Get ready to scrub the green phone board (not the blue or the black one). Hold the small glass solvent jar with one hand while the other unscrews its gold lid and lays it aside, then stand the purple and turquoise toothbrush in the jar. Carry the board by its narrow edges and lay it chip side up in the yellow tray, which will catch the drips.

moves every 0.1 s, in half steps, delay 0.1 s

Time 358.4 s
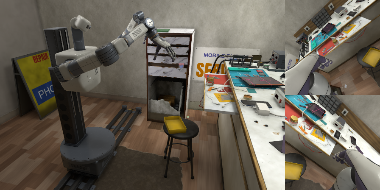C522 R528565551500600500597500475096t515488623i521606624m504606625r487607622l472604602e452546498 L511557652500600500403500524096t515512623i521394624m504394625r487393622l472396602e449560710

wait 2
Li501500500r500511501l500502501
Li502500500m501500500r500542494l502524507
Li502500500m502500500r502563467l506554496
Lr503551448l507561468
Lr502523457l505539455
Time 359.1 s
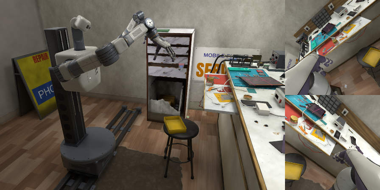C522 R528565551500600500597500475096t515488623i521606624m504606625r487607622l472604602e452546498 L511557652500600500403500524096t515512623i523395624m505394625r488437613l474423609e449560710

Ll501510465
Ll500499484
Lr500500498
Lr500499496l501500497
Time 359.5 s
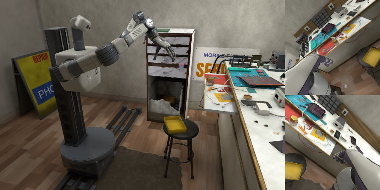C522 R528565551500600500597500475096t515488623i521606624m504606625r487607622l472604602e452546498 L511557652500600500403500524096t515512623i523394624m506394625r490460571l478461563e449560710

Ri501500500r500489501l500498501 Lr500500498
Ri502500500m501500500r500458494l502476507 Lr500500498
Ri502500500m502500500r502437467l506446496 Lr500500498
Rm502500500r503449447l507439468
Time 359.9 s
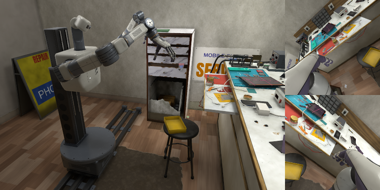C522 R528565551500600500597500475096t515488623i522605624m504606625r487599622l472602603e452546498 L511557652500600500403500524096t515512623i523394624m506394625r490460568l479461560e449560710

Rr502477457l505462455
Rl501489465
Rl500500486
Rr500500498l501500497
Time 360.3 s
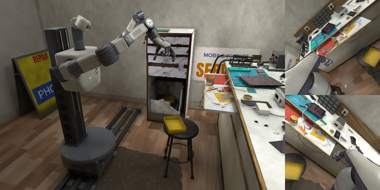C522 R528565551500600500597500475096t515488623i523606624m506606625r490539571l479538566e452546498 L511557652500600500403500524096t515512623i523394624m506394625r490460566l479461560e449560710

Rr500500498l501500498 B500501503
Rr500500498 B500504512
Rr500500498l500500498 B500508524
Rr500500498 B501512537
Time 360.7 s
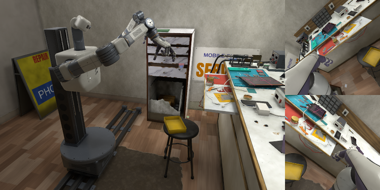C522 R529565553500600500597500476096t515488623i523606624m506606625r490539569l479538562e453546500 L510557654500600500403500523096t515512623i523394624m506394625r490460566l479461560e447560711

Rl500500499 B501516549
Rr500501499l500501499 B502519559
Rr500501499 B503522567
B504524574
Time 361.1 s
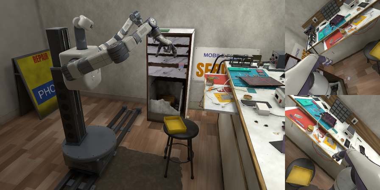C522 R534565579500600500599500489096t515488623i523606624m506606625r490539567l479539560e466546516 L503557677500600500401500510096t515512623i523394624m506394625r490460566l479461560e433560725

B505526579
B508526582
B510526583
B510525580
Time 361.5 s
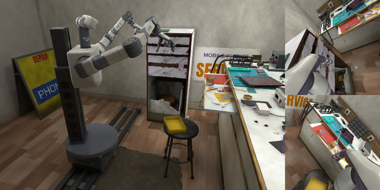C522 R536565624500600500599500511096t515488623i523606624m506606625r490540566l479539560e484546548 L484557712500600500401500488096t515512623i523394624m506394625r490460566l479461560e405560744

B511524578
B512521573
B511518565
B510515556
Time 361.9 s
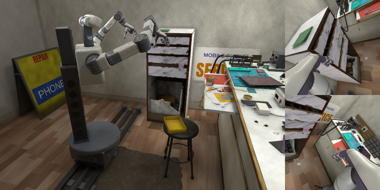C522 R531565668500600500594500533096t515488623i523606624m506606625r490540566l479539560e496546582 L461557743500600499406500467096t515512623i523394624m506394625r490460566l479461560e376560757

B509511546
B507508534
B504505521
B502502509
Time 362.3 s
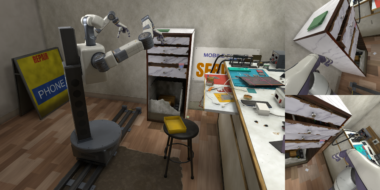C522 R524565694500600500589500546096t515488623i523606624m506606625r490540566l479539560e502546604 L444557759500600499411500454096t515512623i523394624m506394625r490460566l479461560e359560760

hold
hold
hold
hold
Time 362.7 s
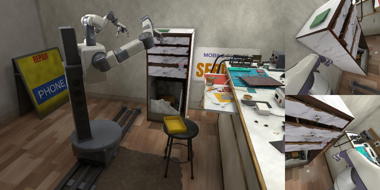C522 R523565696500600500588500547096t515488623i523606624m506606625r490540566l479539560e502546606 L442557760500600500412500453096t515512623i523394624m506394625r490460566l479461560e357560760

R503500492504506499500t500505501i500493501m500494500 L506504492500506500500t500495501i501508501m500506500
R507502481510514496500t500512501i500492501m500488500 L512506481500512500500t500488501i500515501m500512500
R510504467515522492500t500508501i501493501m500488500 L520508471500516500500t500487501i500514501m500512500
R512504460519528491500t500506500i501495500m500495500 L522508467500518500500t500488500i500505500m500512500
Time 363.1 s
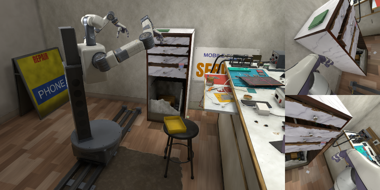C522 R524565695501600503590498543091t515493624i523599625m506600625r490540566l479539560e503546604 L443557758500600500410500456090t515507624i524403626m506400625r490460566l479461560e357560760

R515504454522532491500t500504500i500497500m500499500 L526510463500522500500t500495500i500504500m500505500
R516506451522534491500t500514501i499493501m500495500r500500498l500500498 L529512461500524500500t500496500m500505500
R516508451522532491500t500505501i500498500m500497500r500500499l500500499 L531514456500526500500t500492500i500504500l500500499
R517508453522532491500t500498500m501500500l501500500 L532516455500526500500t500499500i500499500m501500500l500500499
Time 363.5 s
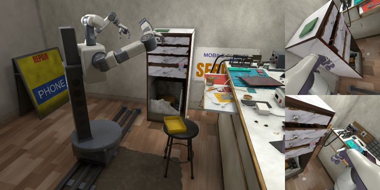C522 R527566687510598516597487522076t515503625i523594626m506594625r490540566l478539559e506548594 L448559751500600500405500469070t515496624i523411626m506410625r490460566l479461560e360559761

R517508453522534491500i500502499m500502500r500500501 L531516454499528499500t500501500i501500500m500501500l500500501
R518510451522534491500l500500501 L532516455499528499500l500500501
R521512452522534491500 L532516455499526499500t500501500i500501500m500501500e520494501
R523512450522534491500 L534516454500526500500e524490500
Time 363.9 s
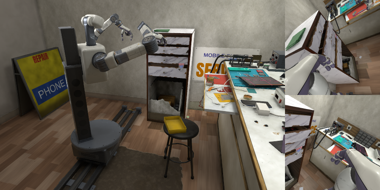C522 R530568678521594528598479497077t515501625i523593625m506593625r490540566l479539559e508550585 L455562742500600500401500488067t515494624i524412626m506412625r490460566l479461560e365559762

R524514452522532491500 L533516452500528500500
R526516450522532491500 L531518454500528500500
R530518449520534490500 L532518455500528500500
R531520448520534490500e499500466 L534520454500528500500
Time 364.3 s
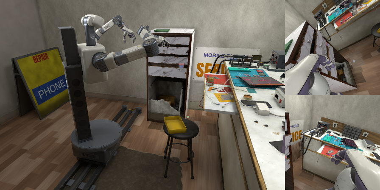C522 R536570668534587536593476471077t515501625i523593625m506593625r490540566l478539560e509553578 L461566733500600500400500507067t515494624i524412626m506412625r490460566l478461560e370557762

R534522448522534491500e495490464 L534520454499526499500
R536524447522534491500e493488466 L531520454499526499500
R540528446522534491500e496498469 L531520454500526500500
R546530446522532491500e495498470 L532520455500528500500
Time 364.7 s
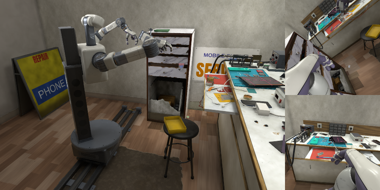C522 R543574657549578539581476446077t515501625i523593625m506593625r490540566l478539560e509553571 L468570723500600500403500526067t515494624i524412626m506412625r490460566l478461560e377557762

R551534443523532490500e496504469 L534520454500528500500
R556538442523534490500e496502474 L532522455500526500500
R565544437522534491500e500514476 L532520455499526499500
R575550436522532491500 L534524454500528500500
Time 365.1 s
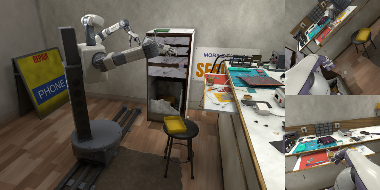C522 R554581646562569538565482426077t515501625i523593625m506593625r490540566l478539560e508553565 L475574714500600500410500544067t515494624i524412626m506412625r490460566l478461560e386557761

R580556437519530491500 L534522454500528500500
R581558441517526493500 L534524454500526500500
R581558444513524494500 L531524454499526499500
R584560447513520494500 L533524452499528499500e550504484
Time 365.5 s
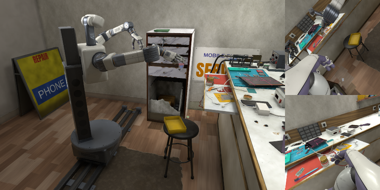C522 R570591633573560532547490412077t515501625i523593625m506593625r490540566l478539560e509560560 L481579705500600500420500560067t515494624i524412626m506412625r490460566l478461560e397558759

R586562453512516495500 L534522454500528500500
R589564453509512498500 L534524454500526500500
R589564456506510498500 L532524455500526500500
R587564457506508498500 L531524456500526500500
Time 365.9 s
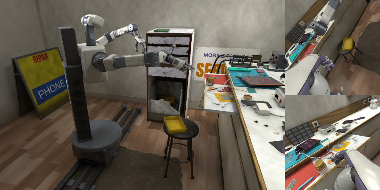C522 R587603623579555528536495407077t515501625i523593625m506593625r490540566l478539560e510568559 L488583695500600500433500574067t515494624i524412626m506412625r490460566l478461560e407559756

R584562462506508498500 L528520462500524500500
R582560462506508498500 L525518465500520500500
R567550470504506496500 L520514471499516499500
R549536477503504497500 L516512475499514499500
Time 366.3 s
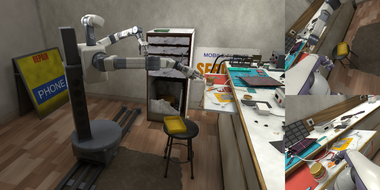C522 R605616614581553525530499405077t515501625i523593625m506593625r490540566l478539560e511576563 L494588687500600500446500584067t515494624i524412626m506412625r490460566l478461560e417562751

R528518489 L509506486
L503504495
L500500500500500500500
hold
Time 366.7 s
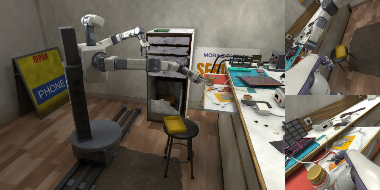C522 R612621611583551524528500404077t515501625i523593625m506593625r490540566l478539560e512579565 L496589684500600500452500588067t515494624i524412626m506412625r490460566l478461560e421563749

hold
R514510504i500499500 L500500500500514500500e504496496
R529518509 L500500500500530500500
R543528512 L501500501500554500500
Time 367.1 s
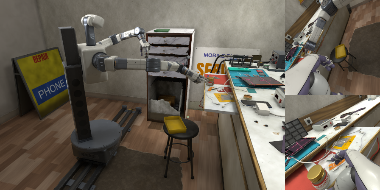C522 R613621611583551524528500404077t515501625i523593625m506593625r490540566l478539560e512579566 L496589684500600500455500589067t515494624i524412626m506412625r490460566l478461560e422563749

R549532516 L501502501500574500500
R545530514 L500500500500592500500
R536524511t500504500i500494500m500495500 L501500499501600499500e573502435
R528518507 L501500499501604499500
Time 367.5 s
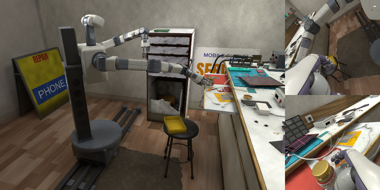C522 R622627614582551524528500404077t515501625i523593625m506593625r490540566l478539560e513584577 L496589684500600500500500600067t515494624i524412626m506412625r490460566l478461560e431567743

R521514505t500504500i500494500m500495500 L501500499503600500500e563474423
R512508505t500504500i500494500m500495500 L499502499501584501500e546470435
Rt500504500i500494500m500495500 L500500500501560501500e527464452
Rt500504500i500494500m500495500 L503502500500534500500
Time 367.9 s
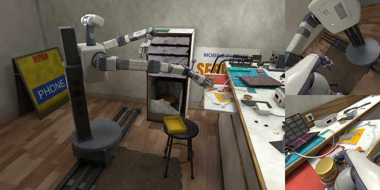C522 R626629615582552524528499404066t515505625i523585625m506587625r490540566l478539560e512587585 L496589684500600500562500578067t515494624i524412626m506412625r490460566l478461560e443563729

Rt500504500i500495500m500495500
Rt500504500i501500500m500495500
Rt500504500i500501500m501500500
Rt500506500i500496500m500497499
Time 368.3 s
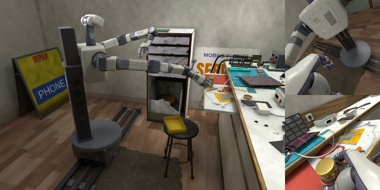C522 R626629615582552523527499404057t515509625i524580625m506582626r490540566l478539559e512587585 L496589684500600500573500568067t515494624i524412626m506412625r490460566l478461560e445561725

Rt501522497i499487499m500488497r500500498l501500498
Rt503537491i498480497m499480495r500500497
Rt503542488i498479496m499479494r500500497l501501497
R503504500501500499500t504543487i498477495m499477493r500500497l501501497
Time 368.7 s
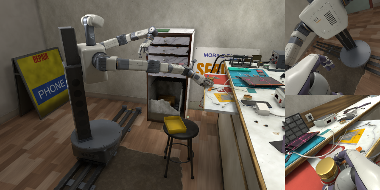C522 R626629615582552523527499404052t515512624i524579625m506581625r490540564l479539558e512587585 L496589684500600500573500568067t515494624i524412626m506412625r490460566l478461560e445561725

Ri498476495m500476493r500500497
Rr500500497l500500498
Rt503542487r500500497l500500498
hold
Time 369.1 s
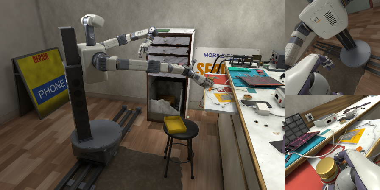C522 R626629615582552523527500404051t516513624i524579625m506580625r490540561l479540555e512588586 L496589684500600500573500568067t515494624i524412626m506412625r490460566l478461560e444561725

Ri498477495r500501497l500501498
hold
hold
R489484499r500501499l500501498
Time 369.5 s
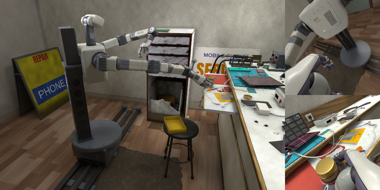C522 R626629615583551523527500404051t515513624i524578625m506580625r490540558l478541552e512588586 L496589684500600500573500568067t515494624i524412626m506412625r490460566l478461560e444561725

R472466501
R445458514500498500500
R420466531500496500500r499501499
R402480547500496500500e498468453
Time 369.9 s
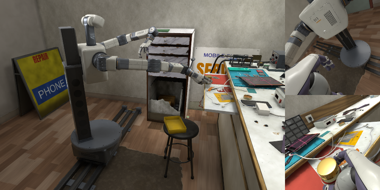C522 R621625616582552524528500404050t515513624i525577625m506580625r490541557l478542551e513583578 L496589684500600500573500568067t515494624i524412626m506412625r490460566l478461560e444561725

R399490552500496500500e500476473
R396494558500494500500e498484483
R396494555500494500500e498488489 L500500500
R396494555500494500500e500490500
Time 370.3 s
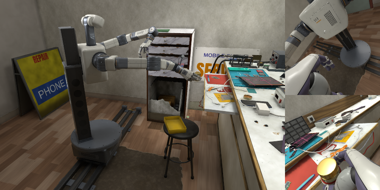C522 R601622626582552526531500405050t515513624i525577625m506580625r490542556l478542551e513578571 L496589684500600500573500568067t515494624i524412626m506412625r490460566l478461560e444561725

R395496556500494500500t505542487r500501500e501494507
R396496558500490500500e501488513
R395496556500486500500e501474516
R396496555500482500500e500468521
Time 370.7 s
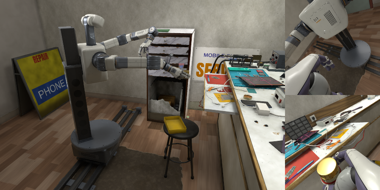C522 R580621637580551530535500406050t515513625i525577625m506580625r490543556l478542551e513576572 L496589684500600500573500568067t515494624i524412626m506412625r490460566l478461560e445561725

R398494554500480500500e499458525
R396496555499478501500e498466528
R398496554499476501500e498476531
R396496555500472503500e497470535
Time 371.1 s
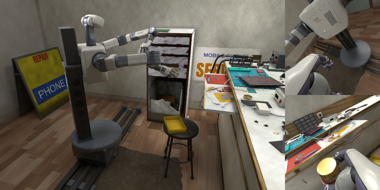C522 R560620649576551540548499412050t515513625i525577625m506580625r490543556l478542551e513569576 L496589684500600500573500568067t515494624i524412626m506412625r490460566l478461560e445561725

R399498552500470503500e495468537
R399496552499468501500
R401498554499466501500
R402496552499464501500
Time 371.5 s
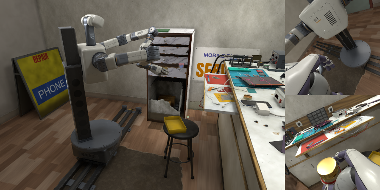C522 R538620660565553554564499423050t515513625i525577625m506580625r490543556l478542551e512564583 L496589684500600500573500568067t515494624i524412626m506412625r490460566l478461560e445561725

R402498552499462501500
R402498552500460500500
R402498552500460503500
R405498550499460501500
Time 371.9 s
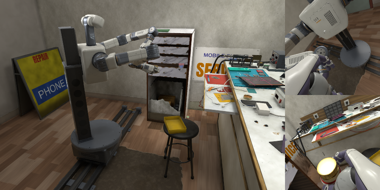C522 R518620671549553569582499443050t515513625i525577625m506580625r490543556l478542551e511563590 L496589684500600500573500568067t515494624i524412626m506412625r490460566l478461560e445561725

R411498547499462501500
R427500541499468501500
R446500529500476503500t506542487m499478494e495492521
R471498515500486500500
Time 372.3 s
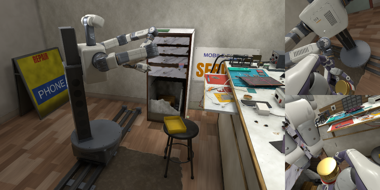C522 R500619681530555578594500465050t515513625i525577625m506580625r490543556l478542551e510563597 L496589684500600500573500568067t515494624i524412626m506412625r490460566l478461560e445561725

R488498505
hold
hold
Rt502543487
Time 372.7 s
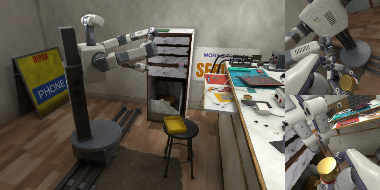C522 R496619683525555580596499471050t518513625i524578625m506579625r490543556l478542551e509562599 L496589684500600500573500568067t515494624i524412626m506412625r490460566l478461560e445561725

L500510500t500499500
L499526499
L499546499e497518511
L499562499e498526513
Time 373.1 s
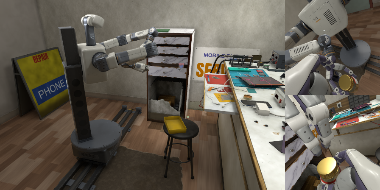C522 R496619683525555580596499471050t517513625i524578625m506579625r490543556l478542551e509562599 L496591684500600500573500568067t515494624i524412626m506412625r490460566l478461560e444562726

L499566499e498530513
Rt502542487 L499562499e497530511
L499548499t500495500i500504500m500505500
L499536499
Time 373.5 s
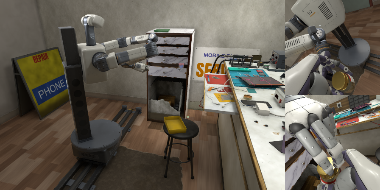C522 R496619683525555580596500471050t517513625i524578625m506579625r490543556l478542551e509562599 L496604683500600500573500568066t515494624i524412626m506412625r490460566l478461560e444567728

L500522500t500495500i500504500m500505500
Lt500496500i500504500m500505500
Lt500496500i500504500m500505500
Lt500496500i500505500m500505500
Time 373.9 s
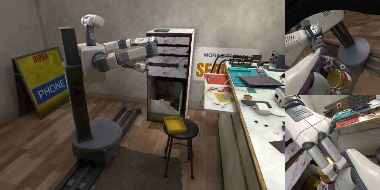C522 R496619683525554580596499471050t516513625i524577625m506579625r490543556l478542551e509562599 L496609683500600500573500568055t515488624i524417626m506419625r490460566l478461560e444570729

Lt500496500i500505500m500499500
L500500500t500496500i500505500
Lt500496500i500501500
Lt500496500
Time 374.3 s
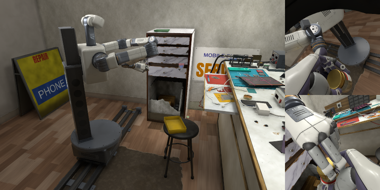C522 R496619683525555580596499471050t516513625i524578625m506579625r490543556l478542551e509562599 L496609683500600500573500568047t515484624i524422626m506421625r490460566l478461560e444570729

Rt502542487 Lt501487498i499508499m500508499r500500499l501500499
Lt502472493i498517497m500516496r500500497l501500497
Lt504460485i498524494m499521493
Lr500500497l501500497
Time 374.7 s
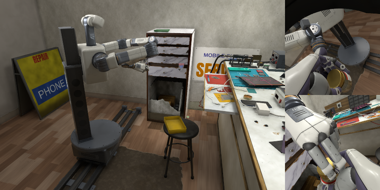C522 R496619683525554580596499471050t516513625i524577625m506579625r490543556l478542551e509562599 L496609683500600500573500568043t516481624i524422626m506422625r490460565l479461559e444570729

Lt504460485i498525494m500521493r500500497l501500497
hold
L499498499r500500497l500500498
Lt503460484i497524494r500499497l500500498
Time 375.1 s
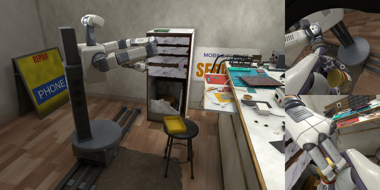C522 R496619683525555580596500471050t515513625i524577625m506579625r490543556l478542551e509562599 L496609683500600500573500568042t516480624i525423625m506423625r490460561l479461555e444570729

hold
Lt503459484r500499498l500499498
hold
L499498501500498500500
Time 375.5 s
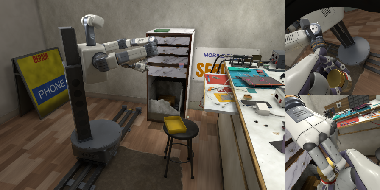C522 R496619683525555580596499471050t515513625i524577625m506579625r490543556l478542551e509562599 L496609683500600500573500569042t516480624i525424625m506424625r490460558l479461553e444570729

L499498501500486500500r500499499l500499499
L500498500500470500500
L500498500500446500500
R501500501500502500500 L500498500500424500500t506459484i496523494r499499499l500499499e454496554
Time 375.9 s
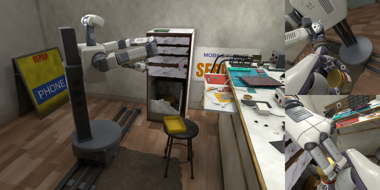C522 R496619683525555580596499471050t515513625i524577625m506579625r490543556l478542551e509562599 L496609683500600500566500575042t514480624i525424625m506423625r490459557l478459552e442571731

L500498500499408501500
R499500501500504500500 L499496501497400500500t506466489i496520496m499517496r500499499e427486568
R497500500500504500500 L500498500499394499500t505468490i497518496m500515496r500499499
R499500501500504500500 L500496500499394499500m500515496
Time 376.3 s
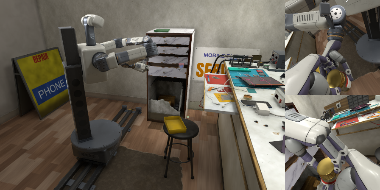C522 R496619683526555580595500469050t515513625i524577625m506579625r490543556l478542551e509562599 L496609683500600501513499599042t515480624i524424625m506423625r490458556l478458551e431570743

R499500501500504500500 L501498499497396500500t504464488i497521495m499517495e431460540
R497500500500506500500 L503498497497398500500t506458484i497524494m498520493
R497500500499506499500 L500498497500404500500t506458484e459422505
R497500500499506499500 L500496497500412500500t505462487i497521495m500518495
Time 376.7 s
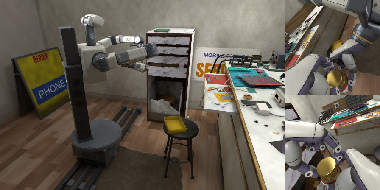C522 R496619683527554579594501467050t514513624i524577625m506579625r490543556l478542551e509562600 L495609684500600500444500583042t515481624i524424626m506424625r490457555l478458551e417562751

L501496499499414501500t505458484i497523494m499519494e483416481
R499502501500504500500e495494512 L501498499497416500500
R500500500500504500500e492486515 L501498499500414500500e509442468
R499500501500506500500e492484518 L500498497500410500500
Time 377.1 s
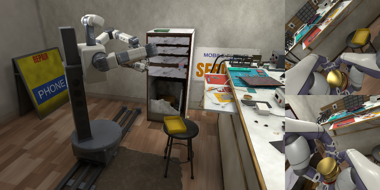C522 R496619683530555578593500464050t515513624i524577625m506579625r490543556l478542551e509562602 L495609683500600500407500537042t516481624i524424626m505424625r490457555l478458551e413546748

Re491484516 L501498499500404500500
R500500500499506499500 L503498500500396500500
R500500500500506497500i497477494m501479494 L501498499499394501500
R500500500501506499500 L501498499500394503500
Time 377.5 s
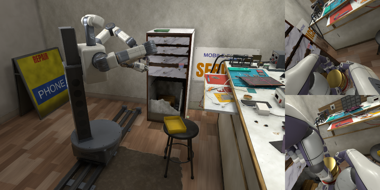C522 R496619683533555577592500461050t515513624i524577625m506579625r490543556l478542551e507559605 L495609684500600500404500473042t516481624i524424626m505424625r490457555l478458551e420537739

R499500501500504500500 L501500499500394503500e566476415
R499500501500504500500 L501500499500394503500
R499500501500504500500 L501500499500392503500
R497500500501504499500 L500500497500392503500e555508427
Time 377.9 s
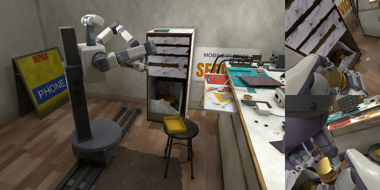C522 R496619683535555576591500458050t515513624i524577625m507579625r490543556l478542551e507560607 L496609684501600500445500416042t516481624i524424626m505424625r490457555l478458551e432533724

R499498501501504499500 L500500497500394503500
R497498500501504499500 L500498497500394503500
R499500501499504499500 L500500497500396503500
R500500500 L500500497499408501500e536554487
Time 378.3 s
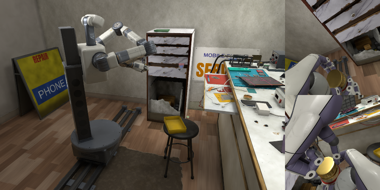C522 R496619683538554575589500455050t515513624i524577625m507580625r490543556l478542551e506560608 L496608684501600500516500401042t515481624i524424626m505424625r490457555l478458551e441535711

L500500497497422503500
L499502499497434503500e515516481
Rt505543487 L497502497498438504500e499458439
R499498499501502499500 L497500497499442501500e491434412
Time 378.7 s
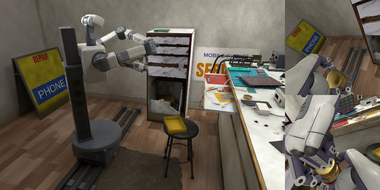C522 R496620683539555574589500454050t514513624i524577625m507580625r490543556l478542551e506561609 L496609684501600501566500425042t515481624i524424626m505424625r490457555l478458551e447542708

L500494497497454500500e492448422
L501488499497476500500
L501488501
L500492500
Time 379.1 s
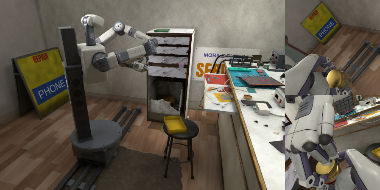C522 R496619683540554574588499453050t515513624i524577625m507579625r490543556l478542551e506561610 L496608683500600501586500449042t515481624i524424626m505424625r490457555l478458551e445532694

hold
L500500497500500500500
hold
Rt506543486m499479494 L500498500
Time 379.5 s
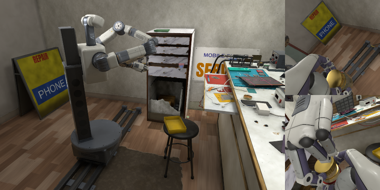C522 R496619683540554574588499453050t515513624i524577625m507579625r490543556l478542551e506561610 L496607683500600500586500449042t516481624i524424626m505424625r490457555l478458551e445532694

L500480500
L499458501
L488438508500506500500e482480524
R501500499 L476430521500514500500e472478549
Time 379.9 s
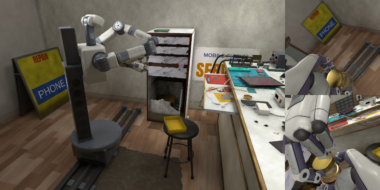C522 R496619683539554574588499453050t517513624i524577625m506579625r490543556l478542551e506561609 L496603683500600500586500449042t516481624i524424626m505424625r490457555l478458551e444531694

R515500492500506500500 L458446540500524500500e457470565
R534500481500512500500 L443474553500532500500e442460565
R557500468500520500500e503474476 L434494559500538500500e434458561
R573500459501526499500t503542487e502468469 L434498559500540500500e431464561
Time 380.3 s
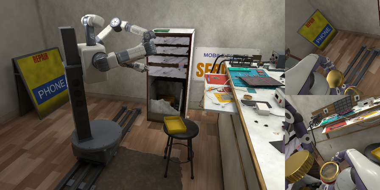C522 R499619682542554573587499450050t517513624i524577625m506579625r490543556l478542551e507561608 L488593690501600500577500437042t516481624i524424626m505424625r490457555l478458551e436525705

R588498454501530499500e508480461 L434498561501538501500e430470563
R596502449500532500500e513498451 L434498561501538501500e427476562
R602502446501534499500 L436498560500538500500e423482564
R599502446501532499500 L436498560500538500500e417490563
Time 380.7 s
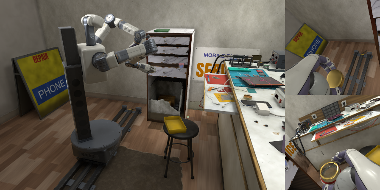C522 R516620672556554563575500434050t516513624i524577625m506579625r490543556l478542551e508557600 L475592703500600500557500418042t516481624i524424626m505424625r490457555l478458551e421518718

R599500446501530499500 L434498561500538500500t503458484i496524494e411496563
R601500445500530500500 L433498563501538501500e406502563
R601502445500528500500 L434498561501538501500e404516567
R601502448500526500500 L436498560501538501500e401530572
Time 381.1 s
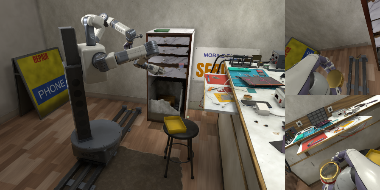C522 R537620661568553550559500420050t516513624i524577625m506579625r490543556l478542551e510558590 L462592715501600500533500406042t515481624i523424626m505424625r490457555l478458551e403517731

R601502448499524499500 L437498559500538500500e397538568
R599500449501522499500e506520465 L440498556500536500500
R601502445501520499500 L449500545500530500500
R604504445500518500500 L463500533501522501500
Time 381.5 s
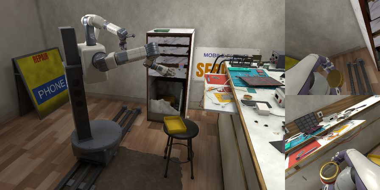C522 R558620650576552538545500411050t516513624i524577625m506579625r490543556l478542551e511560583 L449592727500600500507499400042t515481624i523424626m505424625r490457555l478458551e382524745

R602502446500516500500 L479498519501512501500
R604504445500514500500t502542487
R604502445500510500500
R604504445499506501500 L501500499
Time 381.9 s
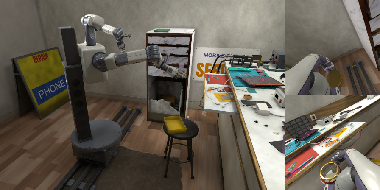C522 R579621638580552529534500406050t516513624i524577625m506579625r490543556l478542551e512564578 L443592732500600500496500400042t515481624i523424626m505424625r490457555l478458551e373530749

R602504446499504501500
R601504448499504501500
R602502446500504500500
R601504448501504501500
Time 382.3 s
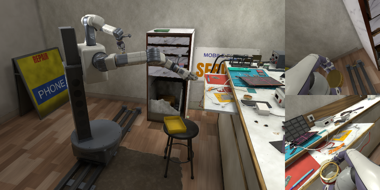C522 R600622627581553525530500405050t515513624i524577625m506579625r490543556l478542551e512568577 L444592731500600500497500400042t515481624i523424626m505424625r490457555l478458551e373529749

R596506452
R586510461499502501500
R564520475
R542528492
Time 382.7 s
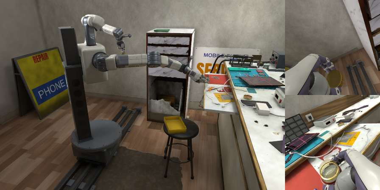C522 R620624616581554523528500404050t515513624i524577625m506579625r490543556l478542551e513575581 L444592731500600500497500400042t515481624i523424626m505424625r490457555l478458551e373529749

R523530501 Lt502458484m502518495
R511522503t503535492i498482496m500483496
R504512504t501514498i499493499m500493499
Rt500499500i500501500m500501500 Lt504465488i498521495m500516495
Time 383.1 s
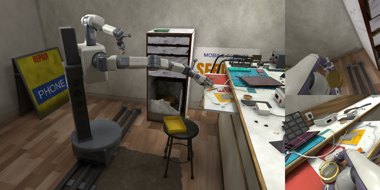C522 R626629615581554523528499404050t515513624i524577625m506579625r490543556l478542551e513582588 L444592731500600500497500400042t513481624i523424626m506423626r490457555l478458551e373529749

Rt500497500i500503500m500503500 Lt505470491i498518496m500514496
Rt500496500i500504500m500504500
Rt500486499i499515500m500515500r500499504l500499501 Lt506470491
Rt500490500l501498505
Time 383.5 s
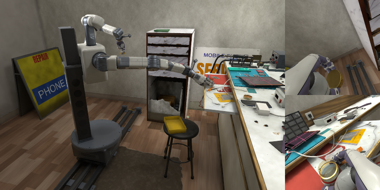C522 R626630615581554523528499404057t515510624i524581625m507583625r490543556l478542551e513583589 L444592731500600500497500400042t512481624i524424626m506423626r490457555l478458551e373529749

Rt500495500i500507500m500507500r500497504l500498504
Rm500498500r500499505l501499506
Rt500502500r500499505
Ri500499500r500500504l501500505
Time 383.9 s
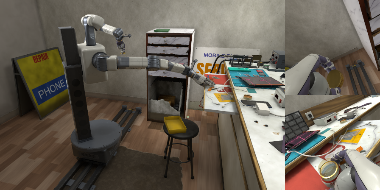C522 R626630616581554523528500404077t515501624i524592626m507594625r490540561l478539555e513583589 L443592731500600500497500400042t514481624i524424626m506423626r490457555l478458551e373529749

hold
Rr500500501l500500504
hold
Lt505470491
hold
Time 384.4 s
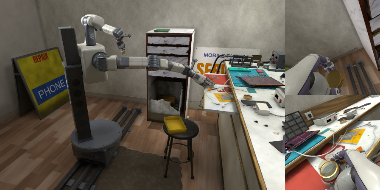C522 R626629616581555523527500404075t515502624i524592626m507592625r490540566l479539561e512582589 L443592731500600500497500400042t514481624i524424626m506423626r490457555l478458551e373529749

hold
R485492492t500499500i500501500m500501500l500501500
R465478488
R440460484l500500499
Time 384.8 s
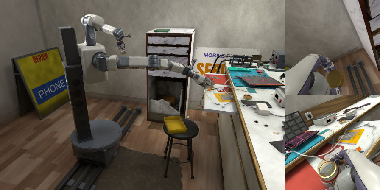C522 R624629615581555523527499404075t515502624i524592626m507592625r490540566l479539561e513581588 L444592732500600500497500400042t515481624i524424626m506424625r490457555l478458551e373529749

R423452486e496430418
R411454491l500500499
R408458499l500500499
R405462504
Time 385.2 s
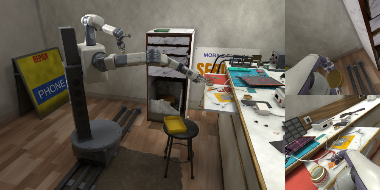C522 R609620612581554523528500404076t515501624i524592626m507593625r490540566l479539560e512568571 L444592731500600500497500400042t515481624i524424626m506424625r490457555l478458551e373529749

R405462507
R403466509
R407466507
R422472505
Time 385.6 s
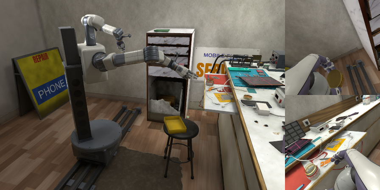C522 R589612614581554523528500404076t515501624i524592626m507593625r490540566l478539560e509561561 L444592731500600500497500400042t515481624i524424626m506424625r490457555l478458551e373529749

R440478505e491478487
R467488505
R489496502
hold
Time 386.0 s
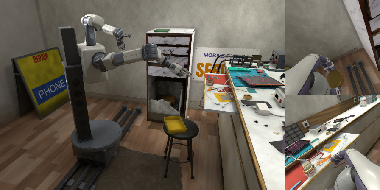C522 R579608614581554523528499404076t515501624i524592626m507593625r490540566l478539560e507557557 L443592731500600500497500400042t515481624i524424626m506424625r490457555l478458551e373529749

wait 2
B500500499
B500501495
B501501489
B503502482
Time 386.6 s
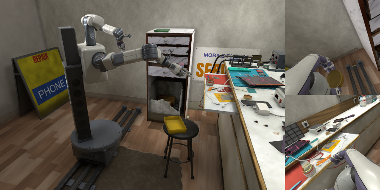C522 R579609614581554523527500404076t515501624i524592626m507593625r490540566l478539560e507557556 L444592731500600500496500400042t515481624i524424626m506424625r490457555l478458551e374529749

B504503476
B504505469
B504506464
B506507458
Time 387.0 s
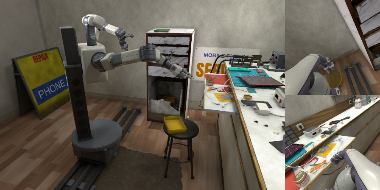C522 R579609603582555517521500402076t515501624i524592626m507593625r490540566l478539560e503557550 L452592729500600500490500401042t515481624i524424626m506424625r490457555l478458551e382529751

B507508453
B507509448
B507511442
B508513437
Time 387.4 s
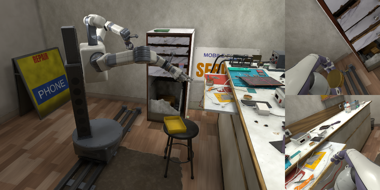C522 R576609582584555507508500400076t515501624i524592626m507593625r490540566l478539560e493557540 L466592724500600500477500403042t515481624i524424626m506424625r490457555l478458551e400529755

B509514434
B509516430
B508518426
B508520422
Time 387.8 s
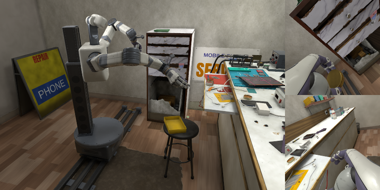C522 R566609554583555491490500401076t515501624i524592626m507593625r490540566l478539560e477557528 L485592713499600500459500409042t515481624i524424626m506424625r490457555l478458551e426529756

B507522419
B506523416
L500500500499500499500 B506525413
B505526411
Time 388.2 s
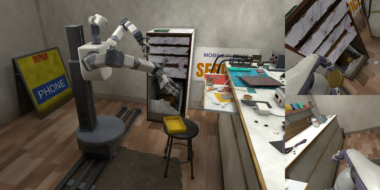C522 R545609525579554472467500405076t515501624i524592626m507593625r490540566l478539560e453557520 L503592699499600500439500420042t515481624i524424626m506424625r490457555l478458551e455529754

B502527411
B500528410
B499528410
B498528409
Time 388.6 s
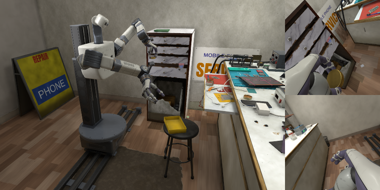C522 R513609501570554453444500417076t515501624i524592626m507593625r490540566l478539560e423557519 L516592679500600500421500438042t515481624i524424626m506424625r490457555l478458551e485529745

B495528408
B493527410
B492525412
B491524413
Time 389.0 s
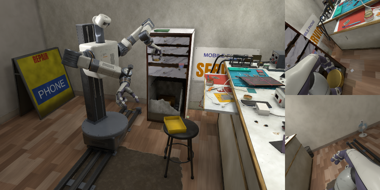C522 R474609486555554437425500434076t515501624i524592626m507593625r490540566l478539560e391557527 L522592658500600500408500461042t515481624i524424626m506424625r490457555l478458551e508529730

B490523414
B489521417
B489519421
B489517425
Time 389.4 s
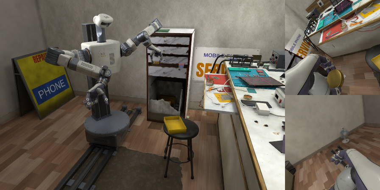C522 R431609483538554425411500454076t515501624i524592626m507593625r490540566l478539560e360557543 L520592638500600500401500484042t515481624i524424626m506424625r490457555l478458551e524529711

B488515427
B488513431
B489511436
B490509440
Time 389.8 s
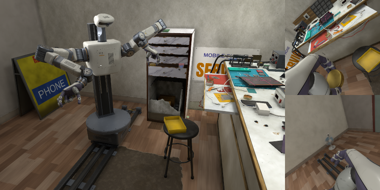C522 R393609489522554419404500474076t515501624i524592626m507593625r490540566l478539560e337557562 L512592622500600500400500505042t515481624i524424626m506424625r490457555l478458551e531529692

B491508445
B492507451
B492505457
L501500501 B493504462
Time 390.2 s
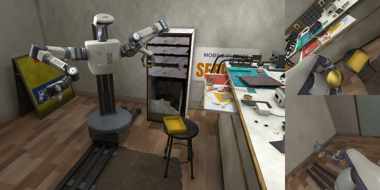C522 R364609498509554417401500490076t515501624i524592626m507593625r490540566l478539560e320557579 L503592610500600500402500521042t515481624i524424626m506424625r490457555l478458551e533529677

B495504467
B496503473
B496502479
B497501486
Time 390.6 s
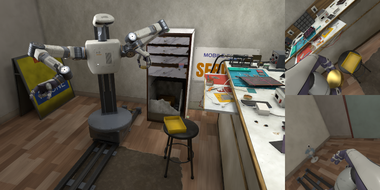C522 R346609506500554416400500499076t515501624i524592626m507593625r490540566l478539560e310557591 L496592604500600500405500531042t515481624i524424626m506424625r490457555l478458551e532529667

B499501492
hold
hold
hold
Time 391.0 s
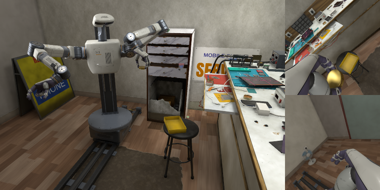C522 R341609508498554416400500502076t515501624i524592626m507593625r490540566l478539560e308557594 L494591602500600500406500533042t515481624i524424626m506424625r490457555l478458551e532529664

hold
L522502504500498500500e519526510
L548506508500496500500e540552524
L580512515500492500500
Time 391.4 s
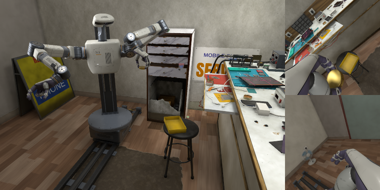C522 R341609508498554416400500502076t515501624i524592626m507593625r490540566l478539560e308557594 L495592602500600500406500533042t515481624i524424626m506424625r490457555l478458551e533531665

L597514518500492500500e555584556
L609514520500490500500e552596564
L615514521500490500500t505466489i498520495m500516494e544606565
L618516521499490499500t505462487i497522495m500518494e533606564
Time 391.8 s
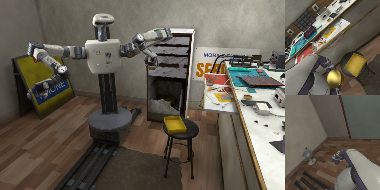C522 R342609508498554416400500502076t515501624i524592626m507593625r490540566l478539560e308556594 L513594606499600500404499528042t515481624i524424626m506424625r490457555l478458551e544547675

L612514521500490497500t505458484i497524493m499520493e523594559
L615514521500488497500e514586552
L615514521500488497500i497524494m500519494
L618514521499490499500
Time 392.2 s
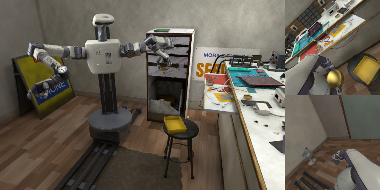C522 R342609508498554416400500502076t515501624i524592626m507593625r490540566l478539560e308557594 L536597610499600500402499521042t517481624i524424625m505425625r490457555l478458551e549567687

L615514521499490499500
L615514521500490497500
L614514519500490497500
L614512519499490499500
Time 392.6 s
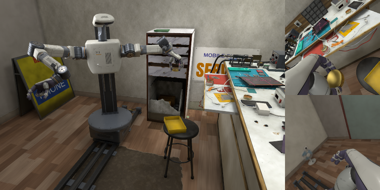C522 R342609508498554416400500502076t515501624i524592626m507593625r490540566l478539560e308557594 L560600615499600500401499513042t517481624i523424626m506424625r490457555l478458551e549578696

L615512521499490499500t503458484
L614512519500490497500
L614514516500490497500
L614512516499490499500
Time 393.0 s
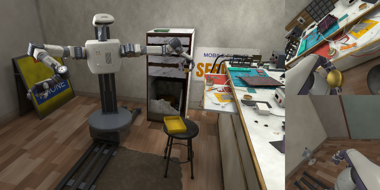C522 R342609508498554416400500502076t515501624i524592626m507593625r490540566l478539560e308557594 L583603619499600500400499506042t517481624i523424626m506424625r490457555l478458551e548582699

L614512516499490499500
L615512518499490499500
L614512516499490499500t502458484
L614512516499490499500
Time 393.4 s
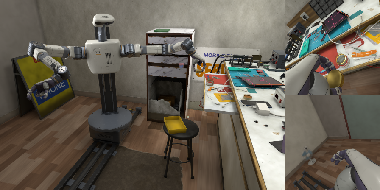C522 R342609508498554416400500502076t515501624i524592626m507593625r490540566l478539560e308557594 L606606623499600500400499499042t517481624i523424626m506424625r490457555l478458551e549579697

L614512516499490496500
L614520514499490496500
L607532512500490497500
L589556507
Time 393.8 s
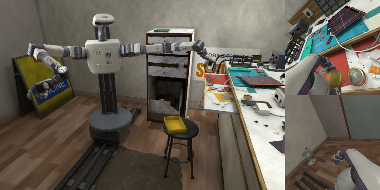C522 R342609508498554416400499502076t515501624i524592626m507593625r490540566l478539560e308557594 L629610628499600500400499492042t515481624i523424626m506424625r490457555l478458551e549573688

L564576499497496497500
L539580495497498497500
L520570493
L509548492
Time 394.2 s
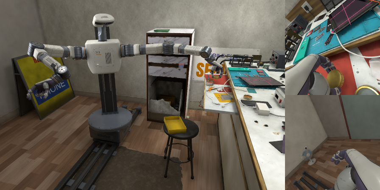C522 R342609508498555416400499502076t515501624i524592626m507593625r490540566l478539560e308557594 L643623630499600500401499488042t515481624i523424626m506424625r490457555l478458551e549573673

L503530495t504461486i498522494m500518494
L500514494t503469491i498518496m501514496
L500506497t503470491i498517496m501513496
Lt503466489i498519495m500515495
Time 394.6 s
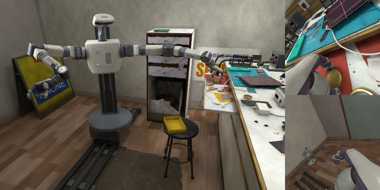C522 R341609508498554416400500502076t515501624i524592626m507593625r490540566l478539560e308557594 L644630629500600500401500488042t515481624i524424625m506424625r490457555l478458551e549575670

Lt504462487i497521495m500517495
Lt505458484i497523494m500519494
L499502499t502477495i498512498m500510498
L500500497t500501500i501500500m501500500
Lt500502500i500498500m500498500
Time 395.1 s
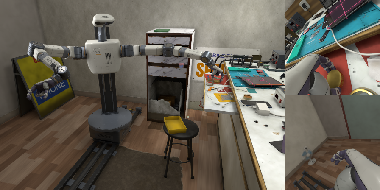C522 R341609508498554416400500502076t515501624i524592626m507593625r490540566l478539560e308557594 L644630629500600500401500488043t515482624i524424625m506424625r490457555l478458551e549575670

Lt500504500i500496500m500496500
Lt500510499i499490500m500490500r500501502l500501501
Lt500511500i500489500m500488500r500502506l501503503
Lt500506500i500495500m500495500r500501505l500501504
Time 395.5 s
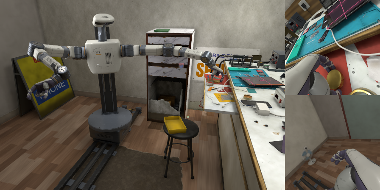C522 R341609508498554416400499502076t515501624i524592626m507593625r490540566l478539560e308557594 L644630629500600500401500488058t515490624i524417626m506417625r490458556l478459551e549575669

Lt500501500r500502504l501501503
L499484501t500503500i500497500m500498500r500501505l501501506
L496460504
L492442509r500499503
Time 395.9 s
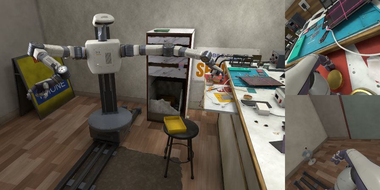C522 R342609508498554416400499502076t515501624i524592626m507593625r490540566l479539560e308557594 L644629629500600500401500488068t514495624i524412626m506412625r490460563l479461557e549575670

L485438516r500500502
L483454517m500499500r500500501
L491476511
hold
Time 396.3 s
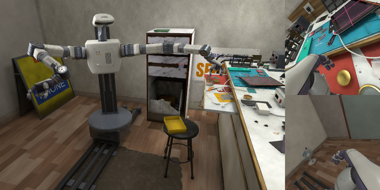C522 R341609508498554416400500502076t515501624i524592626m507593625r490540566l478539560e308557594 L641618632500600500401500488072t514497624i524410625m506410625r490460566l479461559e549572678

hold
hold
hold
Lt501502500i499497500m500505499
Lt501506500i496492500m499525490
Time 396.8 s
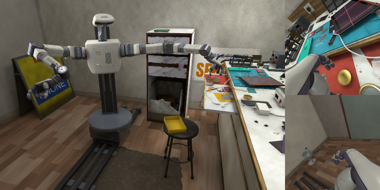C522 R341609508498554416400500502076t515501624i524592626m507593625r490540566l478539560e308557594 L641618632500600500401500488072t514497624i524410625m506410625r490460566l479461559e549572678

Lt500511500i493488499m499540473
Lt500513499i493488498m500537457
Li495493498m502521465
hold
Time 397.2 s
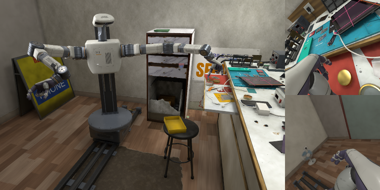C522 R342609508498554416400499502076t515501624i524592626m507593625r490540566l478539560e308557594 L641618632500600500401500488070t515510624i517396624m506453589r490460566l479461559e549572678

Li499499500m500502493
Lt500501500m500500495
L499500501t500496501i500508502
L494502505500504500500t500489501i500515501
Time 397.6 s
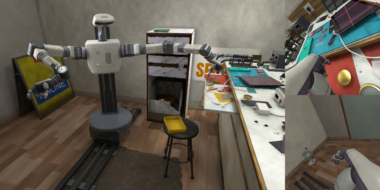C522 R342609508498554416400499502076t515501624i524592626m507593625r490540566l478539560e308557594 L641618632500600500401500488072t515512623i515394624m506456576r490460566l479461559e549572678

L489502512500512500500t500487501i500514500
L480502520500520500500t500488500i500512492
L476504527500526500500i501514483
L473504530500528500500i501511484
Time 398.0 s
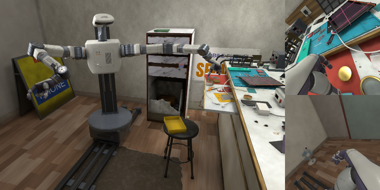C522 R342609508498554416400500502076t515501624i524592626m507593625r490540566l478539560e308557594 L638618634500600500400500498047t515497627i515414621m506456575r490460566l479461559e550574685

L474504528500528500500t500500497i501510491
L476502524500524500500t501494493i501510498
L482502519500518500500t501489485i501508500
L491502511500510500500t501490484i501505500e495518518
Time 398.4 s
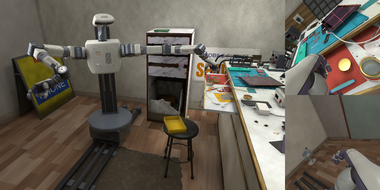C522 R342609508498554416400500502076t515501624i524592626m507593625r490540566l478539560e308557594 L634619640501600500401501516034t516492621i517429608m506456575r490460566l479461559e548580699

Lt500491489i500503500
Lt500491495
Lt501489499i500502500
Lt500497499i501506498m500500499r500500499
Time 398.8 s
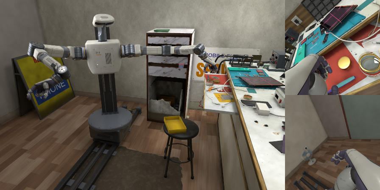C522 R342609508498554416400499502076t515501624i524592626m507593625r490540566l478539560e308557594 L633619641501600500402500519019t516479607i517433608m506456575r490460566l479461559e548582701

Lt500501500i500501500r500500501
Lt500499500r500500501
L500504500t501497500m500500501
L497514500499502501500i500501499
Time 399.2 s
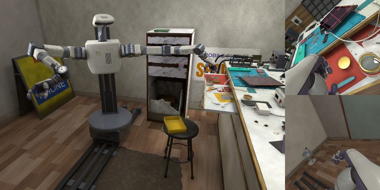C522 R342609508498554416400499502076t515501624i524592626m507593625r490540566l478539560e308557594 L633619641501600500402500519015t517475607i517435608m506456574r490460566l479461559e548582701

L497526500499504501500i500499500
L499538501500504500500t500499500
L497546500500504500500i500499500
L497550500500504500500t500499500
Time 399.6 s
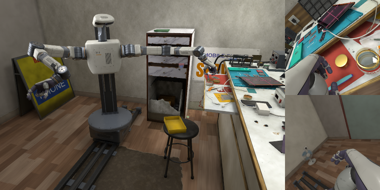C522 R342609508498554416400499502076t515501624i524592626m507593625r490540566l478539560e308557594 L632625641500600500402500521013t517473606i517434608m506456575r490460567l479461559e547583702

L500546500
L500536500
L500528500
L499522499
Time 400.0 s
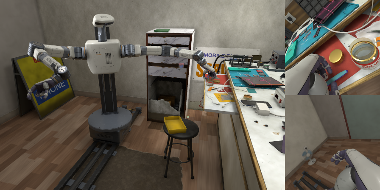C522 R342609508498554416400499502076t515501624i524592626m507593625r490540566l478539560e308557594 L632633641500600500403500522012t517472606i518434608m506456575r490460567l479461559e547583703

L500516500
L500508500
hold
Lt500497500i500503501
Lt500496501i500504501
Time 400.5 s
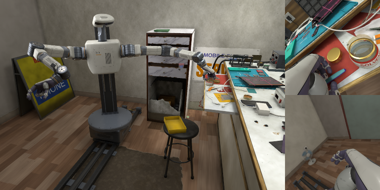C522 R341609508498554416400500502076t515501624i524592626m507593625r490540566l478539560e308557594 L632635640500600500403500522012t517472606i518434607m506456575r490460567l479461559e547583703

Li500504501
Lt500497500i500504500
Li500505500
Lt500498500
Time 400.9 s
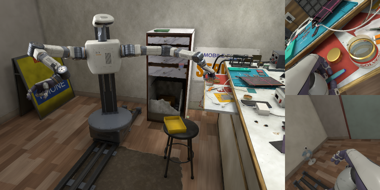C522 R341609508498554416400500502076t515501624i524592626m507593625r490540566l478539560e308557594 L632635640500600500403501522006t517468606i518438607m506456575r490460567l479461559e547583703

Lt500503500i500504500
Li500504501
Li500504501
Li500504501
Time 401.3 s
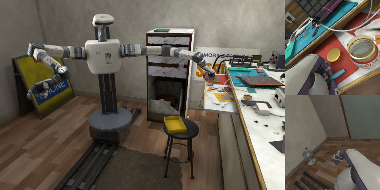C522 R341609508498554416400500502076t515501624i524592626m507593625r490540566l478539560e308557594 L632635640501600500403501522005t517470606i518442607m506456575r490460567l479461559e547583703

Li500505500
hold
Li500501500
Lt501495499i501502499m500500498r500500498l500499499
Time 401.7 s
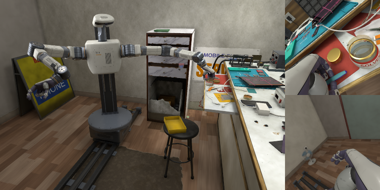C522 R341609508498554416400500502076t515501624i524592626m507593625r490540566l478539560e308557594 L632635640501600499403501522004t517471606i519446607m506457574r490460567l479461559e547583703

Lt501492497i501505497m500500497r500500497l500500498
Lt501491496i501507496m500500497r500500497l501500497
Lm500500497r500500497l501500497
Lm500500497r500500497
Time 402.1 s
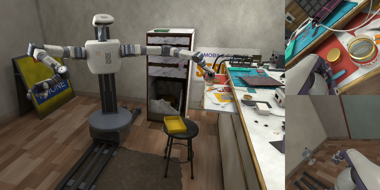C522 R341609508498554416400500502076t515501624i524592626m507593625r490540566l478539560e308557594 L632635640501600500403501523001t518467606i519445607m506456572r490460564l479461557e547583703

Lm500500497r500500497l500500498
Lm500500497r500500497l500500498
hold
Li502509495m500500497r500499497l500499498
L501502501
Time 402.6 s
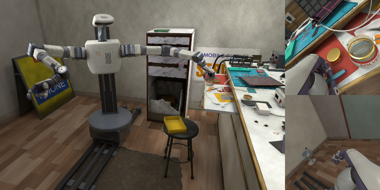C522 R341609508498554416400500502076t515501624i524592626m507593625r490540566l478539560e308557594 L632635640501600500403501523001t518467606i519445607m506456567r490460560l479461554e547584703

L501488501m500500497l500499498
L500468500r500499498
L500440497499500501500
L498424494491500502500m500499499r499499499l500499499
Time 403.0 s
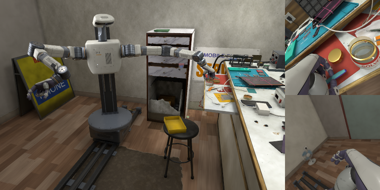C522 R342609508498554416400499502076t515501624i524592626m507593625r490540566l478539560e308557594 L632633641500600500403500522001t518466606i520444608m506456564r490459557l479460552e547583703

L498420486477500504500e497506503
L495428480466500507500e498516504
L494442476460500509500r500498499l500499500e498512507
L494456476461500511500e495512507
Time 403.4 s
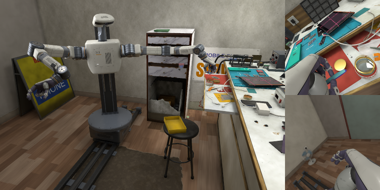C522 R342609508498554416400500502076t515501624i524592626m507593625r490540566l479539560e308557594 L632618637497599486403501522001t518466606i520444608m506455563r490458556l478459551e547585704

L494460473460500509500e500508506
L494458473460500509500e497512505
L494460476460498509500e497512508
L493458474458498510500
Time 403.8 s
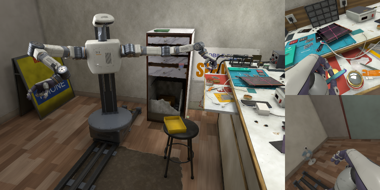C522 R342609508498555416400499502076t515501624i524592626m507593625r490540566l478539560e308557594 L630609631491591460403500522001t518466606i520444608m506455563r490457556l478458551e547587705

L493462474460500509500
L494460473460500509500
L494462473460500509500
L494462473460500509500
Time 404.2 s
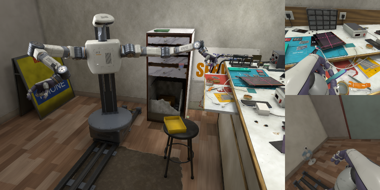C522 R342609508498554416400499502076t515501624i524592626m507593625r490540566l478539560e308557594 L629601626487578439402500522001t518466606i520444608m506455563r490457556l478458551e546589706

L493462474460500509500
L493462471460500509500
L493462471460500509500
L492470467460498509500e497522497
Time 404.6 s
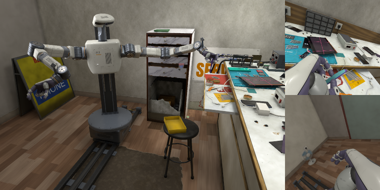C522 R342609508498554416400499502076t515501624i524592626m507593625r490540566l478539560e308557594 L627591618482554418402500522001t518466606i520444608m506455563r490457556l478458551e545591707

L488482457461498508500
L487500447467500508500
L489520448480500505500e502500493
L492528461e500494497
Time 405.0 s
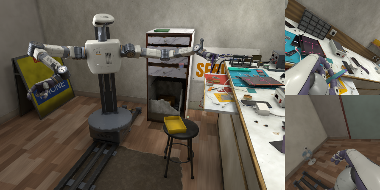C522 R342609508498554416400499502076t515501624i524592626m507593625r490540566l478539560e308557594 L625586609480529407402500521001t518466606i520444608m506455563r490457556l478458551e545595706

L495520480e503492497
hold
hold
L501510504500502503500
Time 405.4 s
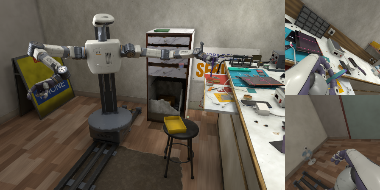C522 R342609508498554416400499502076t515501624i524592626m507593625r490540566l478539560e308557594 L624590604480526405402500521001t518466606i520444608m506455563r490457556l478458551e546593705

L502520506500502506500
L504532507e498502504
L502536509e498502507
L502544509503500500500e497508505
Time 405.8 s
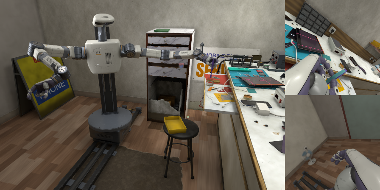C522 R342609508498554416400499502076t515501624i524592626m507593625r490540566l478539560e308557594 L624593605479525406402498522001t518466606i520444608m506455563r490457556l478458551e545594705

L502546509504500499500
L501544501509500498500
L500540497513500496500
L498532494514500498500
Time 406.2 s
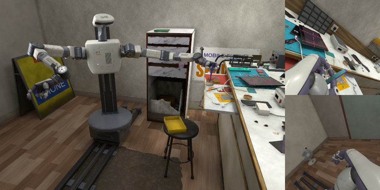C522 R342609508498554416400499502076t515501624i524592626m507593625r490540566l478539560e308557594 L625602607479528406402498521001t518466606i520444608m506455563r490457556l478458551e545596706

L499522496511500498500
L499510496
Lt500496498i501508496
L500502500t500499499i500503499
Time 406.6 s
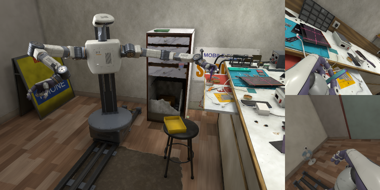C522 R342609508498554416400499502076t515501624i524592626m507593625r490540566l478539560e308557594 L625607606479535409402498521001t518466606i520444608m506455563r490457556l478458551e545594705

Lt500501500i500499500
Lt500504501i500497500
Lt500506501i500495500
Lt499510500i498486499m500501505r500502504l501502503
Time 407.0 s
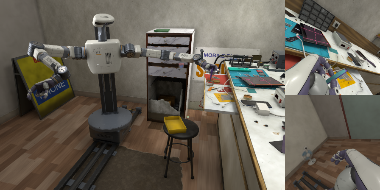C522 R342609508498554416400500502076t515501624i524592626m507593625r490540566l478539560e308557594 L625607606479535409402498521004t518468607i520443608m506455563r490457556l478458551e545594705

Lt499507500i498488499m500500506l500501503
Lt499503499i498493500m500500506r500502507l500501504
Lm500500506r500500504l500501502
Lm500501505r500500504l501502504
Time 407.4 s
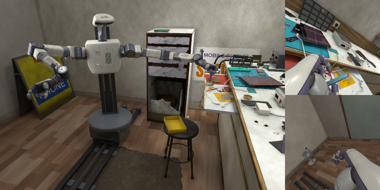C522 R342609508498554416400499502076t515501624i524592626m507593625r490540566l478539560e308557594 L625607606479535409402498521019t517477607i518430607m506456569r490459560l478459554e545594705

Lr500500502
Lr500500502l501501503
Lr500500502
Ll500500502
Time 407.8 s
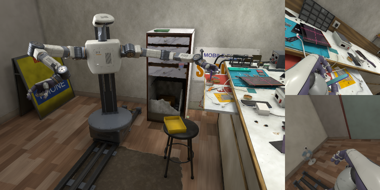C522 R342609508498554416400499502076t515501624i524592626m507593625r490540566l478539560e308557594 L625607606479535409402498521017t517476606i517431608m506457574r490459564l479461558e545594705

Lr500501501
hold
L502496511t498510502i498490501
L507488532
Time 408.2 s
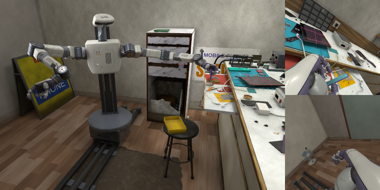C522 R342609508498554416400499502076t515501624i524592626m507593625r490540566l478539560e308557594 L625607606479535409402498521017t517476606i517431608m506457574r490460566l478461560e545594705

L511482554506498500500
L512478570516494499500t500502500
L510482571525490501500
L506488561533486500500
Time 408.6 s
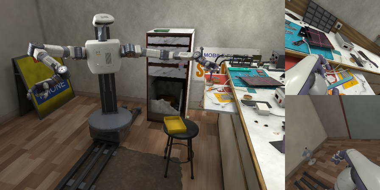C522 R342609508498554416400499502076t515501624i524592626m507593625r490540566l478539560e308557594 L626605615481539410402496520032t515486608i516421609m506457574r490460566l478461560e544594710

L503494548537484502500
L502496544538482501500
L507500544538482501500
L513504545538484501500
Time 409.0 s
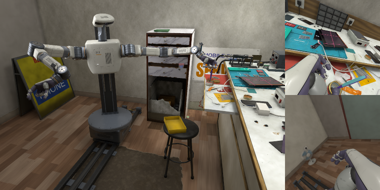C522 R342609508498554416400500502076t515501624i524592626m507593625r490540566l478539560e308557594 L628604627489560421401492507032t516485608i516421609m506457574r490460566l478461560e543590716

L519512545538484501500e506488489
L523518544538484501500
L530522543538484501500
L536528543538484501500
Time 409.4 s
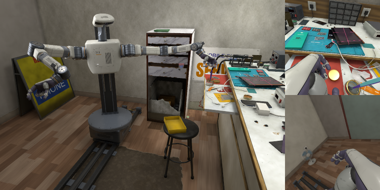C522 R342609508498554416400500502076t515501624i524592626m507593625r490540566l478539560e308557594 L631606637497578438401491493032t516485608i516421609m506457574r490460566l478461560e543587714

L541534543538484501500
L546538545538482501500
L551542543538482501500
L554546543537484502500
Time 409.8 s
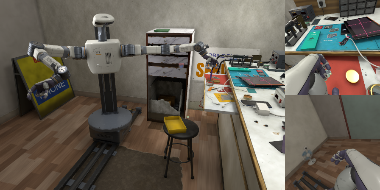C522 R342609508498554416400499502076t515501624i524592626m507593625r490540566l478539560e308557594 L640613647502592461402494480032t516485608i516421609m506457574r490460566l478461560e546582708

L549542537533486500500
L541534531527488500500
L527522519518492500500
L514510509
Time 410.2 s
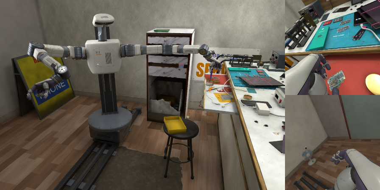C522 R342609508498554416400499502076t515501624i524592626m507593625r490540566l478539560e308557594 L649622655504598482405499470032t516485608i516421609m506457574r490460566l478461560e549578694

hold
hold
hold
L500516500
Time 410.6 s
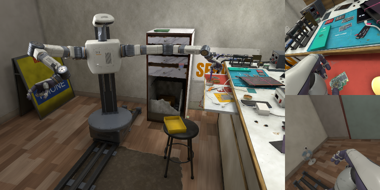C522 R342609508498554416400499502076t515501624i524592626m507593625r490540566l478539560e308557594 L651623656504599486405500468032t516485608i516421609m506457574r490460566l478461560e549577690

L501534501500498500500
L503546503
L501546501500498500500
L501538501
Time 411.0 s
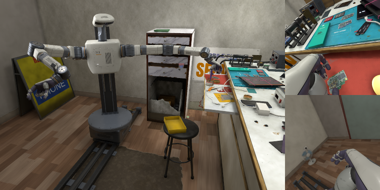C522 R342609508498554416400499502076t515501624i524592626m507593625r490540566l478539560e308557594 L651628657505599486406500467032t516485608i516421609m506457574r490460566l478461560e549578690

L500528500
L500520500
L500516500
L500510500
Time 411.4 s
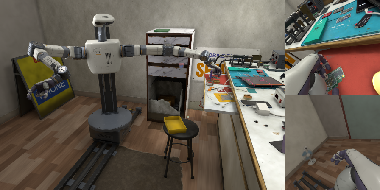C522 R342609508498554416400500502076t515501624i524592626m507593625r490540566l478539560e308557594 L651635657505599487406500467032t516485608i516421609m506457574r490460566l478461560e550579689

hold
Lt500501501
Lt501495499i501505499
hold
Li501505499
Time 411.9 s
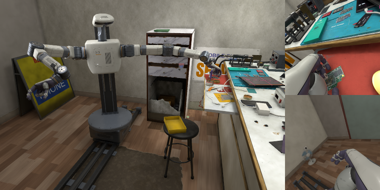C522 R341609508498554416400500502076t515501624i524592626m507593625r490540566l478539560e308557594 L651635657505599486406500467030t516484607i516421608m506457574r490460566l478461560e550579689

Lt500495500i500505500
Li500505500
Li500505500
Lt500499500i501502499l500500499
Lt500497499i501504498m500500497r500500497l501499498
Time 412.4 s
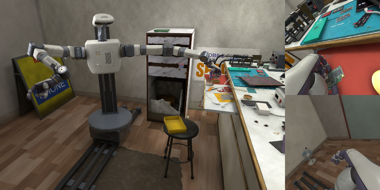C522 R341609508498554416400500502076t515501624i524592626m507593625r490540566l478539560e308557594 L651635657505599486406500467024t517481607i516427608m506457574r490460566l478461560e550579689

Lt500496499l501499497
Li500505499m500500497r500500497
Lm500500497r500500497l501500497
Lm500500497r500500497
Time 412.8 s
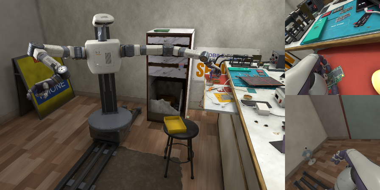C522 R341609508498554416400500502076t515501624i524592626m507593625r490540566l478539560e308557594 L651635657505599486406500467024t517480606i517427607m506457571r490460563l479460557e550579689

hold
Lt500496499m500500497r500500497l500500498
hold
Lm500500497r500499497l500500498
hold
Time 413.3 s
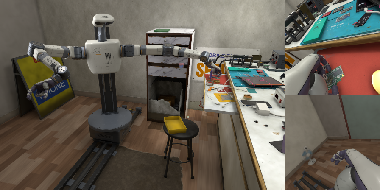C522 R341609508498554416400500502076t515501624i524592626m507593625r490540566l478539560e308557594 L651635657505599486406500467024t517480606i516427607m506457566r490460559l479460554e550579689

L500504500m500499498l500499498
L500498500
L501492499m500499498r499499499
L501484499
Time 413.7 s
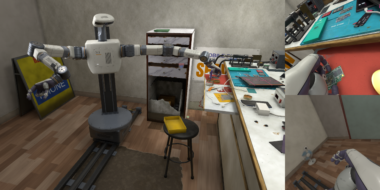C522 R342609508498554416400499502076t515501624i524592626m507593625r490540566l478539560e308557594 L651635657505599486406500467024t517480606i516427608m506456564r490459557l479460552e550579689

L497478500t500498500i501504499r500498499l500499500
L486468502t499499500i500503499m500500502r500499501l500500501
L471462504500502500500m500501504r500500502l500500502
L445458495500510500500r500501503l501501502
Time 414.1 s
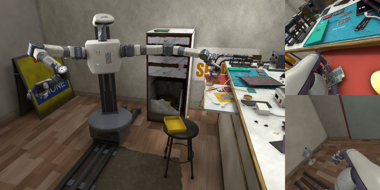C522 R342609508498555416400499502076t515501624i524592626m507593625r490540566l478539560e308557594 L650630657505599487406500467024t517480607i516427608m506455564r490458557l478459552e549579691

L422460481500518500500t500498499m500500503l501500502e479520588
L406472463500528500500
L402490450500536500500t500497499i501504499
L398500446500540500500m500500499r500500499l500500499
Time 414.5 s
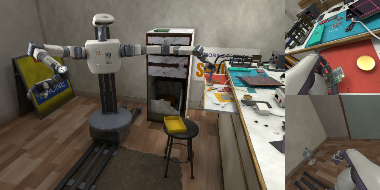C522 R341609508498554416400500502076t515501624i524592626m507593625r490540566l478539560e308557594 L634623652504599486402501481024t516480607i516427608m506456567r490458560l479459554e546582708

L396502443500542503500t500496499i501505499m500500498r500499498
L399506440500540503500i500505498m500500497l500499498e485514532
L402514438500538503500m500500497r500499498
L407526435500534503500m500499498l500499498
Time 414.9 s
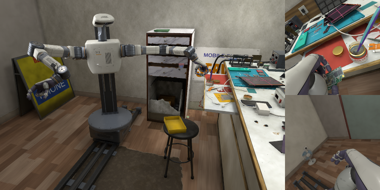C522 R341609508498554416400500502076t515501624i524592626m507593625r490540566l478539560e308557594 L614624641500599486400501508024t516480607i516427608m506456565r490458558l478459552e542584718

L413536433500530503500m500499498r499499498
L421546429500524503500i501504499
L429554426499520501500t500497499m500500501r499500500l500500501
L433562425499516501500i500503499r500501501
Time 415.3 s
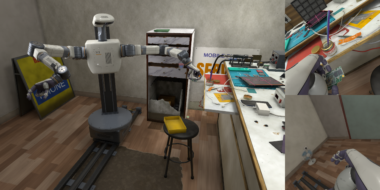C522 R341609508498554416400499502076t515501624i524592626m507593625r490540566l478539560e308557594 L596631627496599486404500527025t516480607i517427608m506455563r490457556l478458551e542584719

L436566425500514500500t500498499m500501503r500501502l501501502
L436568425500514500500m500501503r500501503l501501502
L440566427500514500500l501501502
L439566428499514501500m500500502
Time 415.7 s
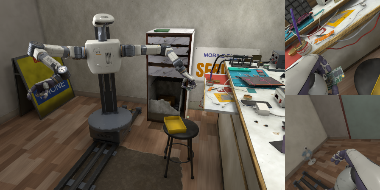C522 R342609508498555416400499502076t515501624i524592626m507593625r490540566l478539560e308557594 L584644612495599487407500536024t516480607i516427608m506456566r490458559l478459553e545582710

L438566427499514501500
L438566427500514500500
L439566426500514500500
L439566426500512500500
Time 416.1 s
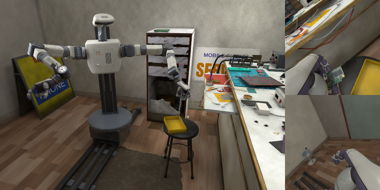C522 R342609508498554416400499502076t515501624i524592626m507593625r490540566l478539560e308557594 L571658597494599487411500546024t517480607i516427608m506456568r490458560l479459554e549580695

L439566428500512500500e503504401
L442570431500512500500e496506399
L447574435500512500500e490512405
L460586452500510500500r500500501l500500501e485526411
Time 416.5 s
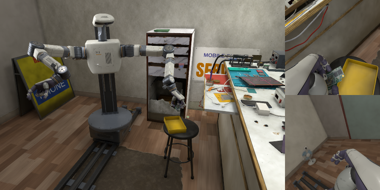C522 R342609508498554416400499502076t515501624i524592626m507593625r490540566l478539560e308557594 L559672583493599488415500553024t517480607i516427608m506456568r490458560l479459554e549581676

L472592469t500497499
L485584484500502500500i501504499m500500499r500500499l500500499
L493566493t500496499m500500498
L499534499i501505499m500500497r500499497l501499498
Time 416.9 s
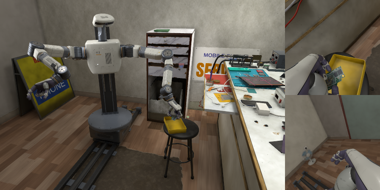C522 R342609508498555416400499502076t515501624i524592626m507593625r490540566l478539560e308557594 L554689577492599489417500556024t517480607i517427608m506456567r490458560l478460554e546587660

L501512501t500497499i500503499m500500498
Lt500498499m500500501r501500500l501500500
Lr500501501l500501501
Lm500500502r500501502
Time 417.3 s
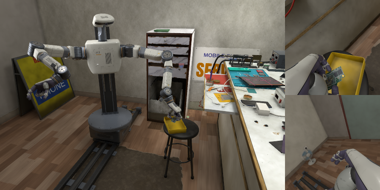C522 R342609508498554416400500502076t515501624i524592626m507593625r490540566l478539560e308557594 L554692577492599488417500556024t517480607i516427608m506456566r490458558l479459553e545589658

L500510500l500500501
L503528500
L503546500
L501558499
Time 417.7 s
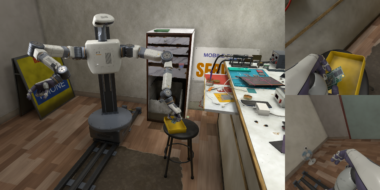C522 R341609508498554416400500502076t515501624i524592626m507593625r490540566l478539560e308557594 L555695577492599488417500556024t517480607i516427608m506456567r490459560l478459554e545591657

L501556499e484530476
L500542500e487522479
L500528500
L500522500
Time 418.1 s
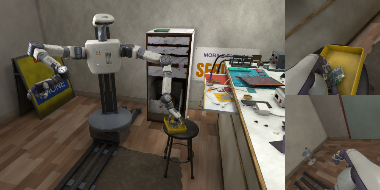C522 R342609508498554416400499502076t515501624i524592626m507593625r490540566l478539560e308557594 L555705577492599488417500556024t517480607i516427608m506456567r490459560l478459554e542596653

L501516501
hold
hold
L499502501
L499494501t500499500i500501500
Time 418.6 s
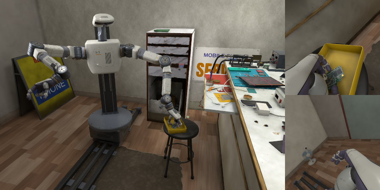C522 R341609508498554416400500502076t515501624i524592626m507593625r490540566l478539560e308557594 L555706577492599488417500556024t517480606i516426607m506456567r490459560l478459554e541598652

L500494500t500501500i500499500
Lt499503501i500497500
Lt499505502i499495500
L500498500i499495502m500500503r500500502l500500502
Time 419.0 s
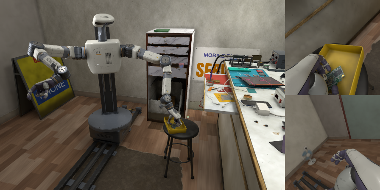C522 R342609508498554416400499502076t515501624i524592626m507593625r490540566l478539560e308557594 L555706577492599488417500556026t517481607i516425608m506456567r490459560l478459554e542597652

Lm500501505r500501504l500501504
Li500499501m500501505r500501505
Lm500500504r500501503l501501503
L500496500t499504505i499496506r500500502
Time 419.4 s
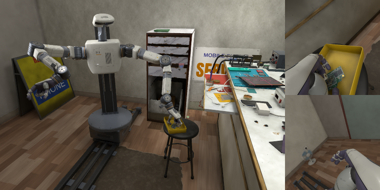C522 R342609508498554416400500502076t515501624i524592626m507593625r490540566l478539560e308557594 L555705577492599488417500556032t516485608i515420609m506457572r490459564l478460558e542597653

L500476500i499496506
L500450500t499503503r500500501l500500501
L495422507t500502502e521450532
L486404515t500501501
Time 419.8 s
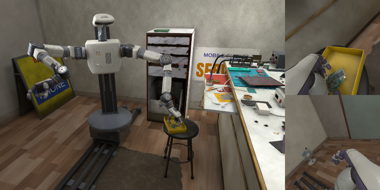C522 R342609508498554416400499502076t515501624i524592626m507593625r490540566l478539560e308557594 L555701577492599488417500556038t515489613i515417615m506456574r490460566l479461559e543594655

L473402530
L464412540
L462430542
L467448535
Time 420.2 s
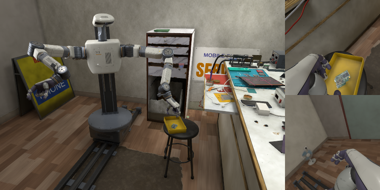C522 R341609508498554416400500502076t515501624i524592626m507593625r490540566l478539560e308557594 L550682582493599488417501556038t515490614i515417615m506456574r490460566l478461560e548585667

L480474520
hold
L500500500
hold
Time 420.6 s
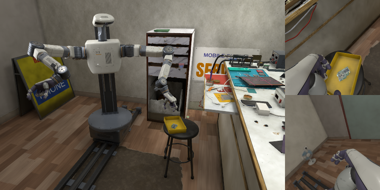C522 R341609508498554416400500502076t515501624i524592626m507593625r490540566l478539560e308557594 L546675587493599488417500556038t515490614i515417615m506456574r490460566l478461560e549583674

hold
hold
hold
hold
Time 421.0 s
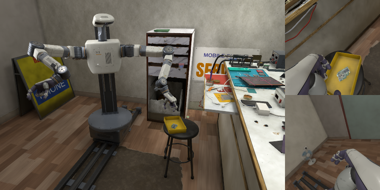C522 R341609508498554416400500502076t515501624i524592626m507593625r490540566l478539560e308557594 L546675587492599488417500556038t515490614i515417615m506456574r490460566l478461560e549582674

hold
hold
hold
hold
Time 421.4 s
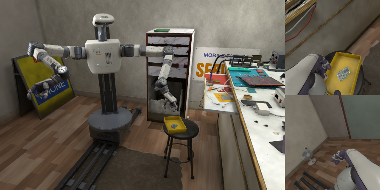C522 R342609508498554416400499502076t515501624i524592626m507593625r490540566l478539560e308557594 L546675587492599488417500556038t515490614i515417615m506456574r490460566l478461560e549582674

done
